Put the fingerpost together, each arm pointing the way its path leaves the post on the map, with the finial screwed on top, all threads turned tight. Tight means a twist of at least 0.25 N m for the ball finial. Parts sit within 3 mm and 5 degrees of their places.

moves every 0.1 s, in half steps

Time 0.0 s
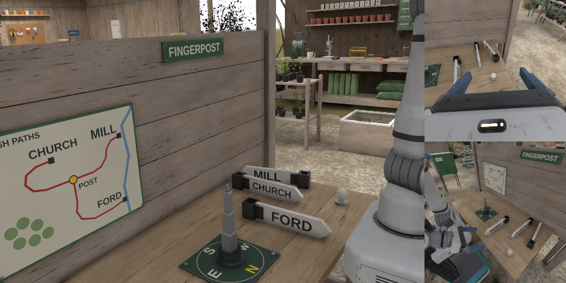C517 R658576543448547571576488564110e627489465

R500500500500500500460
R489500503498500496460
R474502508492500490460
R454512514483500482500
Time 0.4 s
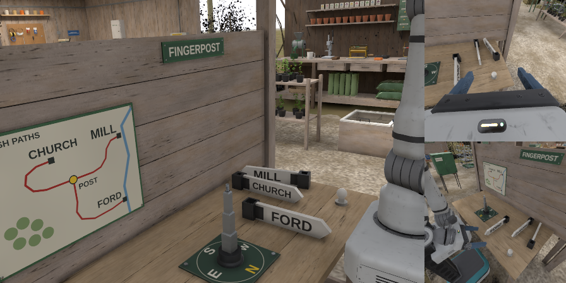C517 R654576544450553569576487564097e624489463

R440526517475502471460
R437534515471504466460
R442532511472504464465
R447532510473502467500
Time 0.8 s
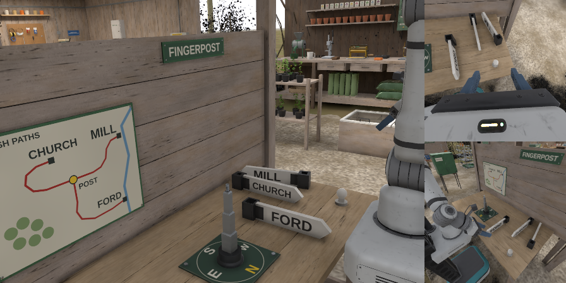C517 R641583548468576557573482566070e614490451

R449532511477502469500
R448532513481502474500
R444532511483502478500
R442534511485502482500
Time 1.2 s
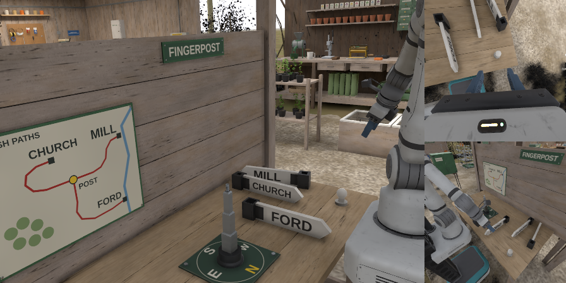C517 R629591550484588545571478567049e619490446

R439536512488500486500
R430542511488500488500
R419548514487500490500
R410556513490498494500
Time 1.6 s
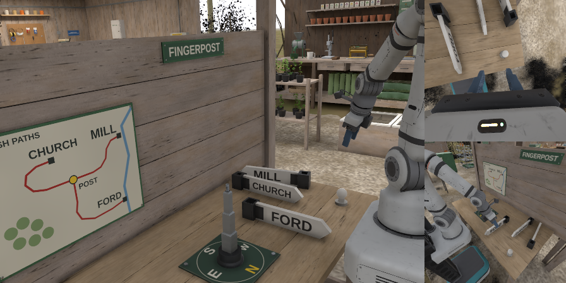C517 R612600553492593537568478570048e625489456

R404562512494496499500
R403564509497496505500
R403568506498496508500
R404572505498496511500
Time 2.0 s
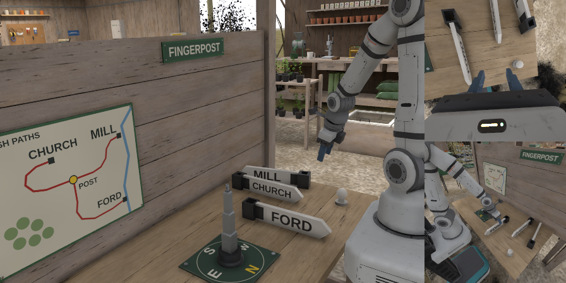C517 R590615555489593534566482573048e620490475

R404574500498494511500
R410578494495494509500
R415582490490496505500
R422586483483496497500
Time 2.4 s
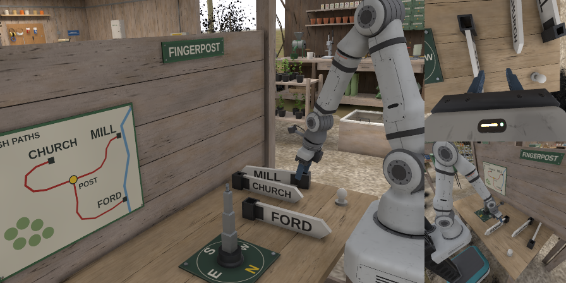C517 R571633554483594528564489576048e607495495

R428588475474494489500
R442588469468494480500
R457582467465496476500
R474566473472498481500
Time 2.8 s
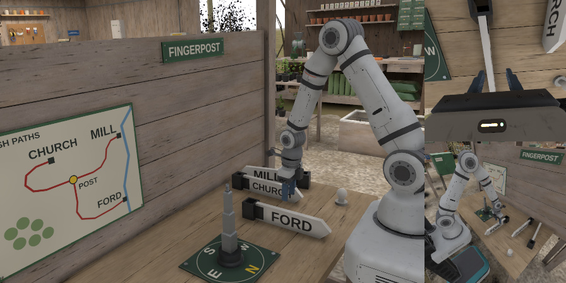C517 R559651547497600505560498580048e589508510

R489544484485498491500
R500524493493500496500
R502508497498500499500
R500502500
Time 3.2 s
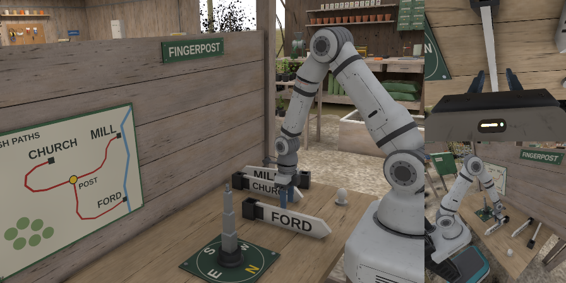C517 R558656546501600500559500581048e584513515

hold
hold
R498510499
R493526496
R490546497
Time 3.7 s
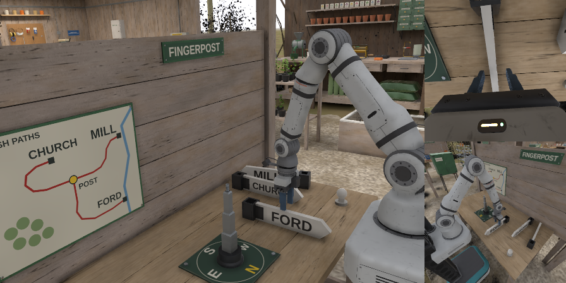C517 R558659545500600500559500581048e582515516

R490558497502500501500
R494562499
R498560499500500500460
R500548500500500500460
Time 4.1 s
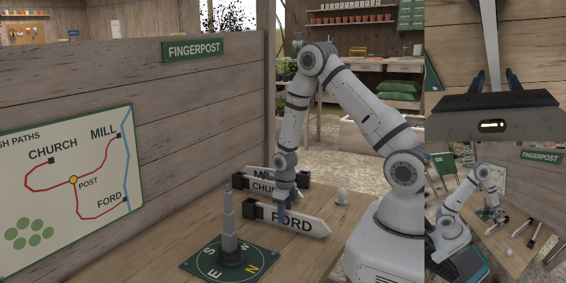C517 R556672545500600501559499581048e575524523

R500530500500500500460
R500514500
hold
hold
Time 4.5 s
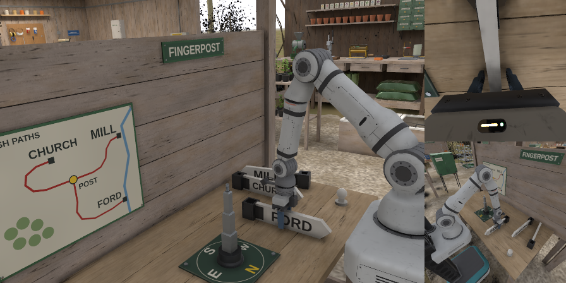C517 R556676545500600501559499581046e573528525

R500500500500500500460
R500500500500500500463
hold
hold
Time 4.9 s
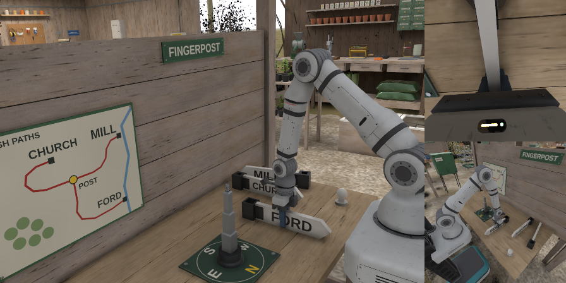C517 R556676545500600501559499581018e573528525

hold
R500478500
R497456501502496501500
R476434504502482501500
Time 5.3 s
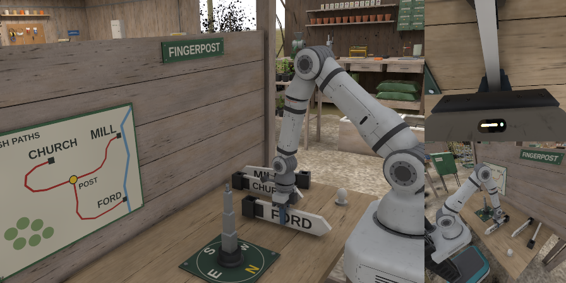C517 R556674545501600500559499581018e575525523

R456420506500466500500
R441424509500454500500
R438436506499446502500
R436446505499444502500
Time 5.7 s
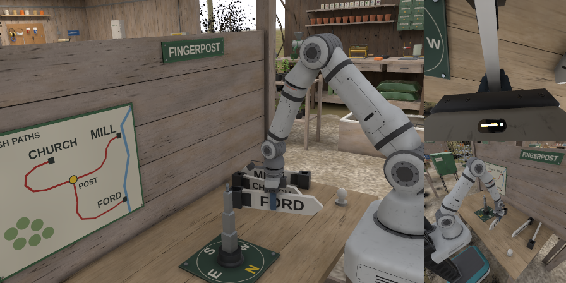C517 R545657546501600500528499596018e576517514

R436448505500446500500
R433446502500446500500
R432446501499446502500
R430446500499448502500
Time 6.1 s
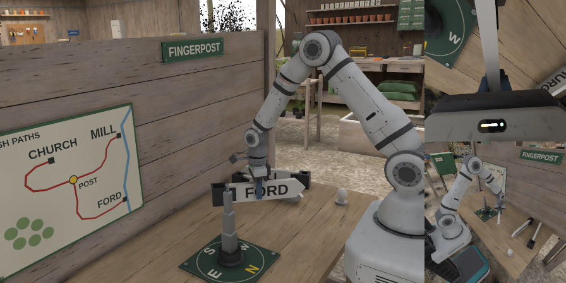C517 R530646546501600500486500599018e574514508

R429446497502448501500
R430444495502448501500
R430444492499448502500
R431444491497448501500
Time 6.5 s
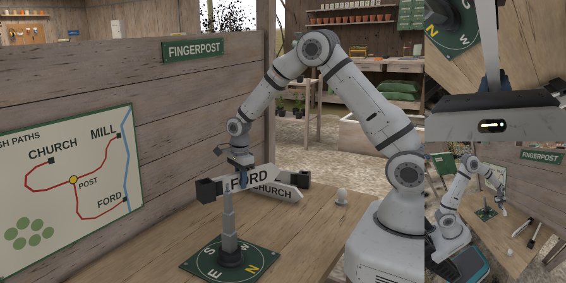C517 R515635545501600501448499585018e571514503

R433446487500446500500
R435446484500446500500
R437446480500446500500
R440448480499446502500
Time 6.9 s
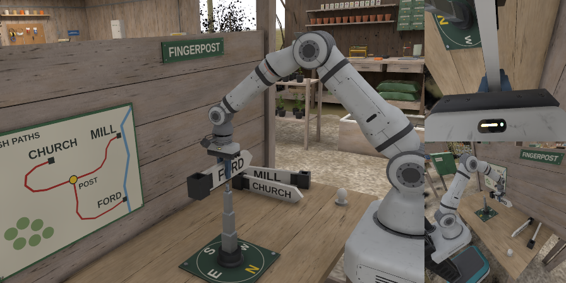C517 R500623542501600502418500557018e567515499

R442448476499446502500
R446450474500446500500
R449450472500446500500
R453452469498444499500
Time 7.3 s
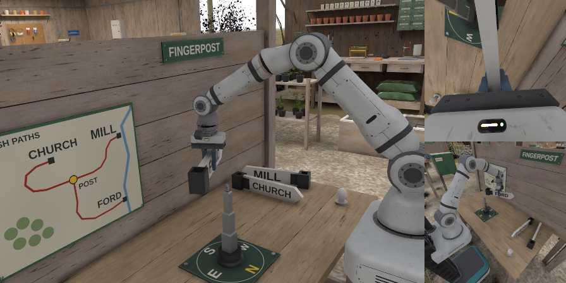C517 R488613536500600502402500518018e564516496

R458454470498444499500
R463460468500444500500
R468462469500444500500
R473464467500444500500
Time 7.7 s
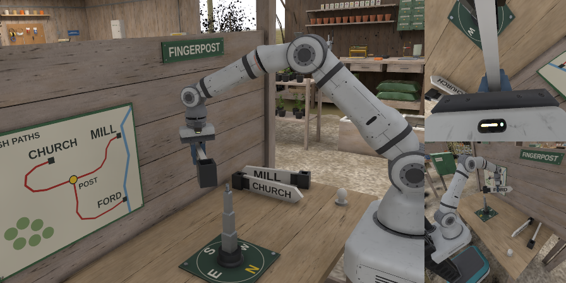C517 R480605529500600502403500474018e561517492

R477468469498444499500
R482472468498444499500
R484476469500446500500
R488482467500450500500
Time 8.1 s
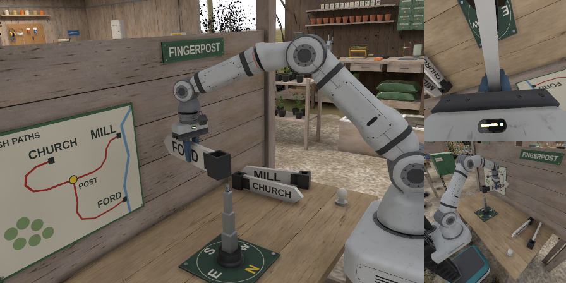C517 R475599522499600502423501436018e560516489

R490492470498456499500
R496508484498474499500
R500520493
R501516498
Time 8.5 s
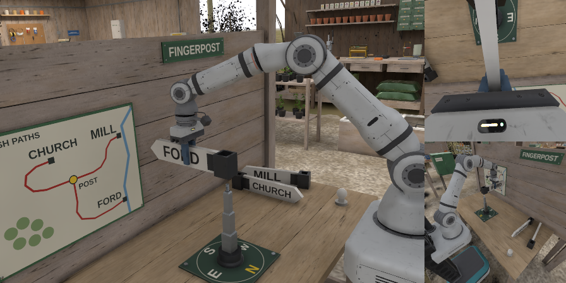C517 R474601518499600502438501421018e559517487

hold
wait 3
R503496499
hold
R503494499
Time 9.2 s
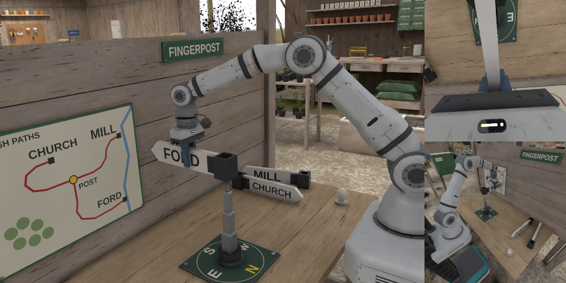C517 R474602518499600502438501421018e559517487

hold
hold
hold
R503506495499498502500
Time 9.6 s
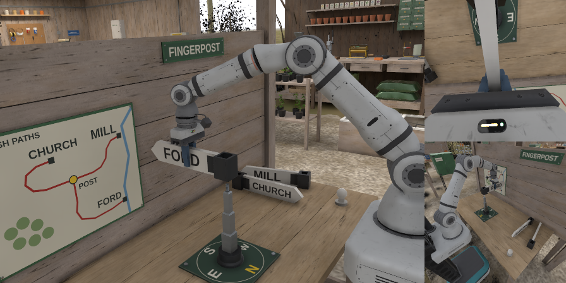C517 R474602518499600502438501421018e559517487

R505520491498498503500
R505546491
R501570494497498501500
R500588496
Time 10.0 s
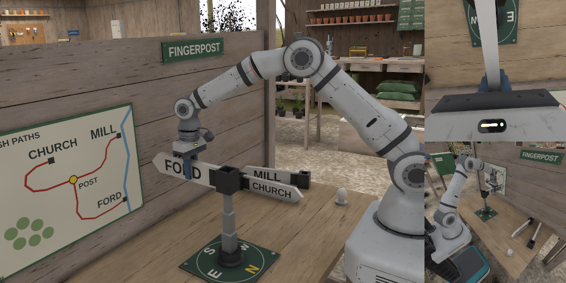C517 R474615516497600500440498420018e558518488

R503592499
R503592499
R501590498
R501584498
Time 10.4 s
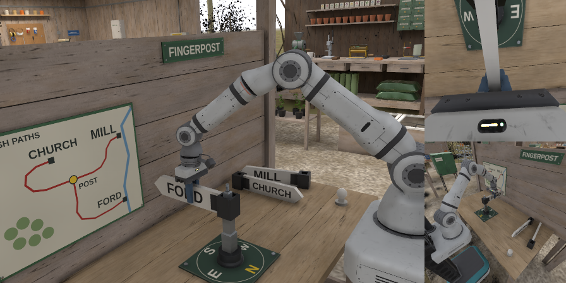C517 R474636516497600500439498420018e551526490

R503570499
R503546499
R503526499
R501508498
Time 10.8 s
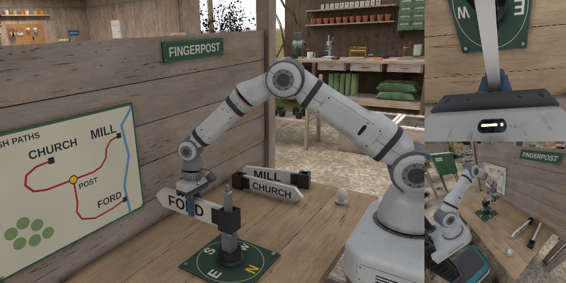C517 R474646516497600500439498420018e547531492

R503500499
hold
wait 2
R499498502
R499502502501500498500
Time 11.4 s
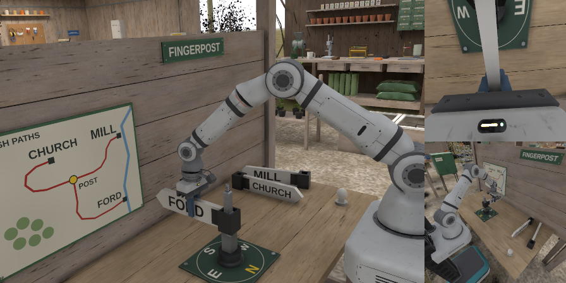C517 R474647517497600500439499420018e547532492

R500506500
R500506500
R500506500
R502508501
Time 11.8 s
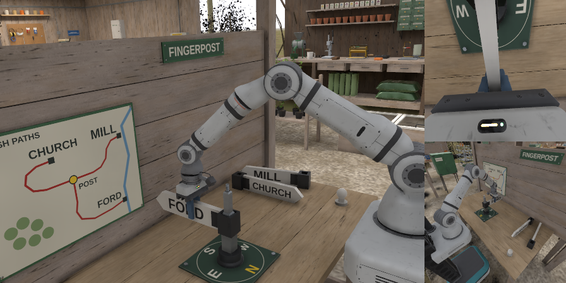C517 R474649517498600500439499421018e546534492

R501508498
R500508500502500501500
R500506500
R503506499
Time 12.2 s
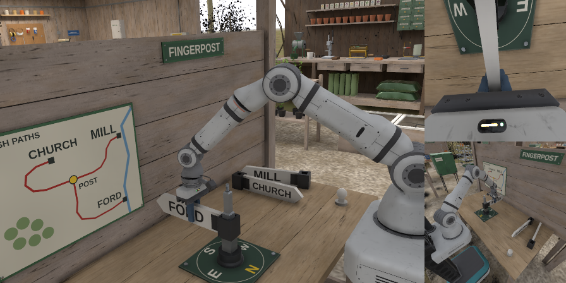C517 R474652517497600501439499421018e545535492

R503506499
R502508501
R500508500
R500506500
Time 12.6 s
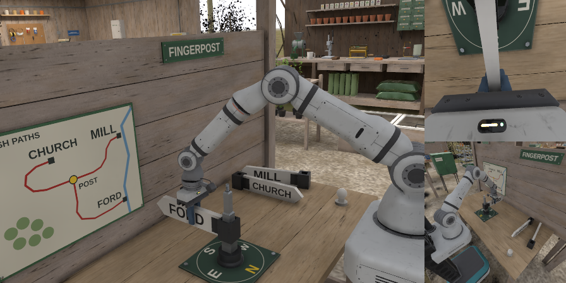C517 R474654517498600501439499421018e544536493

R501506498
R503508499
R503508499
R500506500
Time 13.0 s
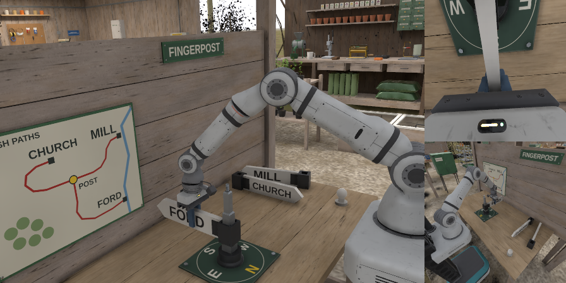C517 R474657517498600501439499421018e543538493

R500506500
R500506500
R501506498
R501506498
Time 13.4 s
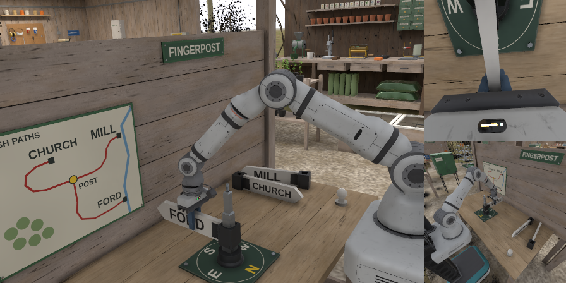C517 R474659517498600501439499421018e542539493

R502508501
R502508501
R500508500
R501506498
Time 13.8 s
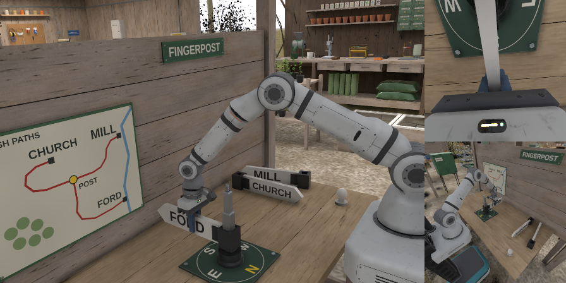C517 R474662517498600501439499421018e542541494

R501506498
R502506501
R502506501
R501502498
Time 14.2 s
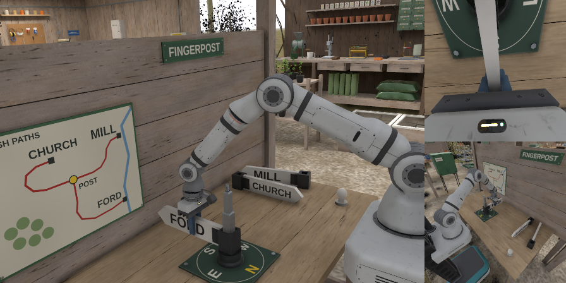C517 R474664517498600501439499421018e541542494

R501498498
hold
hold
R501498498496500500500
R501500498494500499500
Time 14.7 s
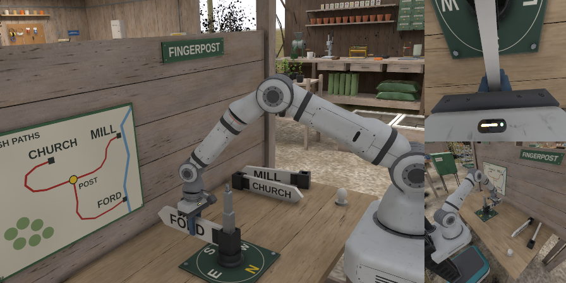C517 R474664517498600500439499421018e541543494

hold
R501500498500500500516
hold
hold
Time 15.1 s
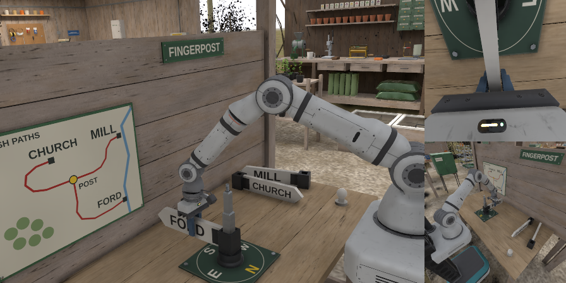C517 R474665517498600499439498421028e540543494

hold
R502498501
hold
hold
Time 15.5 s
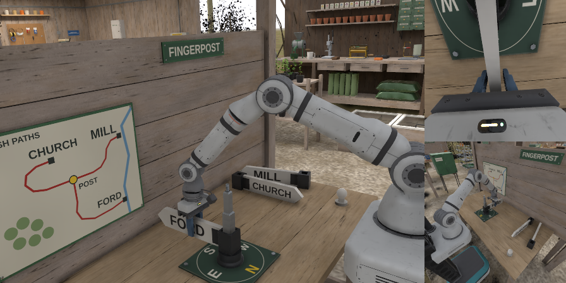C517 R474665517498600499439498421034e541543495

hold
R500480500
R502454501
R502420504500502500500
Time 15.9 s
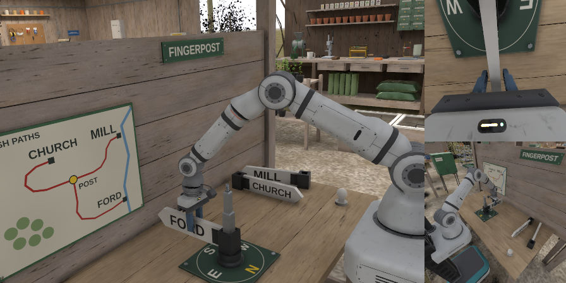C517 R475658517498600499439498421034e542540494

R503402514499508502500
R508416545502528508500
R514446574507550516514
R519472589507560523500
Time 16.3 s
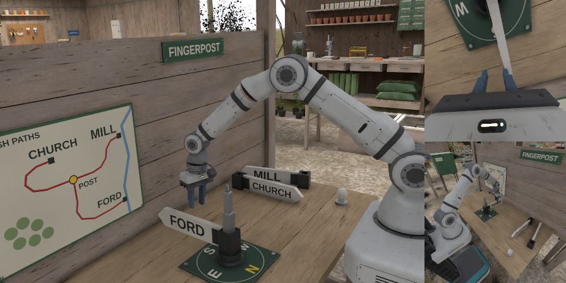C517 R476642528490599503421494439034e550529496

R520482590506562525500
R525488593505560526500
R530492598505558526500
R535494601506556525500
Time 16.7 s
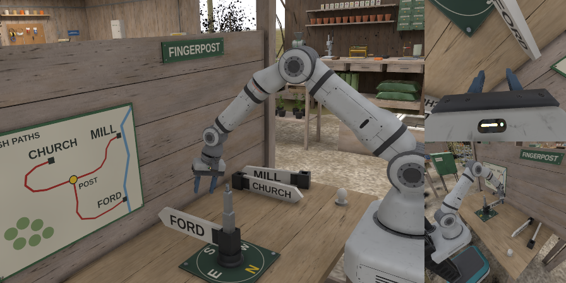C517 R482640549474596514405477480048e558525503

R541496602504554524500
R548500602502550520500
R553500602501550517500
R556502600500548516500
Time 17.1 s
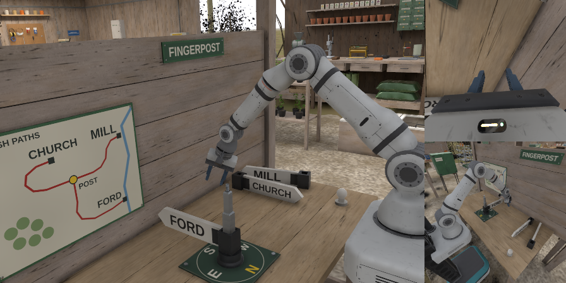C517 R493640572468591527408463516048e565524511

R562504598498546515500
R567506597495546511500
R571508595494546510500
R573508591494546510500
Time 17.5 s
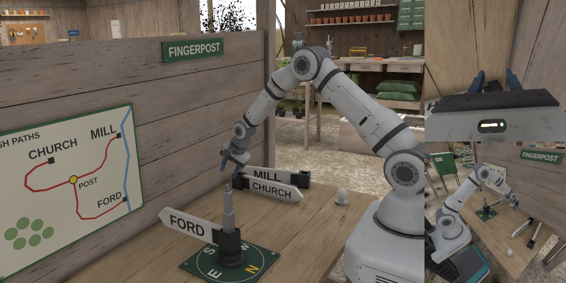C517 R508641593470589534423457548048e571526521

R578508587492546509500
R583510583488544509500
R584510581486544508500
R586512578485546510500
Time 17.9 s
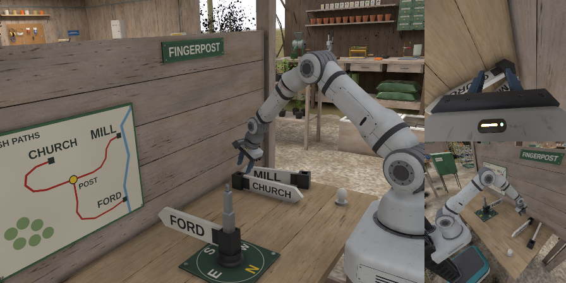C517 R526644611476591534447459574048e579530531

R587514572483546508500
R589514566480546509500
R588514563478548513500
R588516559477550514500
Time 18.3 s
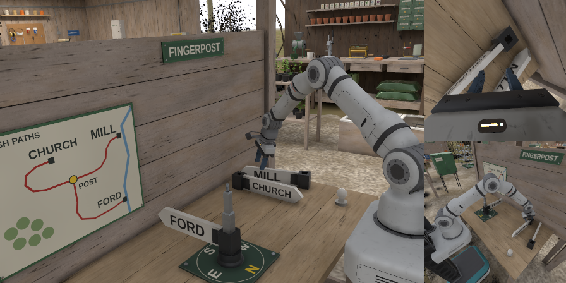C517 R545647626479594527481469593048e588536541

R589516554475550515500
R586516548473552517500
R581516544473554517500
R577518540475552518500
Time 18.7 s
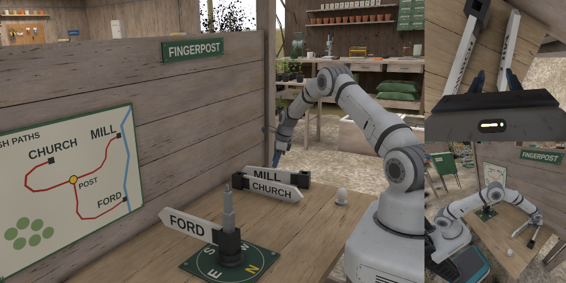C517 R563651636475595516522489597048e599544550

R567522536479546515500
R545522525487530511500
R522520514495516504500
R507512504
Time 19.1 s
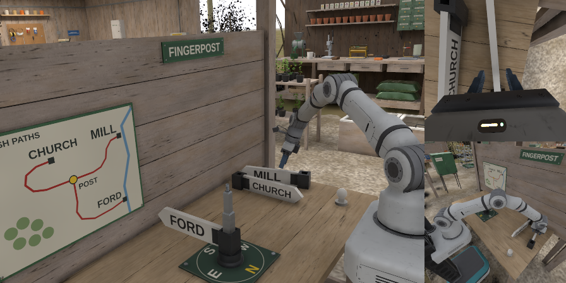C517 R572655641472595514542499591048e606552555

R502504501500502500500
hold
hold
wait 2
R497500501
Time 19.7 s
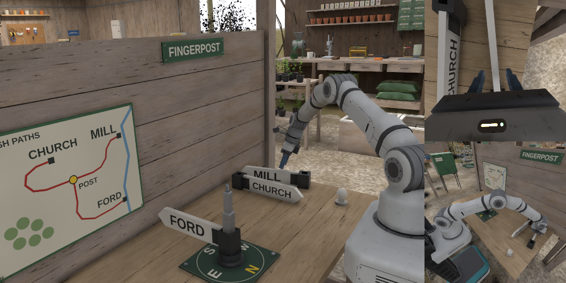C517 R572656641472595514542499591048e606552555

hold
hold
hold
R495516501
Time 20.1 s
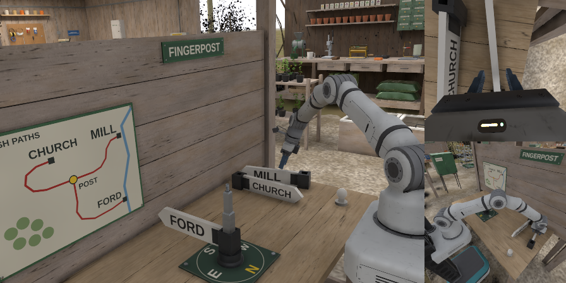C517 R571656641472595514542499591048e606552555

R488536504
R481554507
R480562509500498500500
R480562509
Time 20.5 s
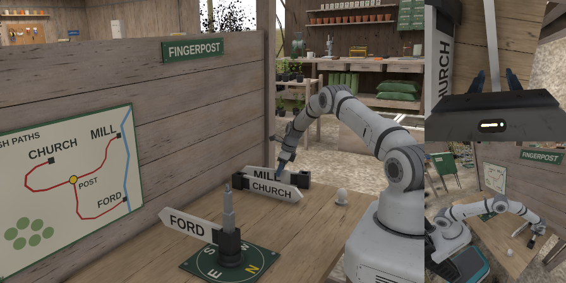C517 R567668643472595513541500591048e603561558

R483556508500500500460
R490540505500500500460
R493524503500500500460
R497510501502500501460
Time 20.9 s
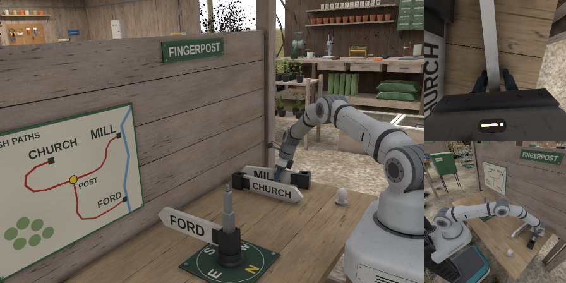C517 R565676644472595513541500591030e602571560

R498502499502500501465
R500498500
hold
hold
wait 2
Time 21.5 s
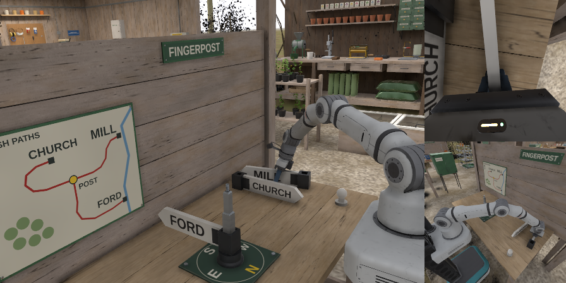C517 R565676644471595513541500591018e601571560

R500478500
R499452495
R494420471
R488400443
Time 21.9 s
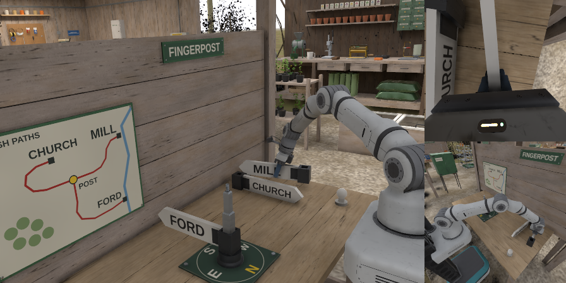C517 R564665640471595514541499591018e601561557

R479394424
R473402413
R467412408498494499500
R465418404498488499500
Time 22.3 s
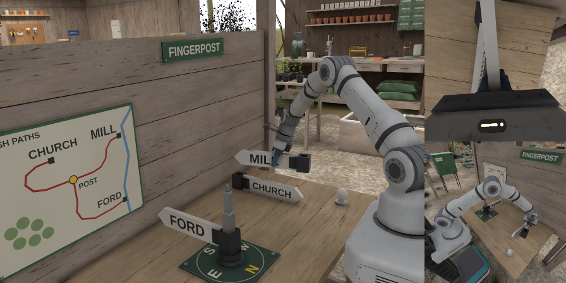C517 R558645621471595513539499592018e599536545

R462422402497482501500
R460426401499478502500
R456430399500474500500
R456432396500472500500
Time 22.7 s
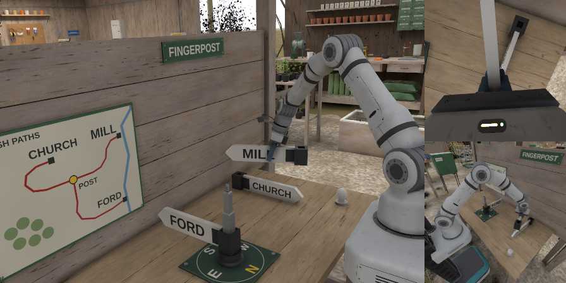C517 R549630600470595508522499597018e597519530

R453434396500474500500
R451438395497474501500
R451440395497474501500
R451442395500474500500
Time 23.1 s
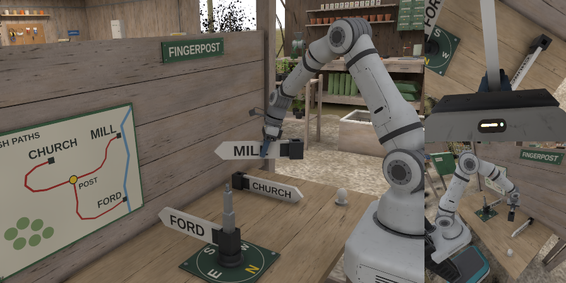C517 R538617577468595502503499600018e596507514

R451444393500474500500
R446446392500474500500
R446450392499476502500
R446452392497476501500
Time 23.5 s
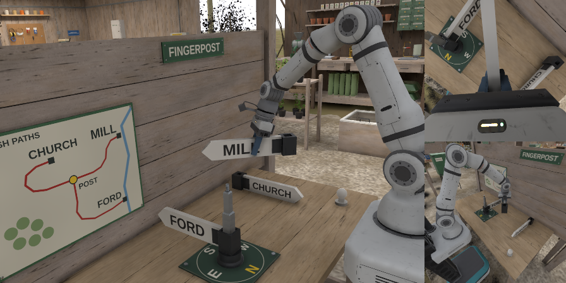C517 R527607554469595496485499599018e596500499

R446454392498476499500
R443456393500476500500
R443458390499474502500
R443460390499474502500
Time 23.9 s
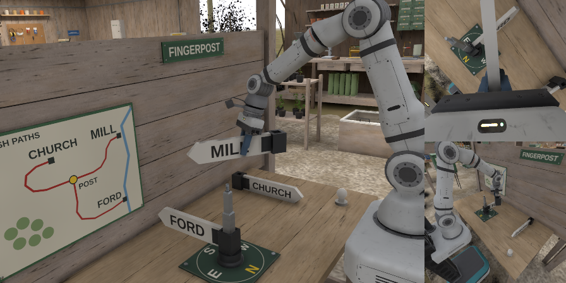C517 R515598530470595490466499594018e596496487

R442464392500476500500
R442466392500474500500
R440468391499474502500
R438472390499474502500
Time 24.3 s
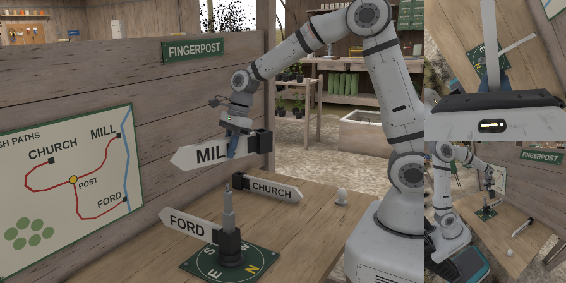C517 R504593510472595486451499587018e594495480

R438478390497470501500
R438484390497468501500
R438494390500468500500
R441504394500466500500
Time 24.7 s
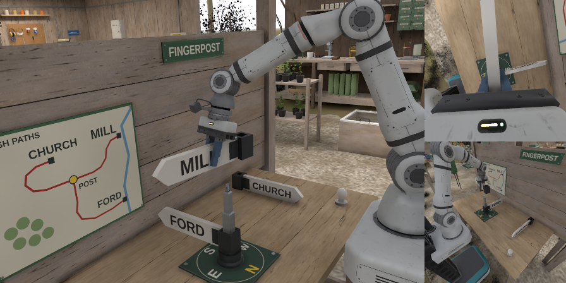C517 R489590483477595479430499572018e587497474

R448528408499470502500
R458548430497478501500
R476548462497488501500
R491536488
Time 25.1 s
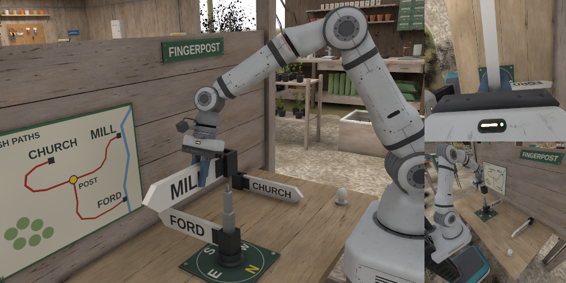C517 R482600470480595475421500561018e577501472

R501516498
R502502501
hold
hold
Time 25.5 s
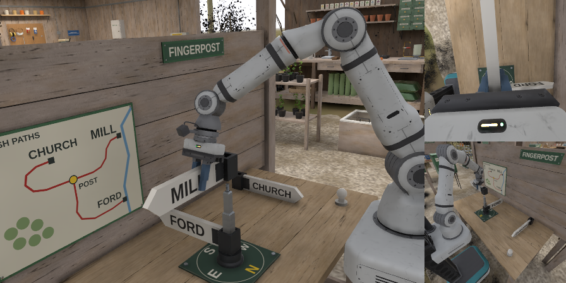C517 R482601470480595475421500561018e575502472

R503506495
R505520489502500501500
R505540489
R503558495
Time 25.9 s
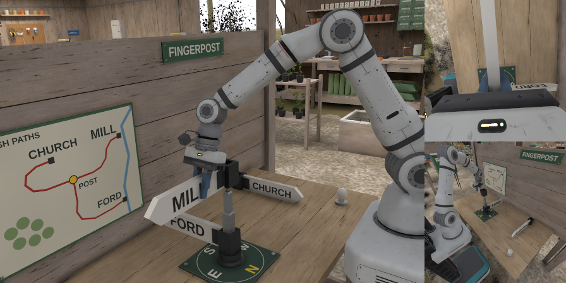C517 R483608468479595475421499561018e574503471

R503570499
R503572499
R500564500
R502556501
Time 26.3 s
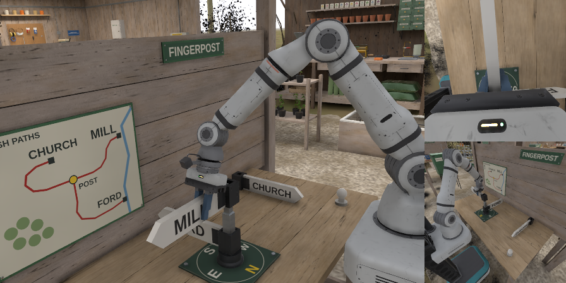C517 R483624468480595475421499561018e566508473

R502538501
R502520501
R503506499
hold
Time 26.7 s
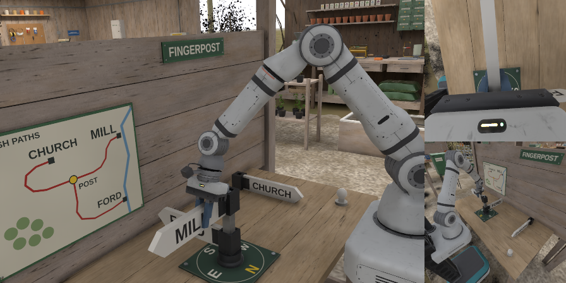C517 R483629468480595476421499561018e563510473

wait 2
R502498501
R502502501498498499500
R502504501
R502506501
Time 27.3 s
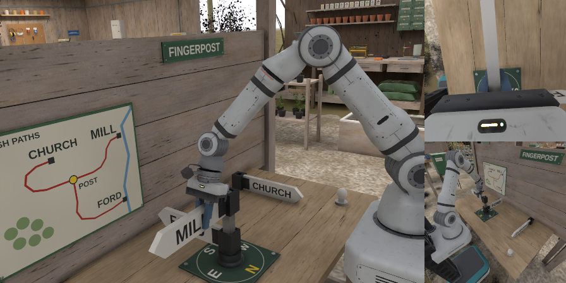C517 R483630468480595475421500561018e562511473

R502506501
R500508500
R500508500
R502508501
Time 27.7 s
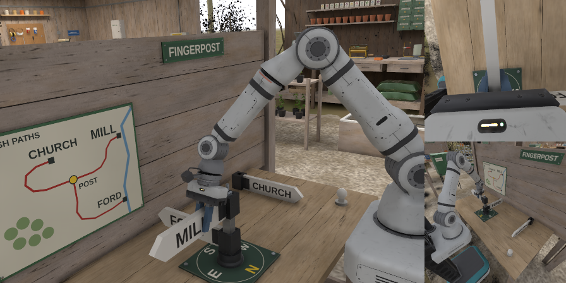C517 R483633468480595475421500561018e561512474

R502506501
R502506501
R500508500
R502508501
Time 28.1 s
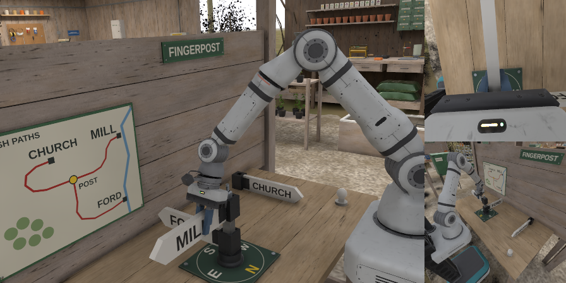C517 R483635468480595475421500561018e560513474

R502508501
R502508501
R502508501
R502496501
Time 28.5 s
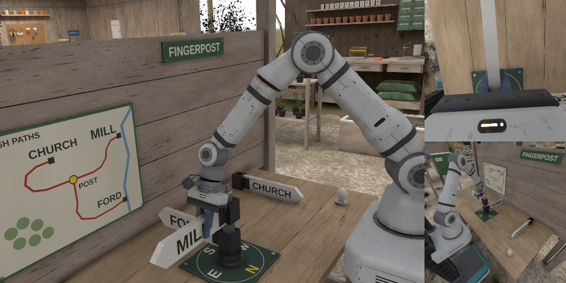C517 R483638468480595475421500561018e558514474

R502490501
hold
hold
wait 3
R500498500
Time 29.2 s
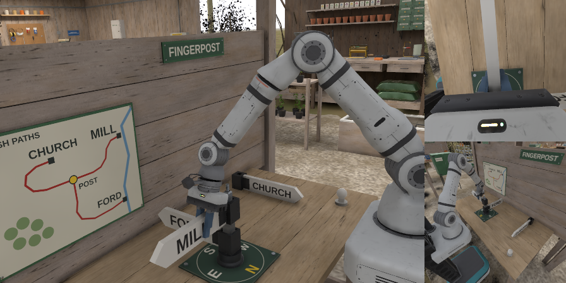C517 R483637468480595475421500561018e559514474

R500502500
R500506500
R500508500
R501508498
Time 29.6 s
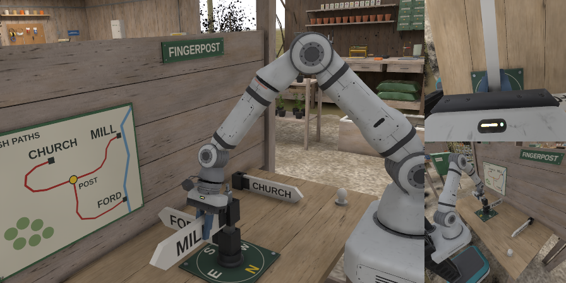C517 R483639468480595475421500561018e558515474

R503508499
R502508501
R500508500
R500506500
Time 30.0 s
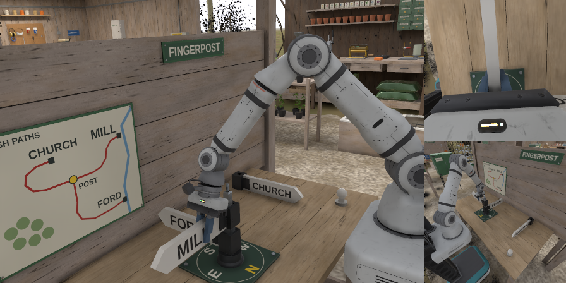C517 R483641468480595475421500561018e556516474

R500506500
R502506501
R502508501
R502508501
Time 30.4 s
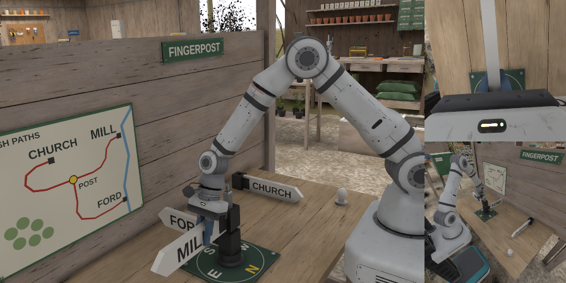C517 R483644468480595475421500561018e555517475

R500508500
R500508500
R500506500
R500504500
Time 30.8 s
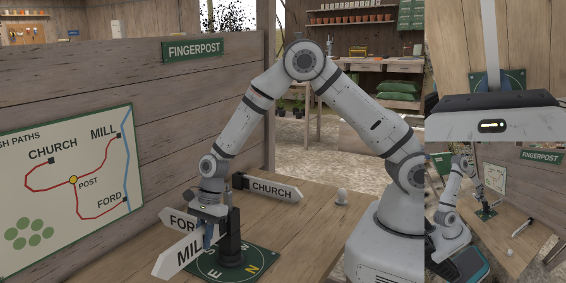C517 R483646468480595475421500561018e554519475

hold
hold
R502498501503500502500
R502500501507500504500
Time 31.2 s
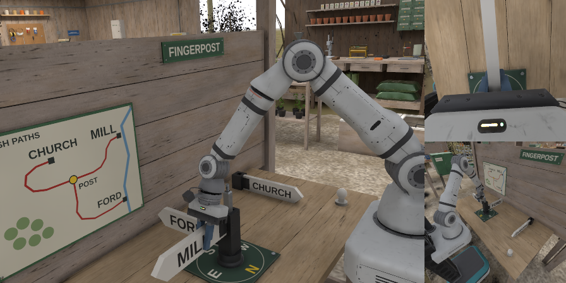C517 R483647468480595476421499561018e553519474

hold
R500502500502500504516
R500500500
hold
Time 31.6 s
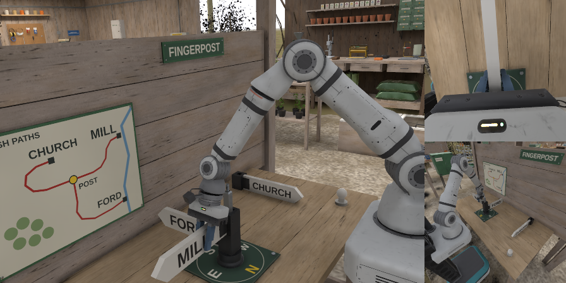C517 R483647468479595477421497561028e553519474

hold
R500500500502500501500
hold
hold
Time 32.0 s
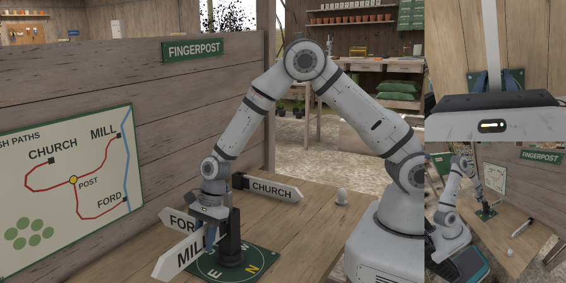C517 R483647468478595478421496561034e554518474

R504478505
R510454511
R516420517
R513396524
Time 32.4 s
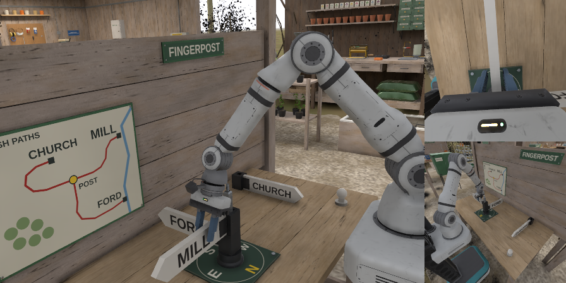C517 R485637471478595478421496561034e560513474

R488394539
R461410556501500498514
R451444585501504498500
R458474608503510499500
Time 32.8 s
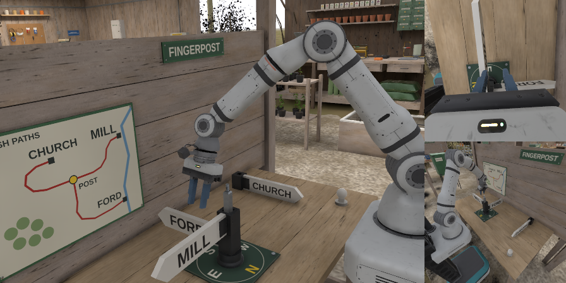C517 R479618483478595479422496562037e566509478

R477496622510524503500
R494508625516538508500
R511514624519546511500
R521518623521548512500
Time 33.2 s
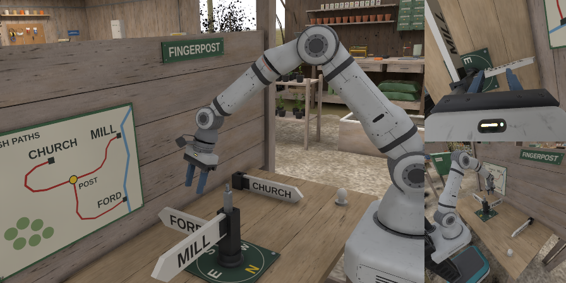C517 R477619510470595494439486578048e566511486

R531522622521544512500
R540522618516542512500
R550524615513540510500
R555524613509538508500
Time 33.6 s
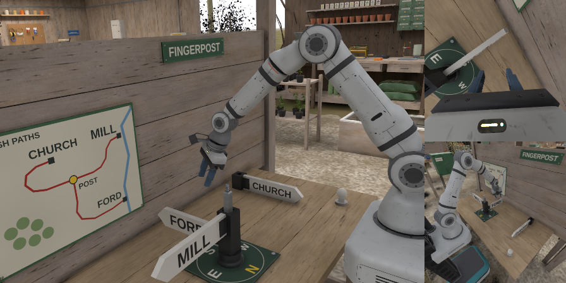C517 R485624536464592515469473591048e570510493

R562526610506536506500
R568528607504534505500
R570528604500534504500
R572528600496532502500
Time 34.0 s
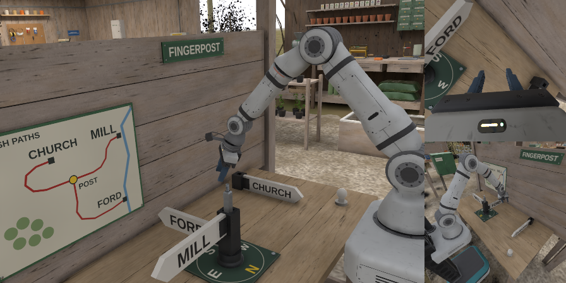C517 R499629560466590526494470595048e573513504

R576530598495532501500
R578530594493532503500
R580530591491530504500
R581532589489530507500
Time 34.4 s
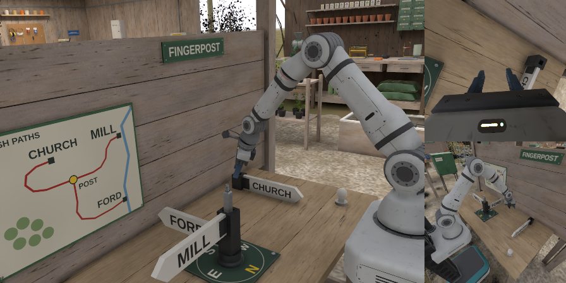C517 R516636581471591528517476596048e578517516

R581532589488532509500
R581532587487534511500
R580536584487534513500
R578540583487534518500
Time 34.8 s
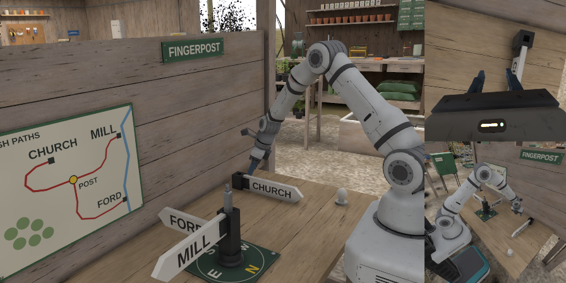C517 R533644600470592526542489590048e586524529

R570542578491534518500
R560542567495530516500
R536538545497520510500
R513530524500510504500
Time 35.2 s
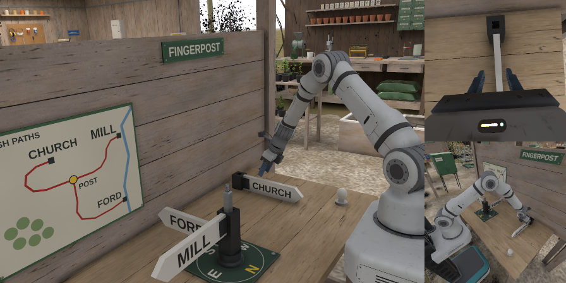C517 R546653615465589527561500579048e592532540

R502518508
R500504500500500500500
hold
hold
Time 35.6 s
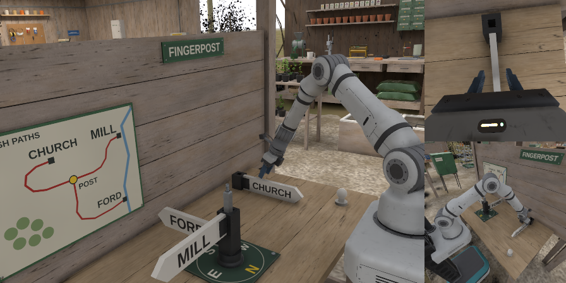C517 R546655616464589528562500579048e592534541

R493516503
R488534509
R482550515
R481554516
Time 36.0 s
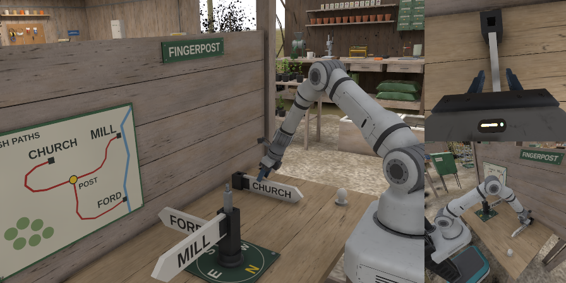C517 R544662617465589528562500579048e590540544

R481554516
R481548516502500501460
R486536512502500501460
R491520506500500500460
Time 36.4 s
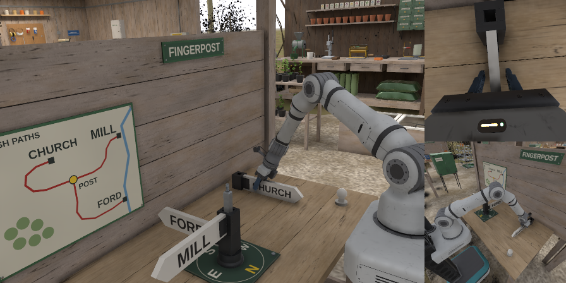C517 R540672621464589528562500579042e587550548

R496508502500500500460
R499502502500500500467
hold
R500498500
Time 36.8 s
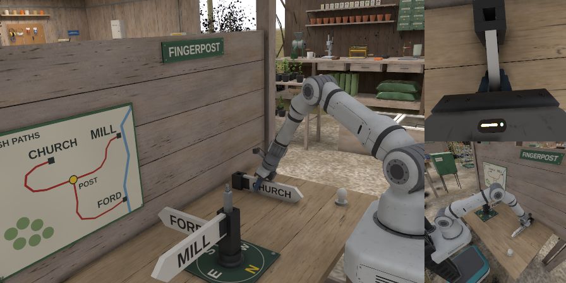C517 R539673621464589528562500579018e587551549

hold
hold
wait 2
R501478498
R500454493500496500500
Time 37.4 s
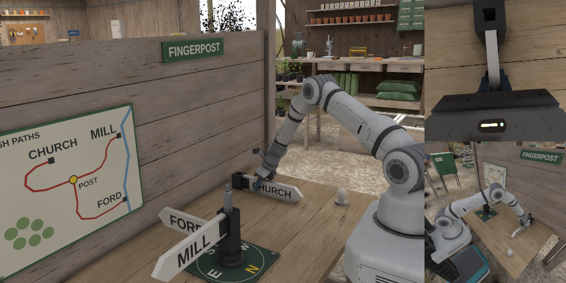C517 R539672621464589528562500579018e587550548

R491428464500480500500
R485416432500464500500
R480414413500458500500
R480418406500456500500
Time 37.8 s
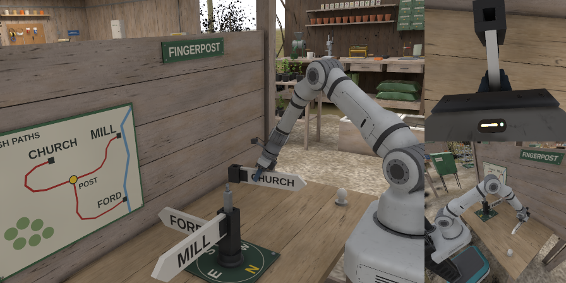C517 R536656609459589520543500590018e588535540

R479422403500456500500
R479422400500458500500
R478422398498460499500
R479422396498462499500
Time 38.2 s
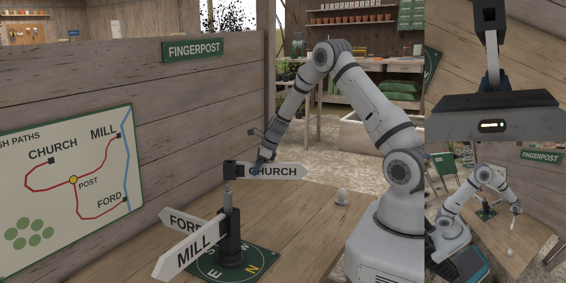C517 R532640588456589506512499599018e590520528

R479424396499462502500
R479424396499464502500
R480426394498464499500
R480426394498462499500
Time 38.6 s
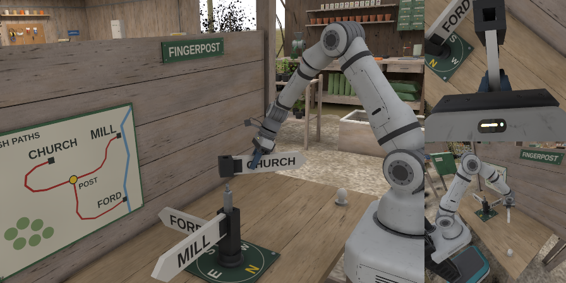C517 R527624565456589494485499599018e592508513

R480426394500462500500
R479428396500462500500
R479430396500460500500
R482432395500458500500
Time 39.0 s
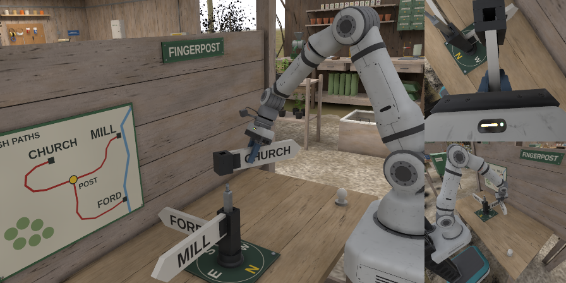C517 R522609543460590482457499590018e595500498

R482434398499456502500
R481438400497454501500
R483450408498452499500
R486466419500456500500
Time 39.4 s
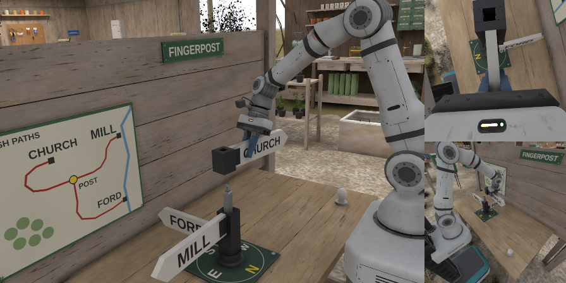C517 R519597521469590469429499570018e597495487

R492494451500474500500
R499518483
R500518500
hold
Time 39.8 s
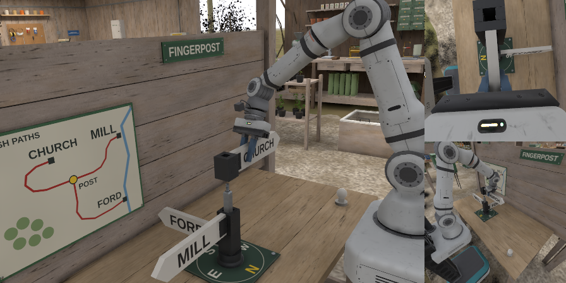C517 R517599515472590465421500562018e596496487

hold
hold
R501506498500498500500
R502518497
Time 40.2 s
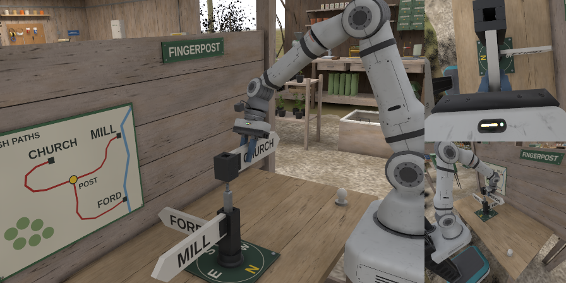C517 R518600515472590466421499561018e595496487

R502530497
R502538497
R501532498
R500518500
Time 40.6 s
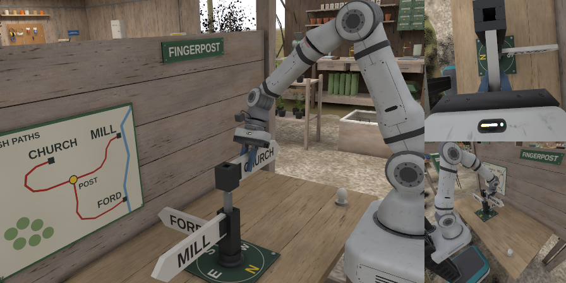C517 R518608514473590465421499561018e592498489

R503506499
hold
hold
hold
R501498503
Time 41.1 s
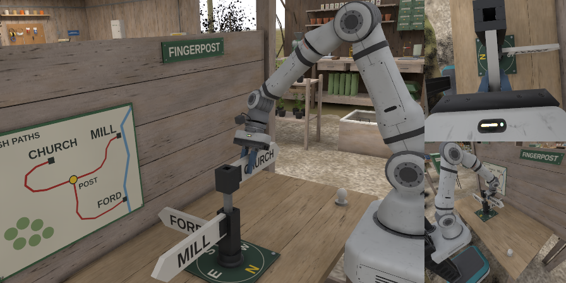C517 R518609514473590465421499561018e592498490

R501502503501500503500
R501506503
R502506501
R500506500
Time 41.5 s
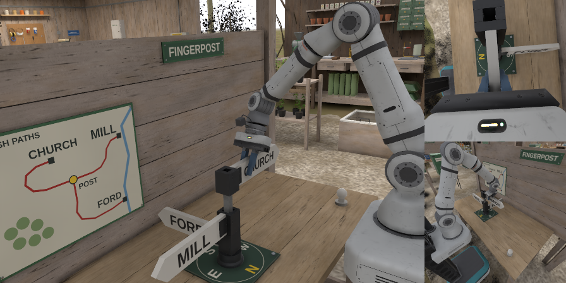C517 R518611515472590466421498561018e591498490

R500508500
R503508499
R502508501
R502506501
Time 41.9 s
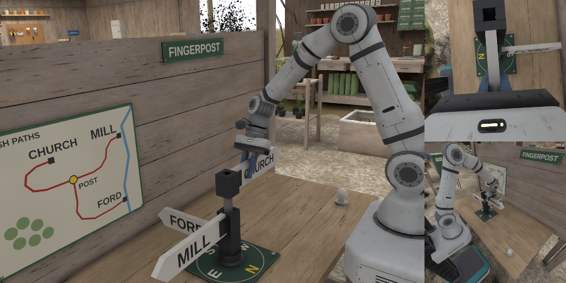C517 R518613514472590466421498561018e590499491

R500508500
R501508498
R503508499
R502508501
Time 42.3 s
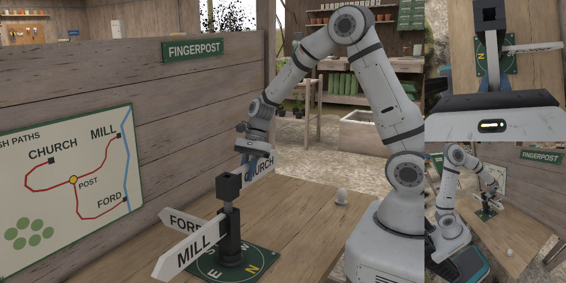C517 R518616514472590466421498561018e589500492

R502508501
R500508500
R500506500
R502506501
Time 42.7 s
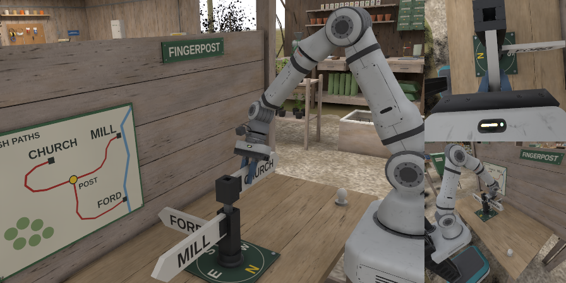C517 R518618514472590466421498561018e587501493

R502508501
R503508499
R501508498
R500508500
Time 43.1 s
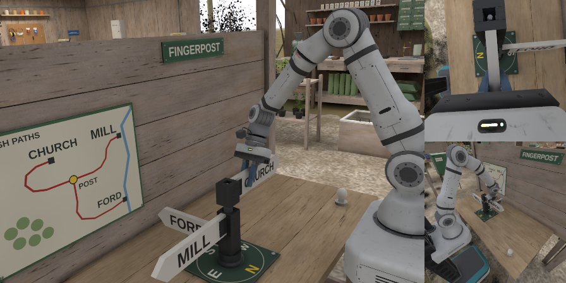C517 R518621514472590466421498561018e586501494

R502508501
R502508501
R502506501
R500506500
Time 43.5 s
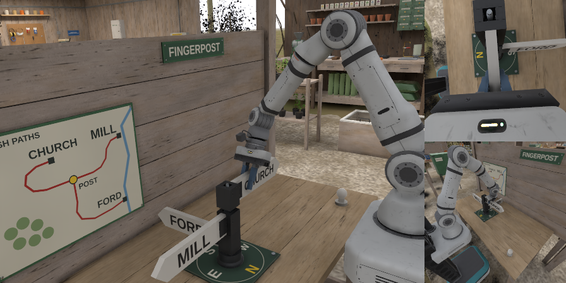C517 R518623515472590466421498561018e585502495

R500508500
R502508501
R502508501
R503508499
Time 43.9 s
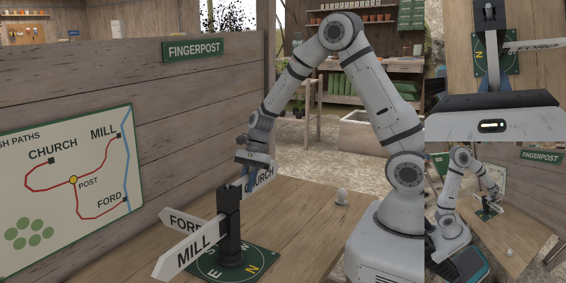C517 R518626515472589466421498561018e584503496

R501506498
hold
R502498501
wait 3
R500498500502498501500
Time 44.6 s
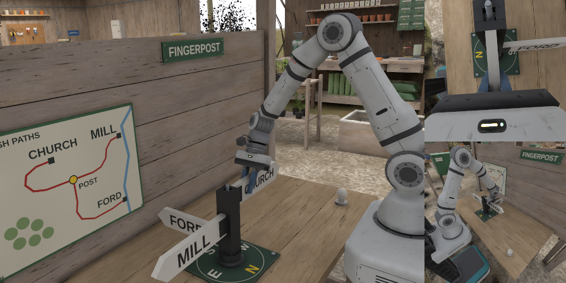C517 R518627514471589465421499561018e583504497

R500498500502498504500
hold
R500502500502500501516
hold
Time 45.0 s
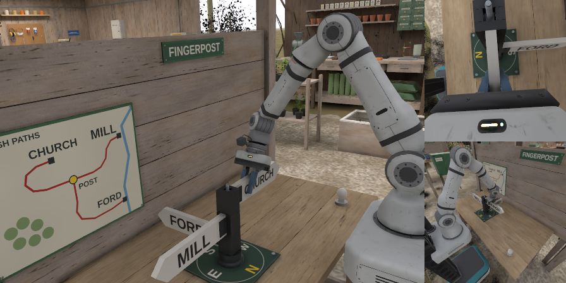C517 R518627515471589465421498561018e583504497

R500500500
hold
hold
hold
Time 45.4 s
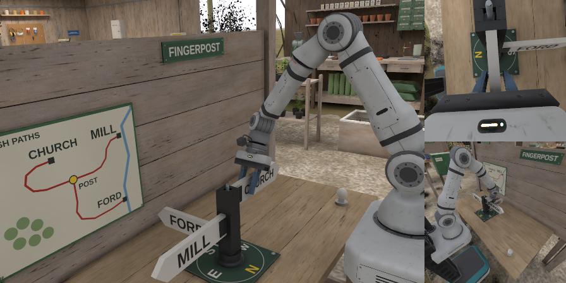C517 R518627515471589466421497561034e583504497

R508482507
R514458516
R524426526
R531406533503496502500
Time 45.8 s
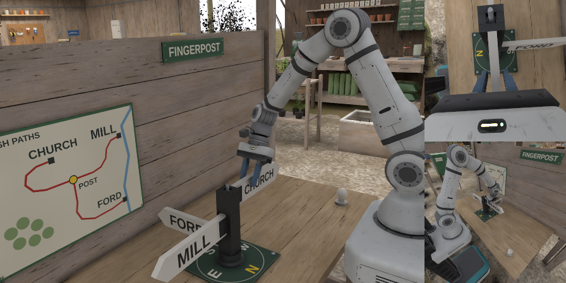C517 R520621517470589466421497561034e589500494

R549410542515488502500
R564428548531478503536
R573458556546470502500
R579484562554466500500
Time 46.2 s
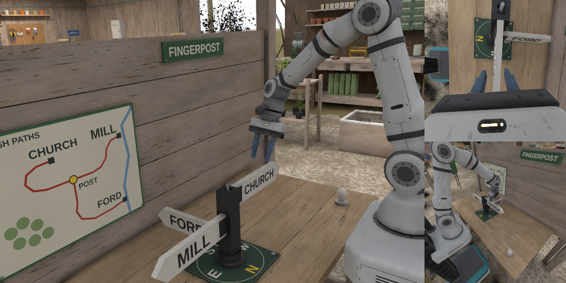C517 R533602528472594481413483547044e603493485

R582502569556466497500
R587510572555468494500
R590518571550468491500
R592524572545468488500
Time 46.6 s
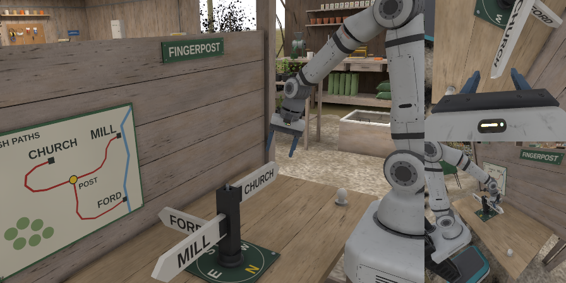C517 R552604543476596513405474515070e613491478

R595532572539470486500
R597536568532470482500
R599542565524470480500
R597546564515470479500
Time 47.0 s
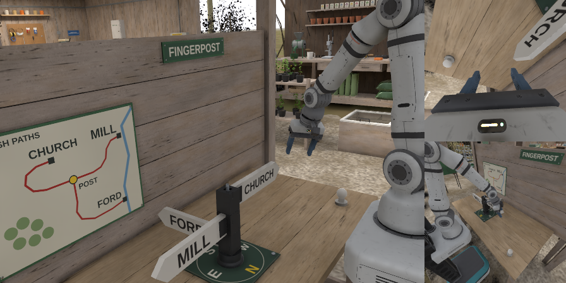C517 R573611558482593532402485488070e615491481

R596550561508468479500
R597554557502468478500
R595558551493466477500
R595562548486466480500
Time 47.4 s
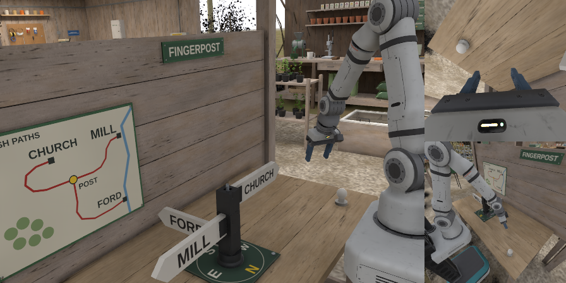C517 R593622571489595529407501464070e616495496

R592568544480464483500
R588570540476460485500
R581574536473456486500
R574578533475454487500
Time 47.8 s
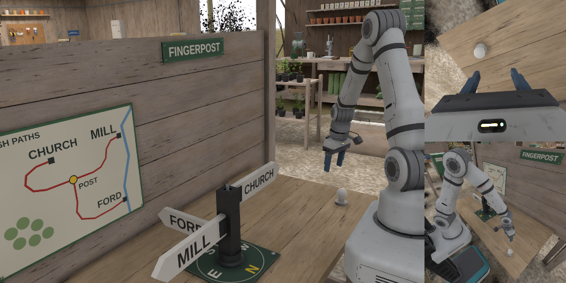C517 R613637580494599510422502438070e621505517

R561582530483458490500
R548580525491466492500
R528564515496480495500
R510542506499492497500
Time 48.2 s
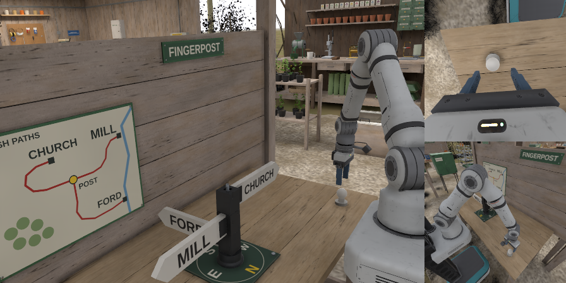C517 R623652585499600500439499421070e625517534

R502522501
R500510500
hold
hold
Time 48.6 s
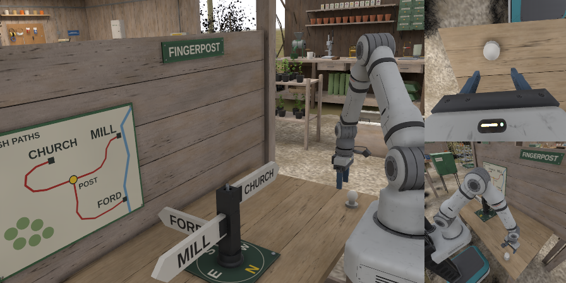C517 R623657585500600500440500420070e624519536

hold
R505482496
R515468490
R540476477
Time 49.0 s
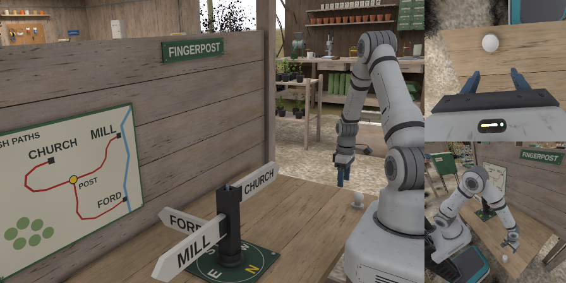C517 R625653584500600500440500420070e625517533

R556496469
R542514477
R518524490
R502522497
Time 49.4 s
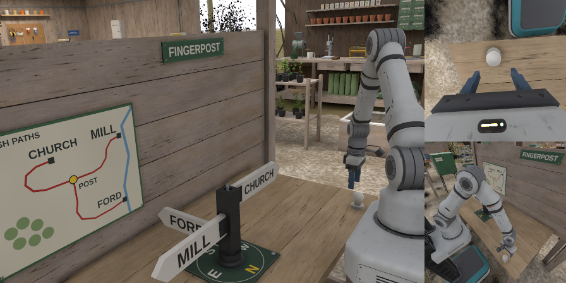C517 R633655580500600500440500420070e630516532

R500512500
hold
hold
hold
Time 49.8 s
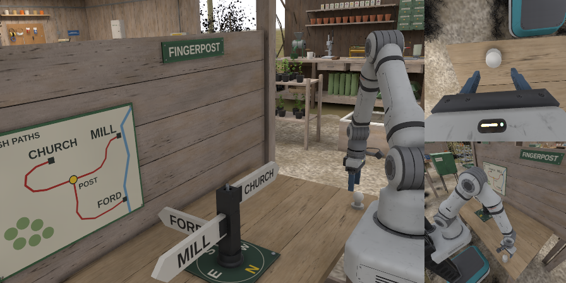C517 R633657580500600500440500420070e630517533

R503484499
R507474497
R516482489
R524500484
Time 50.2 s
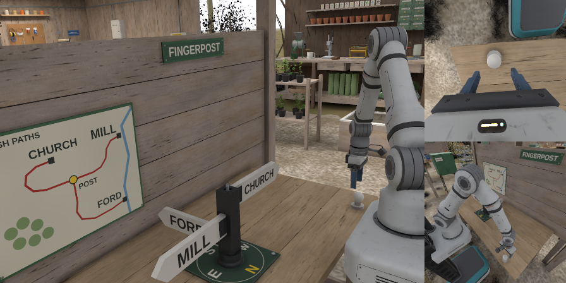C517 R636654578500600500440500420070e631515531

R518514490
R508520495
R501518498
R500510500
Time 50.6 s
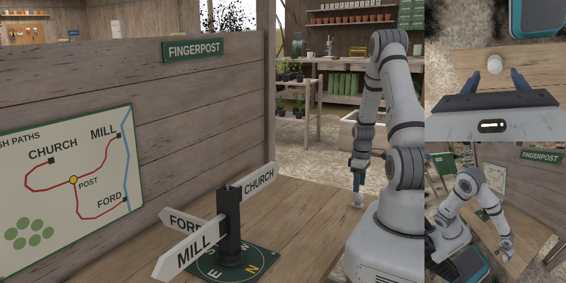C517 R637657577500600500440500420070e633517532

hold
hold
R500518500502500501500
R500538500
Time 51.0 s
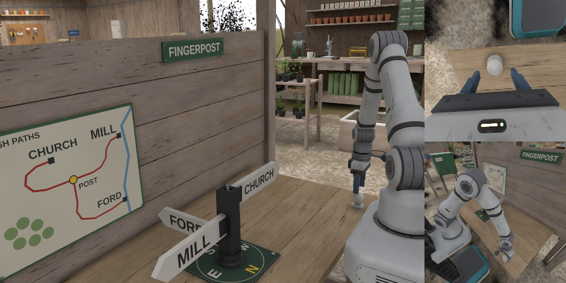C517 R637660577499600501440500420070e633518534

R502554501
R502562501501500498500
R500562500
R499556502500500500460
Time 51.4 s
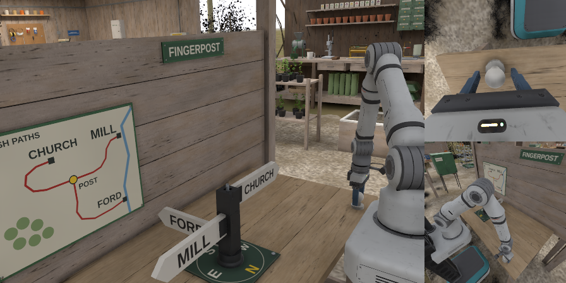C517 R638673577500600501440501420070e634527542

R499540502500500500460
R500524500502500501460
R500510500
R501504498500500500500
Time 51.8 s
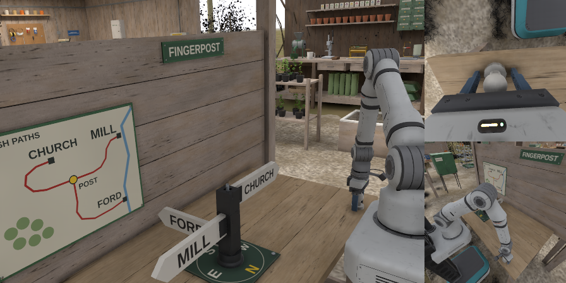C517 R638678578500600502440501420070e635532545

hold
hold
R500498500500500500460
R500498500500500500460
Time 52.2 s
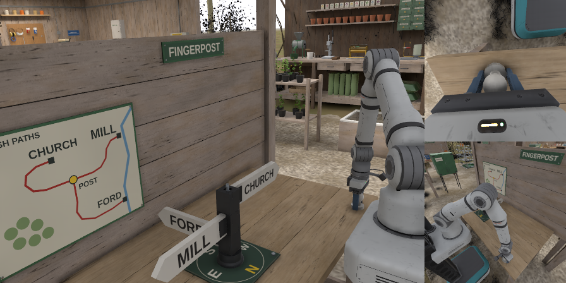C517 R638678577500600501440501420050e635532545

R500500500500500500460
R500500500500500500490
R500500500500500500490
R500500500500500500490
hold
R500496500
R500478500
R497458498500496500500
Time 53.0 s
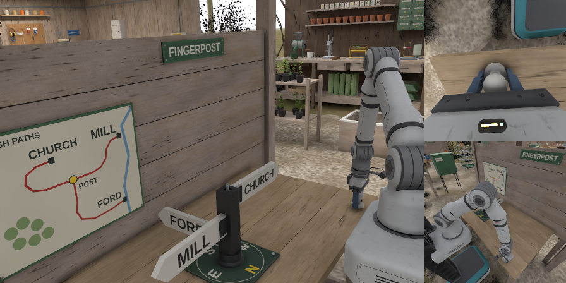C517 R637675578500600501440501420049e634530544

R476438485500480500500
R454428472500460500500
R437432462500446500500
R430442457500438500500
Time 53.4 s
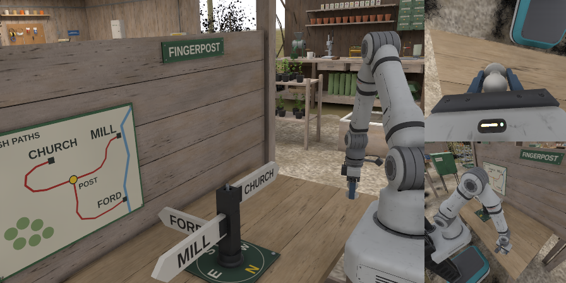C517 R627661571500600502469501405049e628518534

R427448455500436500500
R423446453500438500500
R420446451498442499500
R418446450497444501500
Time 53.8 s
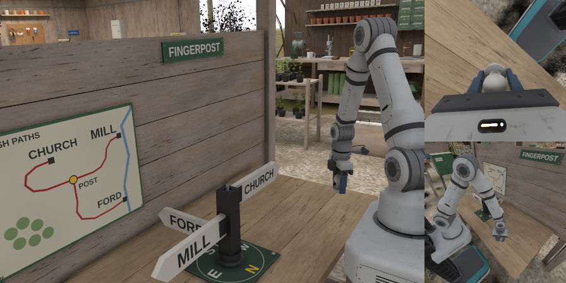C517 R610650561500600501514501401049e617508522

R415448451499444502500
R415446448499446502500
R413446447500448500500
R412448449500450500500
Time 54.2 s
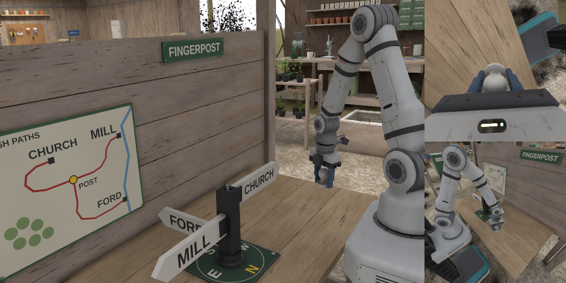C517 R591638549500600502552501415049e609500506

R412448449499450502500
R412448449497450501500
R410448448498450499500
R409450449500450500500
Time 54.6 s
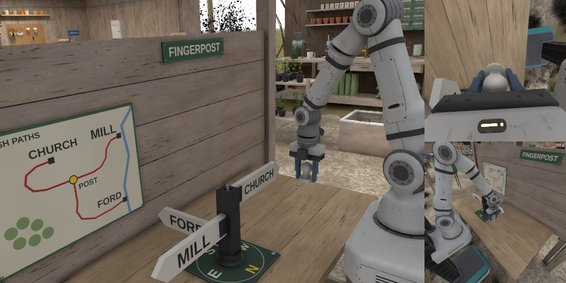C517 R571627537500600501580500441049e605495492

R409450449499450502500
R407450448499450502500
R408452447497450501500
R407454448498450499500
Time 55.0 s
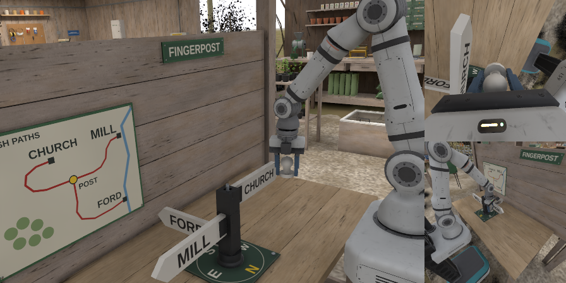C517 R552617526500600501597500475049e603493483

R407454448500448500500
R407454448499446502500
R409456449499444502500
R408460451497442501500
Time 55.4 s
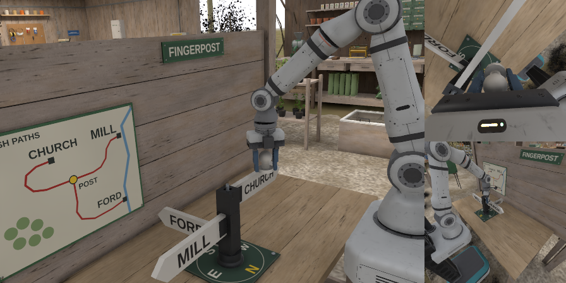C517 R532607514500600501599500517049e599493478

R411464450498440499500
R413468451500438500500
R416474453500436500500
R422482455498434499500
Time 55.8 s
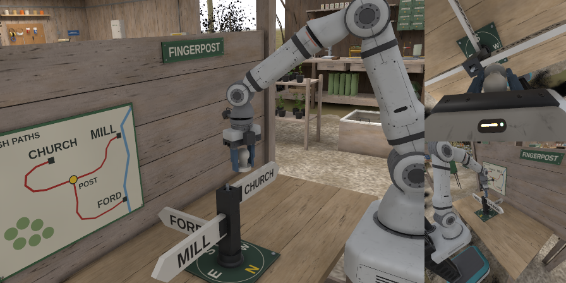C517 R514601503500600502580499560049e591495476

R429500459497438501500
R439516465499450502500
R465528481500470500500
R487530494
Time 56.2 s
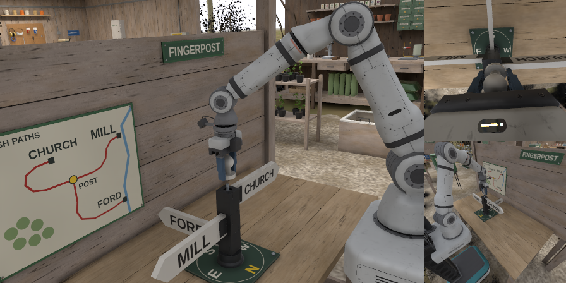C517 R503605497501600501557499582049e582499475

R500518500
hold
hold
hold
hold
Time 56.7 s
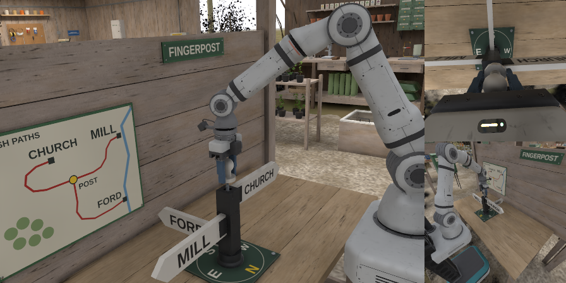C517 R503607497500600501557499582049e581500476

R499500497499500502500
R500504493
R499506490499500502500
R500506488497500501500
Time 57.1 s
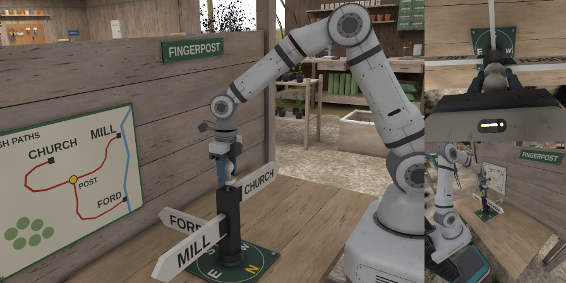C517 R503608495499600500557500582049e580500476

R501506491497500501500
R500506496
R499508497
R500510500
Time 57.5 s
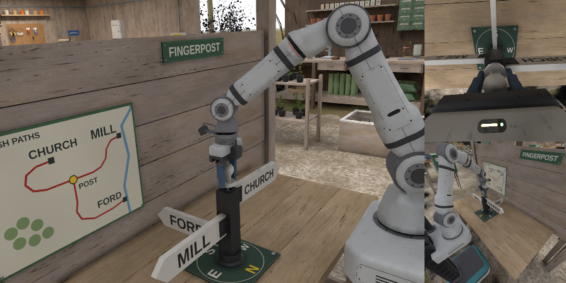C517 R503610494499600499557501582049e580500476

R500510500
R500510500
R500510500
R500510500
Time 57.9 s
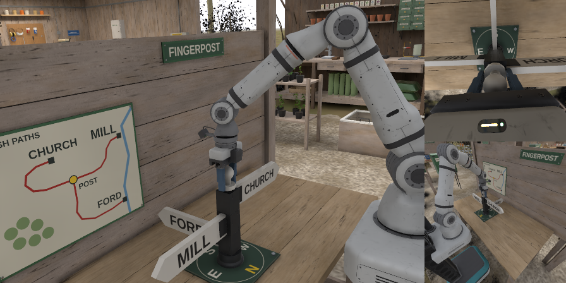C517 R503612494499600499557501582049e578501476

R502508501
R500498500
hold
hold
hold
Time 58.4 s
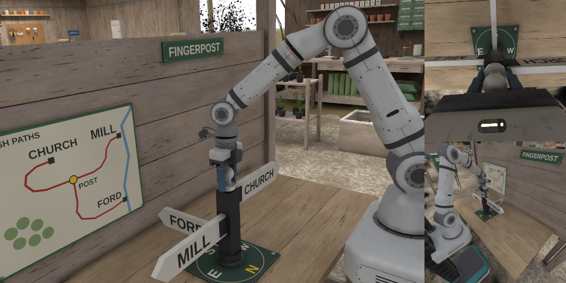C517 R503612494499600499557501582049e578501476

hold
hold
R500498500500548500500
R500498500500596500500
R500498500500614500500
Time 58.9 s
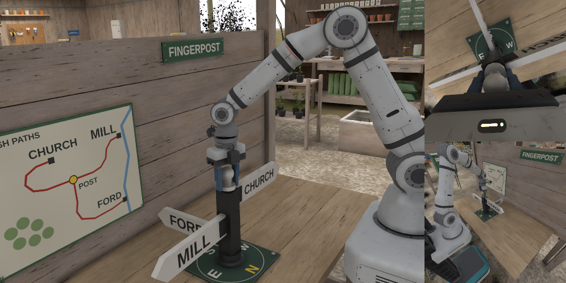C517 R503612494499600499588501548049e578501476

R500498500500616500500
R502498501500616500500
R502498501498616499500
R502498501498616499500
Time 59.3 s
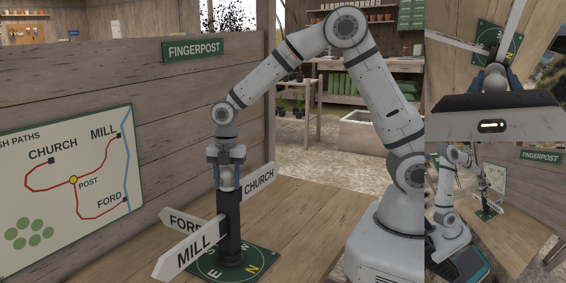C517 R503612494498600499593501464049e578501476

R503498499500616500500
R503498499501616498500
R503498499499616497500
R503498499498616499500
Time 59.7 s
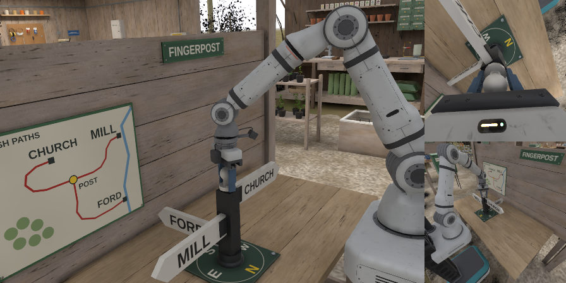C517 R503612494498600500533500405049e578501476

R503498499498616499500
R503498499498616499500
R501498498498616499500
R501498498498616499500
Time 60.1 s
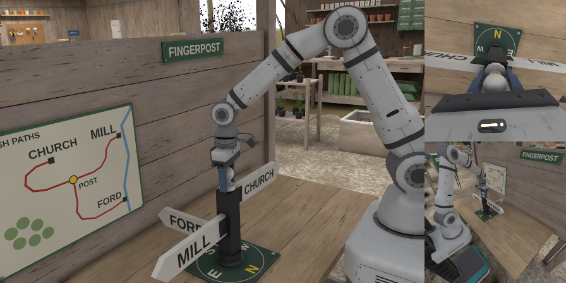C517 R503612495499600500449499414049e578501476

R501498498498616499500
R501498498497618501500
R501498498497618501500
R501498498497616501500
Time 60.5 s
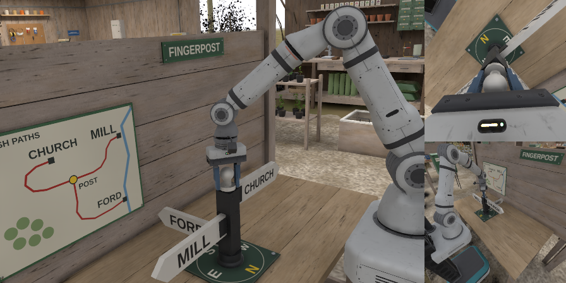C517 R503613495499600500401499485049e578501476

R501498498499616502500
R501498498500616500500
R501498498500616500500
R501498498500616500500
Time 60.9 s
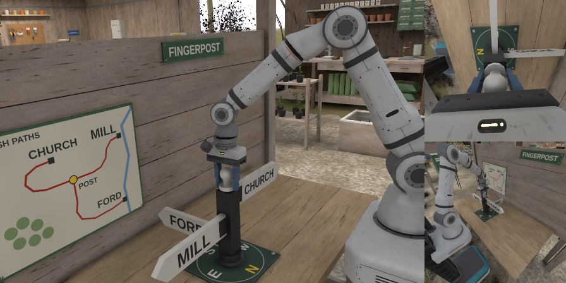C517 R503613495499600499424500566049e578501476

R501498498500616500500
R500498500500616500500
R500498500500608500500
R500498500500568500500
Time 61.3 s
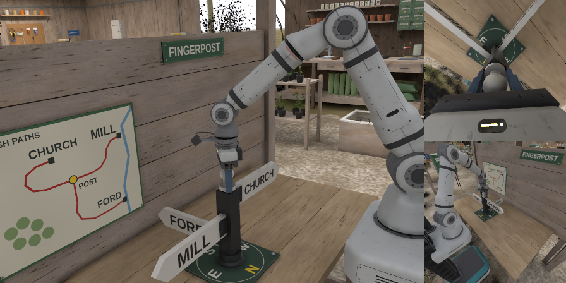C517 R503613495499600499495500600049e578501476

R500498500500524500500
hold
hold
R500500500500500500510
R500500500500492500508
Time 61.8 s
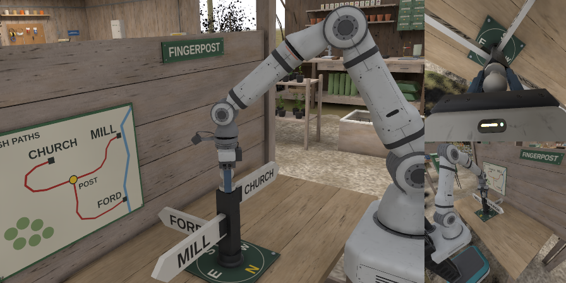C517 R503613495499600499498501600049e578501476

R500500500500452500500
R500498500500410500500
R500498500500390500500
R500500500500386500500
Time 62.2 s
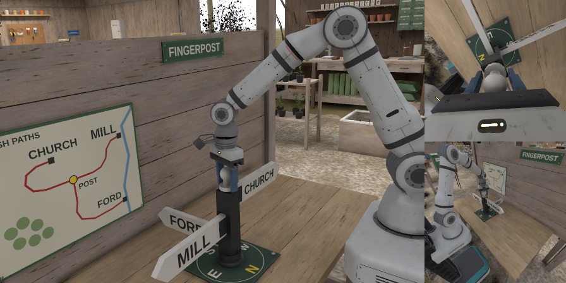C517 R503612495499600500437500578057e578501476

R500500500500386500500
R501500498499386502500
R501498498499384502500
R502498501500384500500
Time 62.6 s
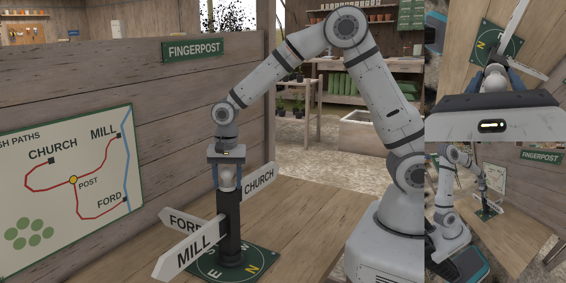C517 R503612494498600499400498503057e578501476

R500500500500386500500
R500500500500386500500
R500498500502386501500
R500498500502386501500
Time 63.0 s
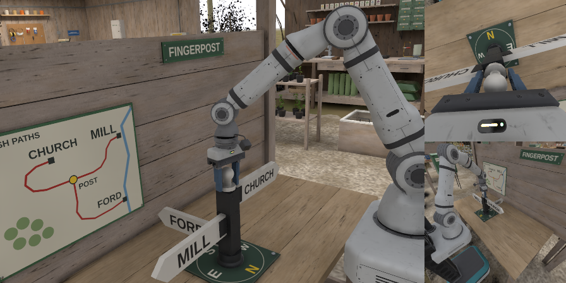C517 R503612494498600499432499426057e578501476

R500500500500386500500
R500500500500384500500
R500500500500384500500
R500498500500386500500
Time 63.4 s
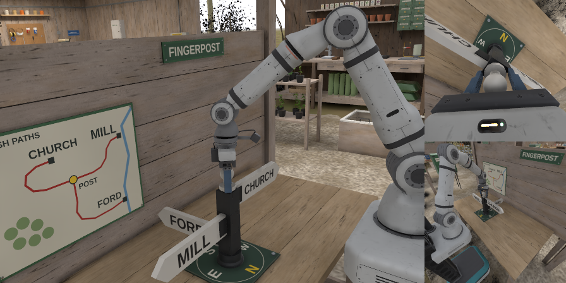C517 R503612494499600499512499401057e578501476

R500498500500386500500
R502500501502386501500
R502500501502386501500
R500498500500386500500
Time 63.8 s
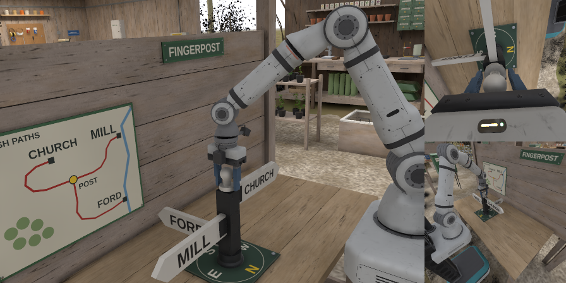C517 R503612495499600500583501444057e578501476

R498498499500386500500
R500500500500386500500
R501500498500384500500
R500498500499392502460
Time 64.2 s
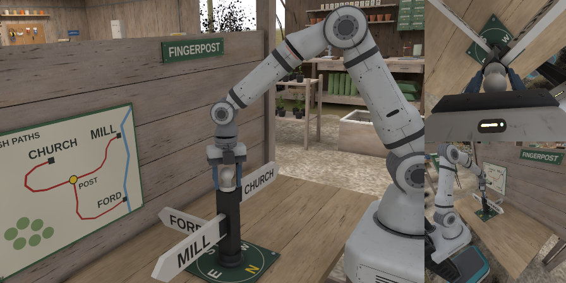C517 R503612494499600499596501527057e578501476

R500498500499434502460
R502500501500484500460
R500500500500544500460
R500500500500592500460
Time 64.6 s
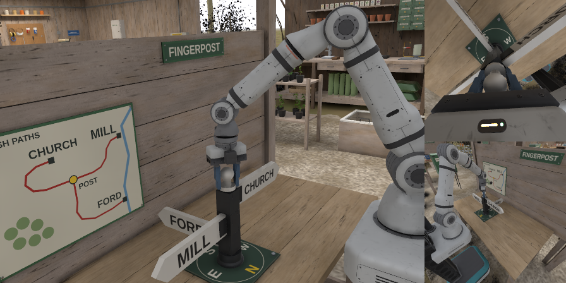C517 R503612494499600499598502522046e579501476

R500500500500612500490
R500500500500614500490
R500500500500614500490
R502500501498616499500
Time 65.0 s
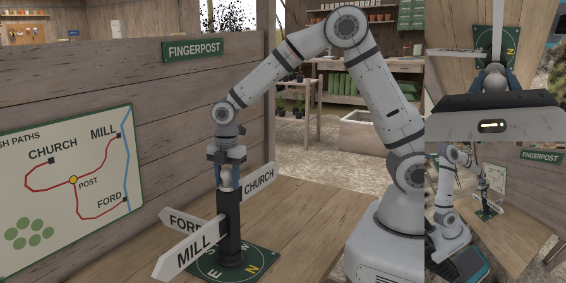C517 R503612495498600499581501441046e579501476

R502500501498616499500
R502500501498614499500
R502500501498614499500
R502500501498616499500
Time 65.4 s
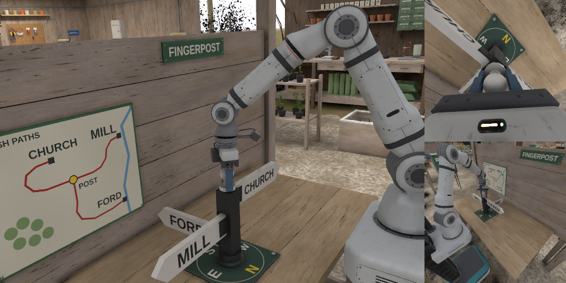C517 R503612495498600500507500400046e579501476

R502500501498616499500
R501500498498614499500
R501500498498614499500
R501500498497614501500
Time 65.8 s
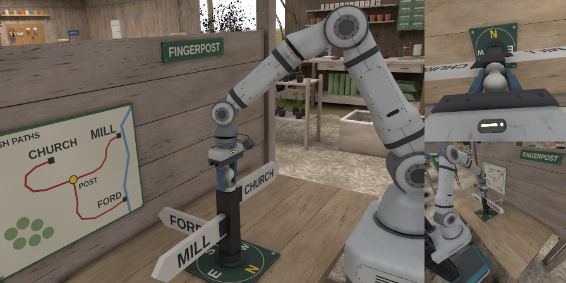C517 R503612495499600500429499429046e578501476

R501500498497614501500
R501500498497616501500
R501500498497616501500
R501500498497614501500
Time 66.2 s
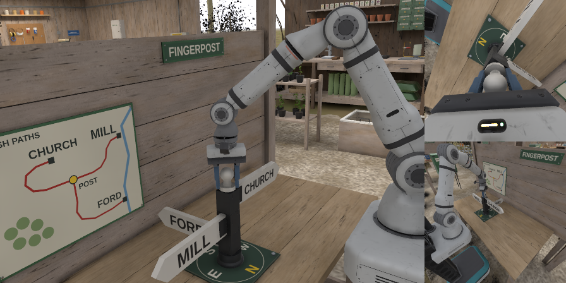C517 R503612495499600500400499508046e578501476

R501500498497614501500
R501500498499616502500
R500500500499616502500
R500500500499614502500
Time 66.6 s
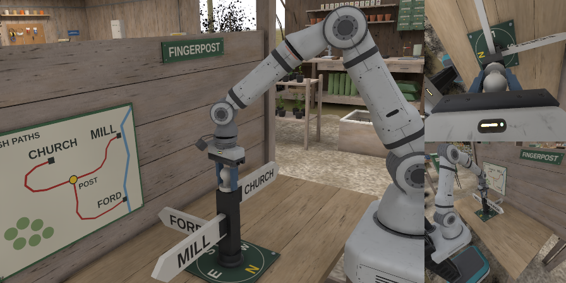C517 R503612495500600500441500581046e578501476

R500500500499614502500
R500500500499608502500
R500500500499568502500
hold
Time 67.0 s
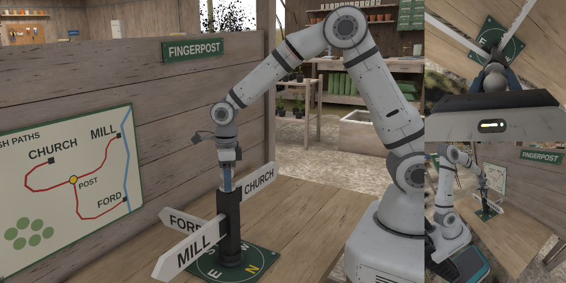C517 R503612495499600499499501600046e578501476

hold
R500500500500500500500
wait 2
R500500500500500500511
R500500500500492500500
R500500500500454500500
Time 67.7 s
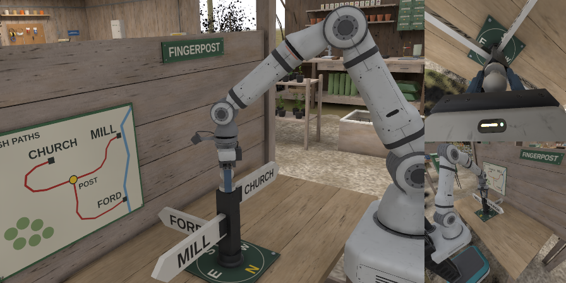C517 R503612495499600499492501600057e578501476

R500500500500412500500
R500500500499392502500
R501500498499388502500
R502498501502386501500
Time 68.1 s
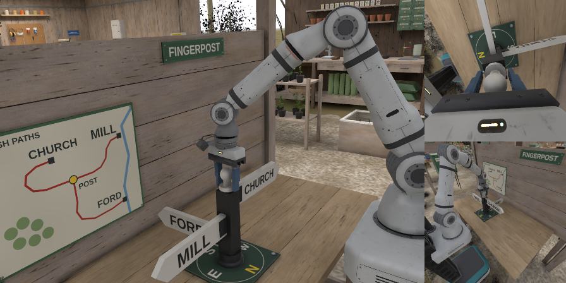C517 R503612494499600499423500564057e578501476

R500498500502386501500
R500500500500388500500
R500500500500388500500
R500500500500388500500
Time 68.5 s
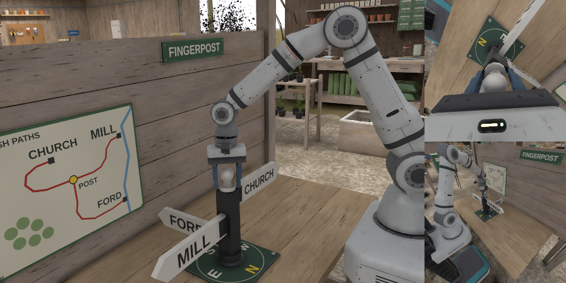C517 R503612495499600499401499485057e578501476

R501500498500388500500
R500500500500388500500
R500500500500388500500
R500500500500388500500
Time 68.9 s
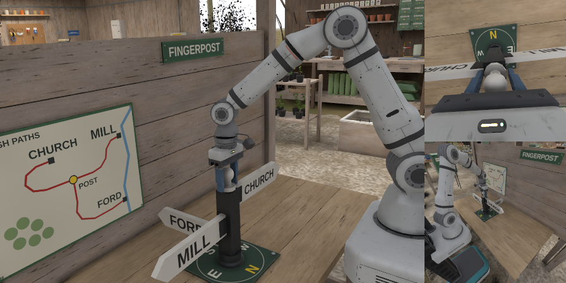C517 R503612494499600499446499416057e578501476

R500500500500386500500
R500498500500386500500
R500498500500388500500
R500500500499388502500
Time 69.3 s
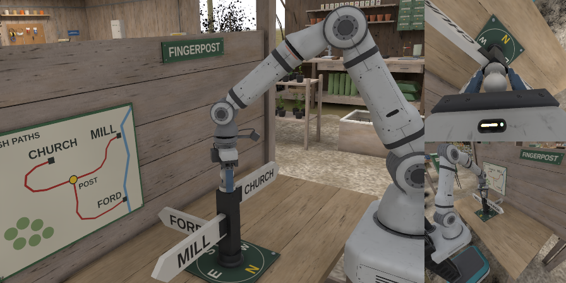C517 R503612494499600499527499404057e578501476

R500500500499388502500
R502500501502388501500
R500500500502388501500
R501500498500388500500
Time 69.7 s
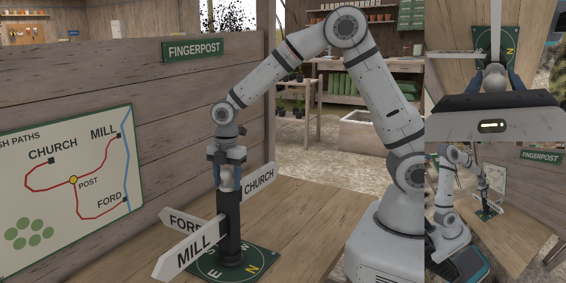C517 R503612494499600499590501456057e578501476

R500500500500388500500
R500498500502386501500
R500498500501386503500
R500500500500388500500
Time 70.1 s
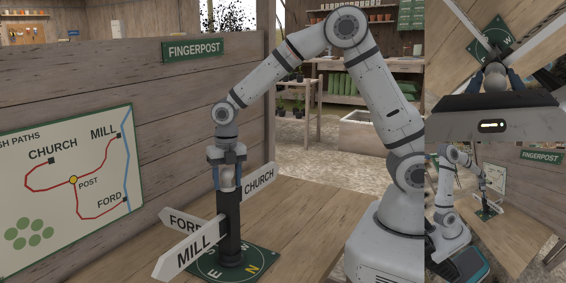C517 R503612494498600499596502529057e579501476

R502500501500396500460
R500500500500434500460
R500500500500484500460
R500500500500544500500
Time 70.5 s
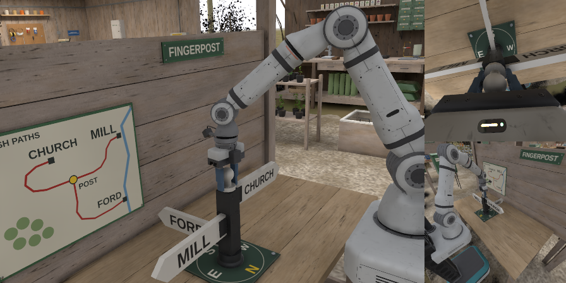C517 R503612494499600499574501567046e578501476

R500500500500590500460
R500500500500610500490
R500500500500612500490
R500500500500612500490
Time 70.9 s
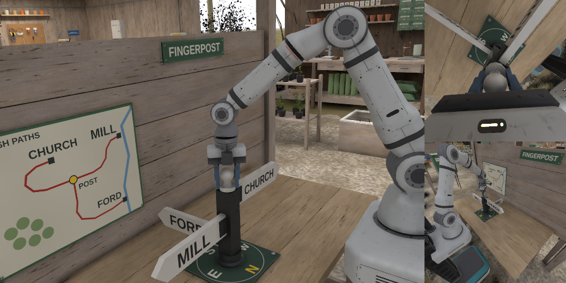C517 R503612494499600500600501493046e578501476

R500500500500614500500
R502500501498614499500
R502500501498612499500
R502500501498612499500
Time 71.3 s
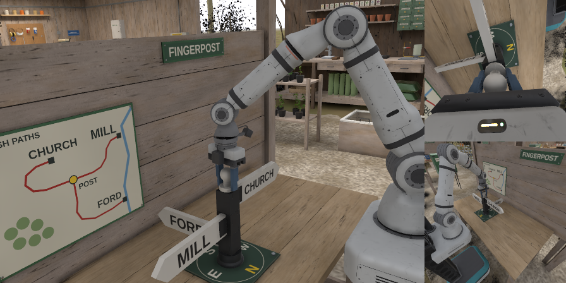C517 R503612495499600500561501420046e578501476

R502500501498612499500
R502500501498614499500
R502500501498614499500
R503500499498612499500
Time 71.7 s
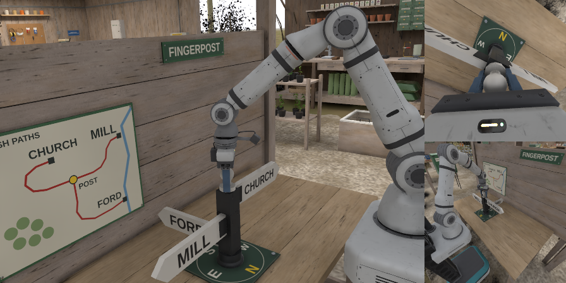C517 R503612495499600500480500402046e578501476

R503500499498612499500
R501500498497612501500
R501500498497614501500
R501500498497614501500
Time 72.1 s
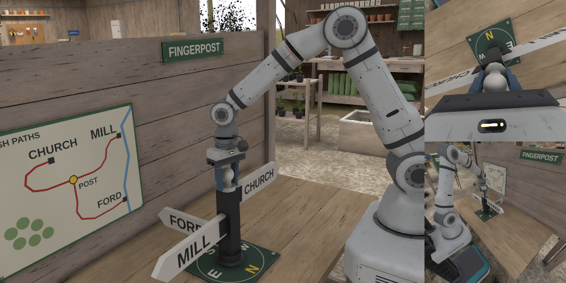C517 R503613495499600500413499450046e578501476

R501500498497612501500
R501500498497612501500
R501500498499614502500
R501500498500614500500
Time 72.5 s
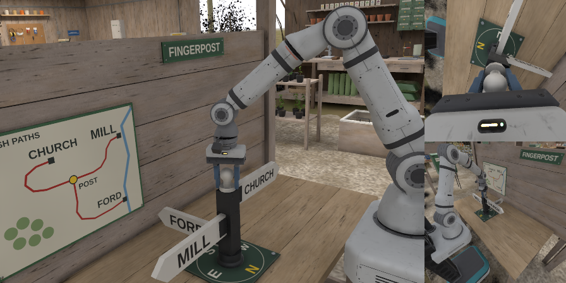C517 R503613495499600500405499532046e578501476

R501500498500612500500
R501500498500612500500
R500500500500612500500
R500500500500612500500
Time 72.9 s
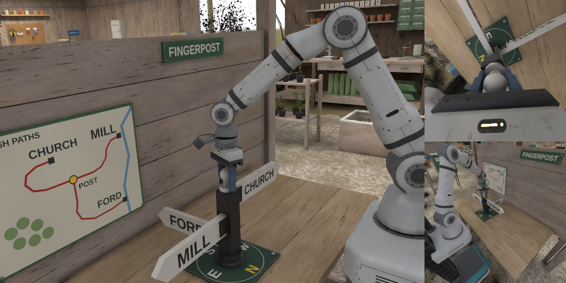C517 R503613495499600500451500587046e578501476

R500500500500606500500
R500500500500566500500
R500500500500524500500
hold
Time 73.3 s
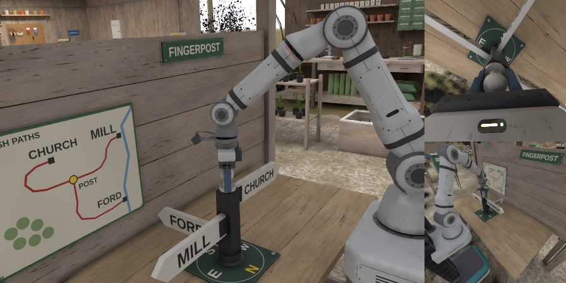C517 R503613495499600500500500600046e578501476

hold
R500500500500500500511
R500500500500492500500
R500500500500452500500
R500500500500410500500
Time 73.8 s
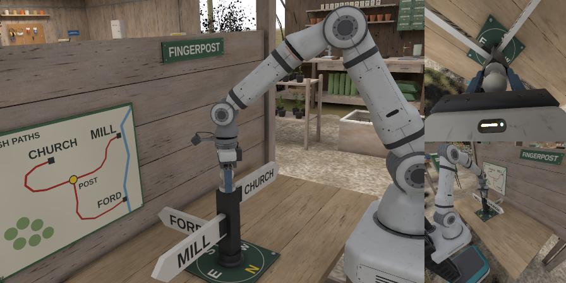C517 R503613495499600500485500599057e578501476

R500498500499392502500
R500498500499388502500
R502500501500388500500
R501500498500388500500
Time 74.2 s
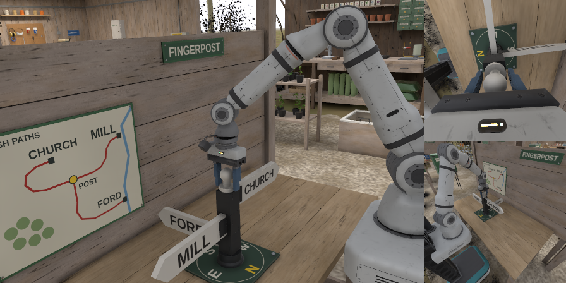C517 R503613495499600499417499556057e578501476

R500500500500388500500
R500500500502386501500
R500500500502386501500
R501498498500388500500
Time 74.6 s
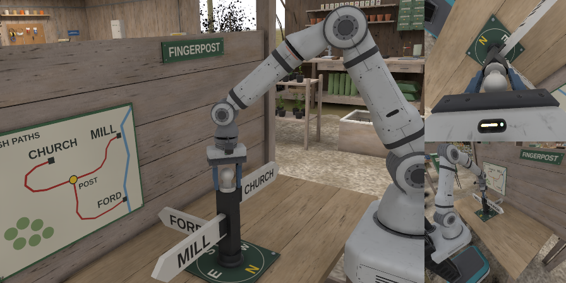C517 R503613495499600500403498474057e578501476

R500500500500388500500
R500500500500388500500
R500500500500388500500
R500500500500388500500
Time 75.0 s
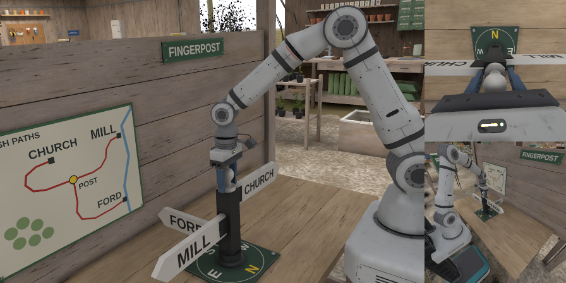C517 R503613494499600499455499411057e578501476

R502500501500388500500
R500500500500388500500
R500498500500388500500
R500498500502386501500
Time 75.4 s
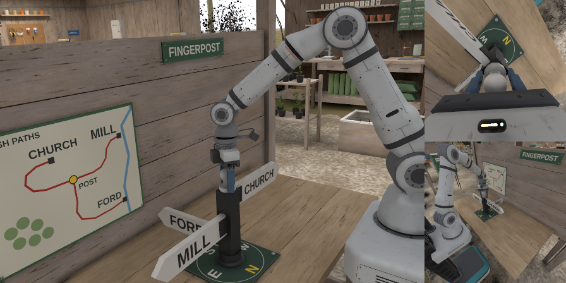C517 R503613494499600499536499407057e578501476

R500500500501386503500
R501500498500388500500
R500500500500388500500
R500500500500388500500
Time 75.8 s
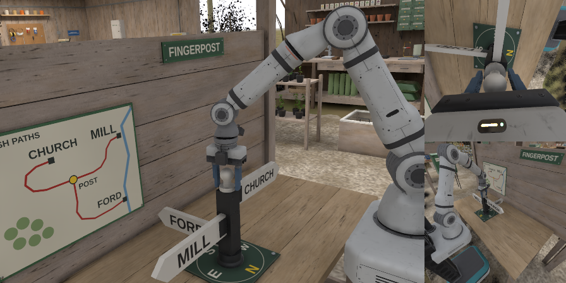C517 R503613494499600499594501466057e578501476

R502500501500388500500
R500500500502388501500
R500500500501388503500
R500498500500394500460
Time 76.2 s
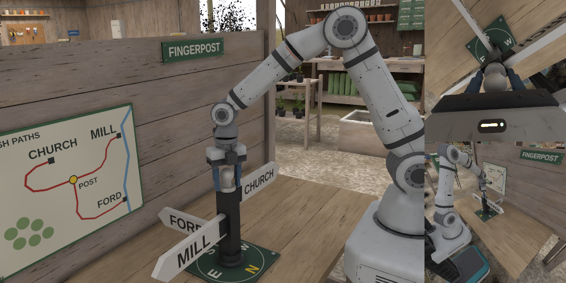C517 R503613494498600499588502548057e578501476

R500498500500434500460
R500500500500484500460
R500500500500544500460
R500500500500590500490
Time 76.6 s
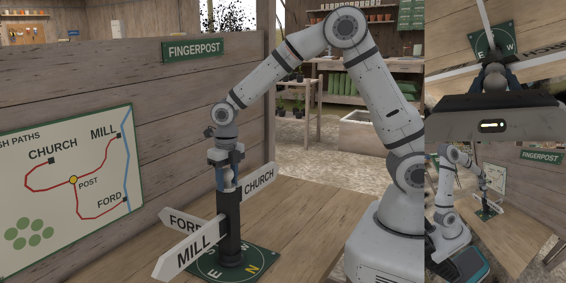C517 R503613495499600499580501560046e578501476

R500500500500610500490
R500500500498612499490
R500500500498612499500
R500500500500612500500
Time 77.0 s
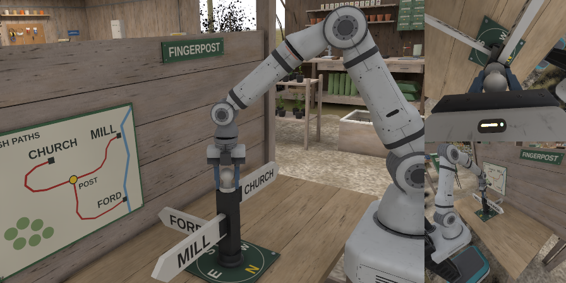C517 R503613495499600499598501482046e578501476

R500500500500614500500
R500500500498614499500
R500500500498612499500
R500500500498612499500
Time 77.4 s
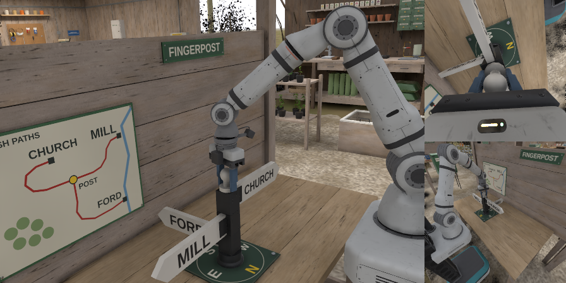C517 R503613495499600500552500414046e578501476

R500500500498612499500
R500500500498612499500
R500500500498614499500
R501500498498614499500
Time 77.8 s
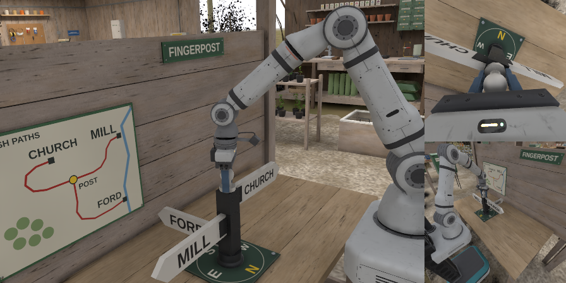C517 R503613495499600500470500405046e578501476

R501500498498612499500
R501500498497612501500
R501500498497612501500
R501500498497612501500
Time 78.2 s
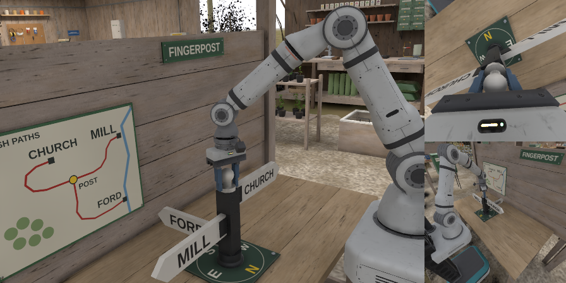C517 R503613495499600500409499458046e578501476

R501500498497614501500
R501500498497614501500
R501500498499612502500
R500500500499612502500
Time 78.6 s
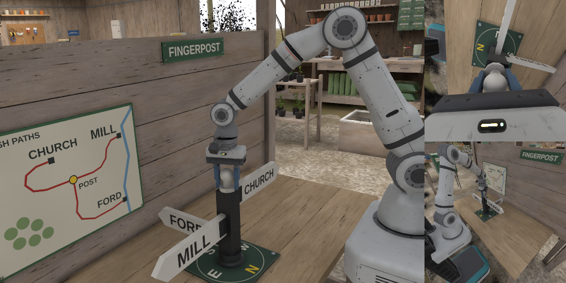C517 R503613495499600500409499541046e578501476

R500500500499614502500
R500500500499614502500
R500500500500612500500
R500500500500604500500
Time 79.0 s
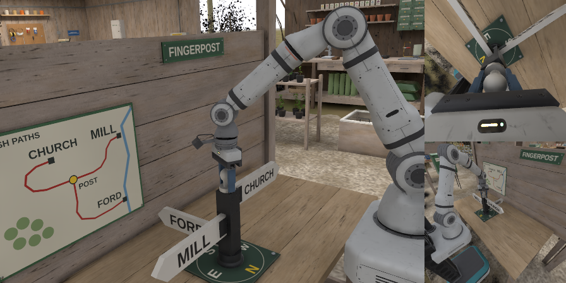C517 R503613495499600500460500592046e578501476

R500500500500566500500
R500500500500524500500
hold
hold
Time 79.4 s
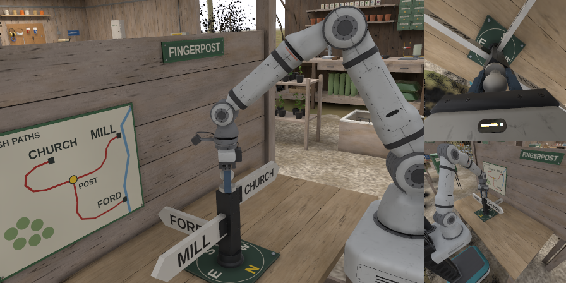C517 R503613495499600500499500600046e578501476

R500500500500500500511
R500500500500492500500
R500500500500452500500
R500500500499410502500
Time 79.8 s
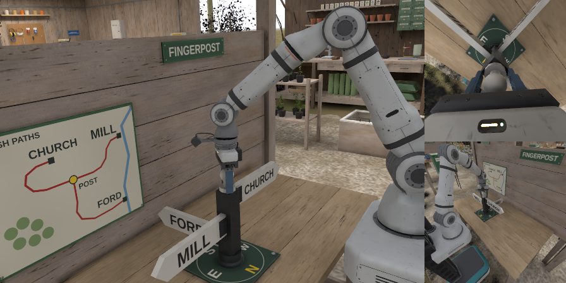C517 R503613495499600499475500597057e578501476

R501498498499390502500
R502498501500386500500
R500500500500386500500
R500500500500386500500
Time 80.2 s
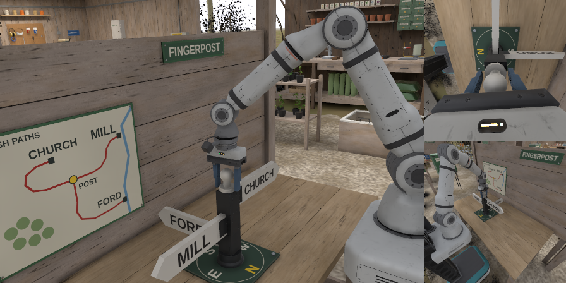C517 R503613494499600499411500545057e578501476

R500500500502386501500
R500500500502386501500
R500500500500386500500
R500500500500386500500
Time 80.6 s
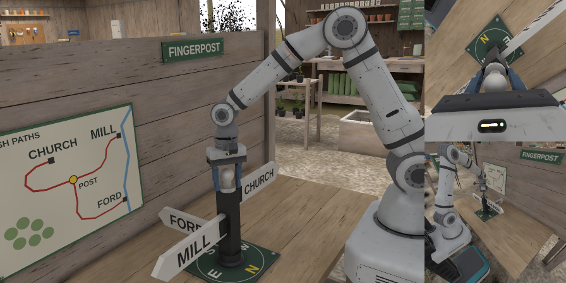C517 R503613495499600499408499462057e578501476

R500500500500386500500
R501498498500386500500
R501498498500386500500
R500500500500386500500
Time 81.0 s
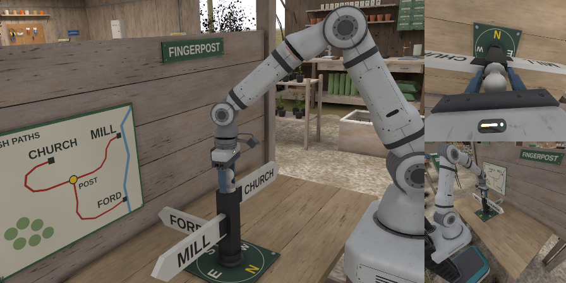C517 R503613494499600499469499405057e578501476

R500500500500386500500
R500500500500386500500
R502500501500386500500
R502500501502386501500
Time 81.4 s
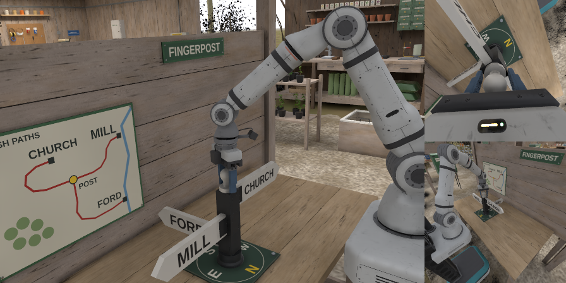C517 R503613495499600499551500414057e578501476

R500500500501386503500
R500498500500386500500
R500500500500386500500
R500500500500394500460
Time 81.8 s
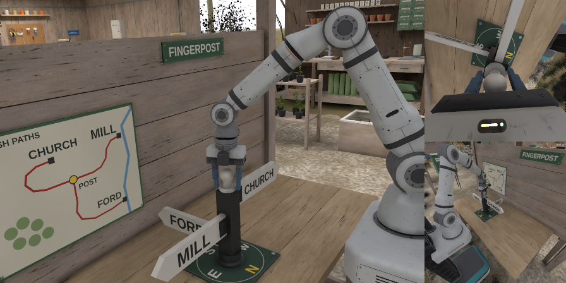C517 R503613494499600499598501482057e578501476

R500500500500434500460
R500498500500484500460
R500500500500536500460
R500500500500574500490
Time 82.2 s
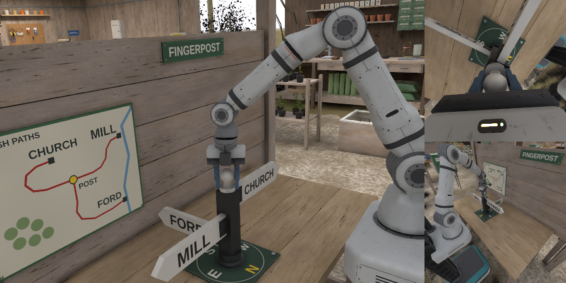C517 R503613495499600499598501482046e578501476

R500500500500590500490
R500500500500588500490
R500500500500566500500
R500500500500544500500
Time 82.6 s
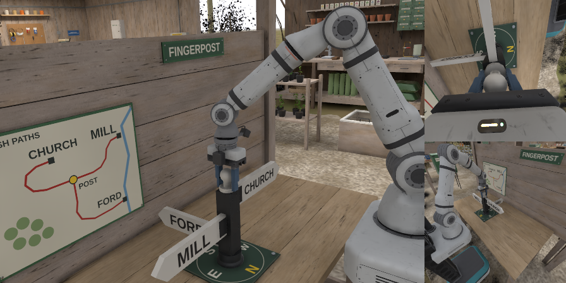C517 R503613495499600499574501432046e578501476

R500500500500534500500
R500500500500530500500
R500500500500530500500
R500500500500536500500
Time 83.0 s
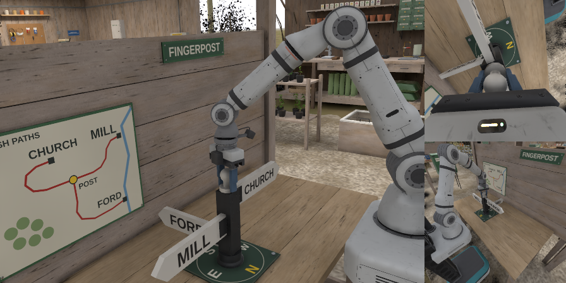C517 R503613495499600499555500417046e578501476

R500500500500556500500
R500500500500578500500
R500500500498590499500
R500500500498594499500
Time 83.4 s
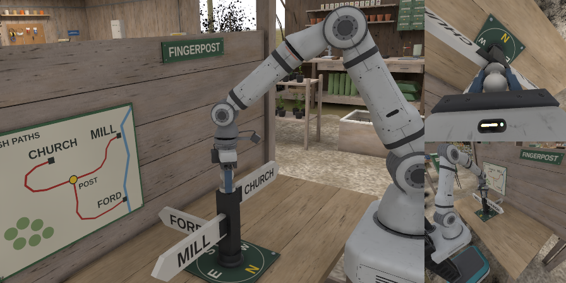C517 R503613495498600500500500400046e578501476

R500500500498594499500
R500500500498588499500
R500500500498566499500
R500500500498544499500
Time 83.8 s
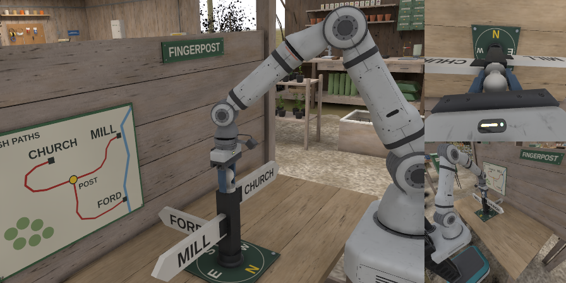C517 R503613495499600500447499415046e578501476

R500500500498534499500
R500500500498530499500
R500500500498530499500
R500500500498530499500
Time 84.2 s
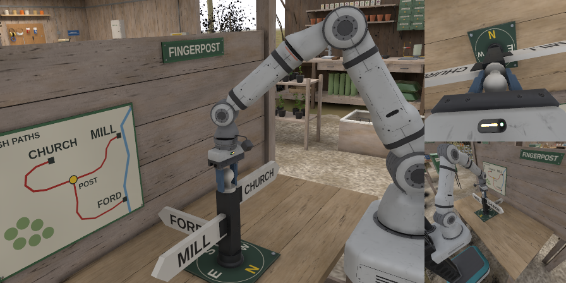C517 R503613495499600500431499428046e578501476

R500500500500530500500
R500500500500532500500
R500500500500532500500
R500500500500530500500
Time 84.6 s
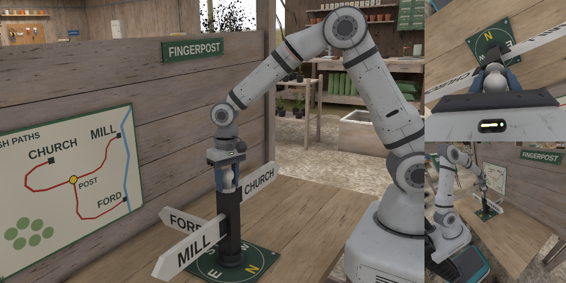C517 R503613495499600500414499448046e578501476

R500500500500530500500
R500500500500530500500
R500500500500530500500
R500500500500530500500
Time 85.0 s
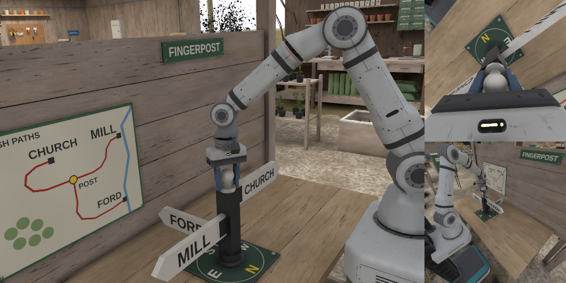C517 R503613495499600500405499469046e578501476

R500500500500532500500
R500498500500532500500
R500498500500530500500
R500498500500530500500
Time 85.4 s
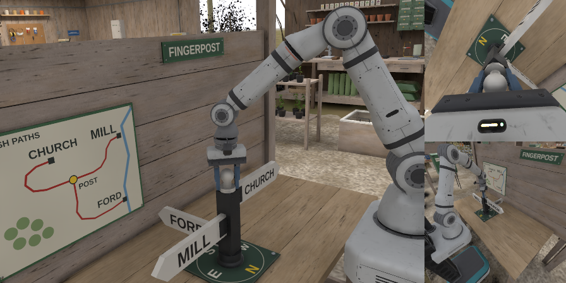C517 R503613495499600500400499491046e578501476

R500498500500530500500
R500498500500530500500
R500498500500532500500
R500498500500530500500
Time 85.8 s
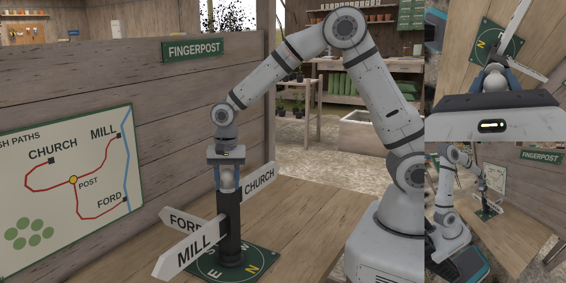C517 R503613495499600500401499514046e578501476

R500498500500518500500
R500500500500492500500
hold
hold
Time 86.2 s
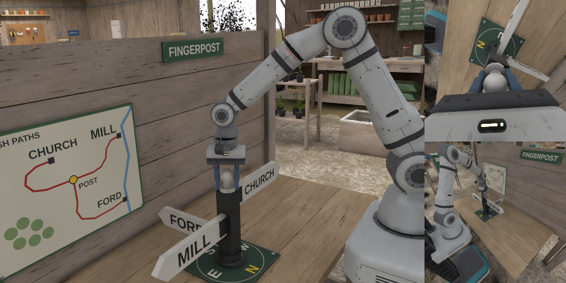C517 R503613495499600500401499514046e578501476

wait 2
R500500500500506500500
R500500500500516500500
R500500500500522500500
R500500500500524500500
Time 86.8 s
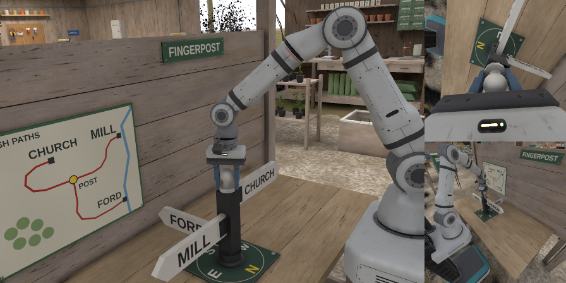C517 R503613495499600500402499521046e578501476

hold
R500500500500508500500
hold
hold
R500500500500514500500
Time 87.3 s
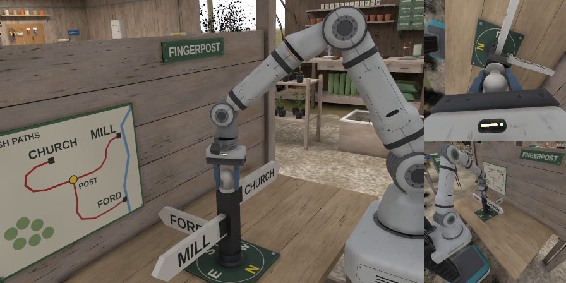C517 R503613495499600500404499526046e578501476

R500500500500520500500
hold
hold
R500500500500508500524
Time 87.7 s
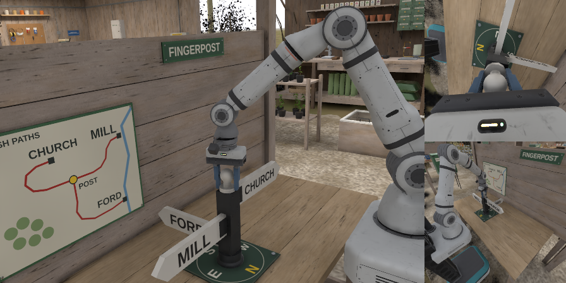C517 R503613495499600500405499532046e578501476

hold
hold
hold
hold
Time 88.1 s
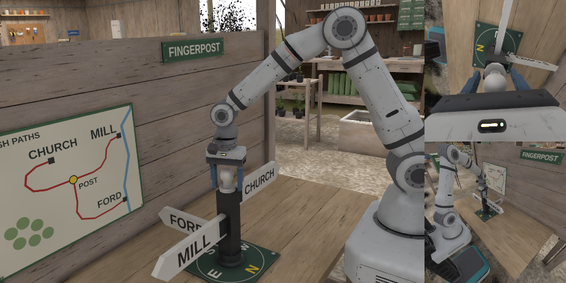C517 R503613495499600500406499535070e578501476

hold
R500496500
R500478500
R500454500
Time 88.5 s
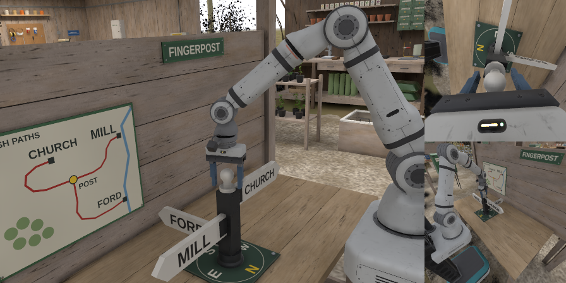C517 R503610495499600500407499535070e579501476

R503422499
R508400498501500505500
R527402493505500519500
R551420486508500533500
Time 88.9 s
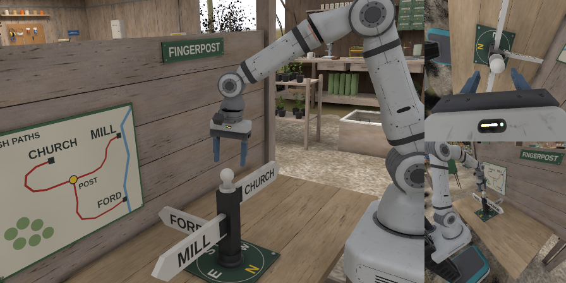C517 R507590494489599502407489535070e592494472

R564440483511500540500
R562456484510500537500
R542474488507500527500
R522486495504500516500
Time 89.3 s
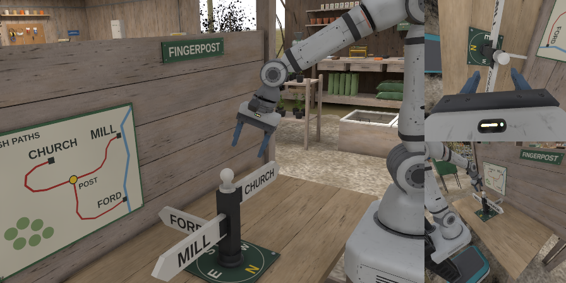C517 R518582491465593509413464534070e619489465

R508494498502500508500
hold
hold
hold
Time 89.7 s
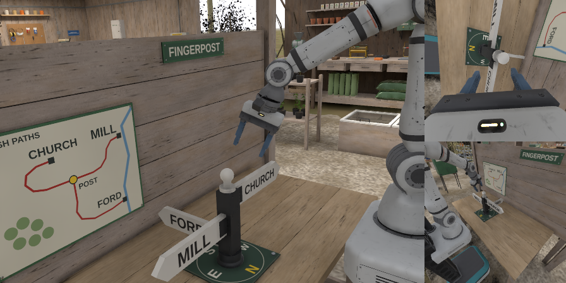C517 R519581490463592509414462534070e623489464

hold
hold
hold
hold
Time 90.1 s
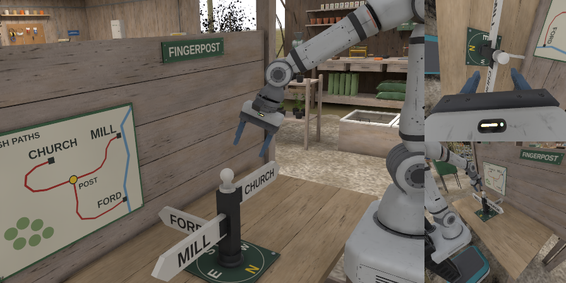C517 R519581490463593509414462534070e623489464

hold
hold
hold
hold
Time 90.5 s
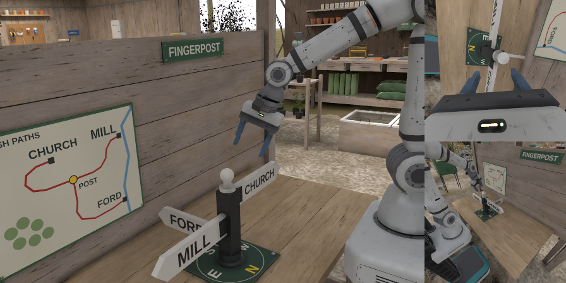C517 R519581490463593509414462534070e623489464

done
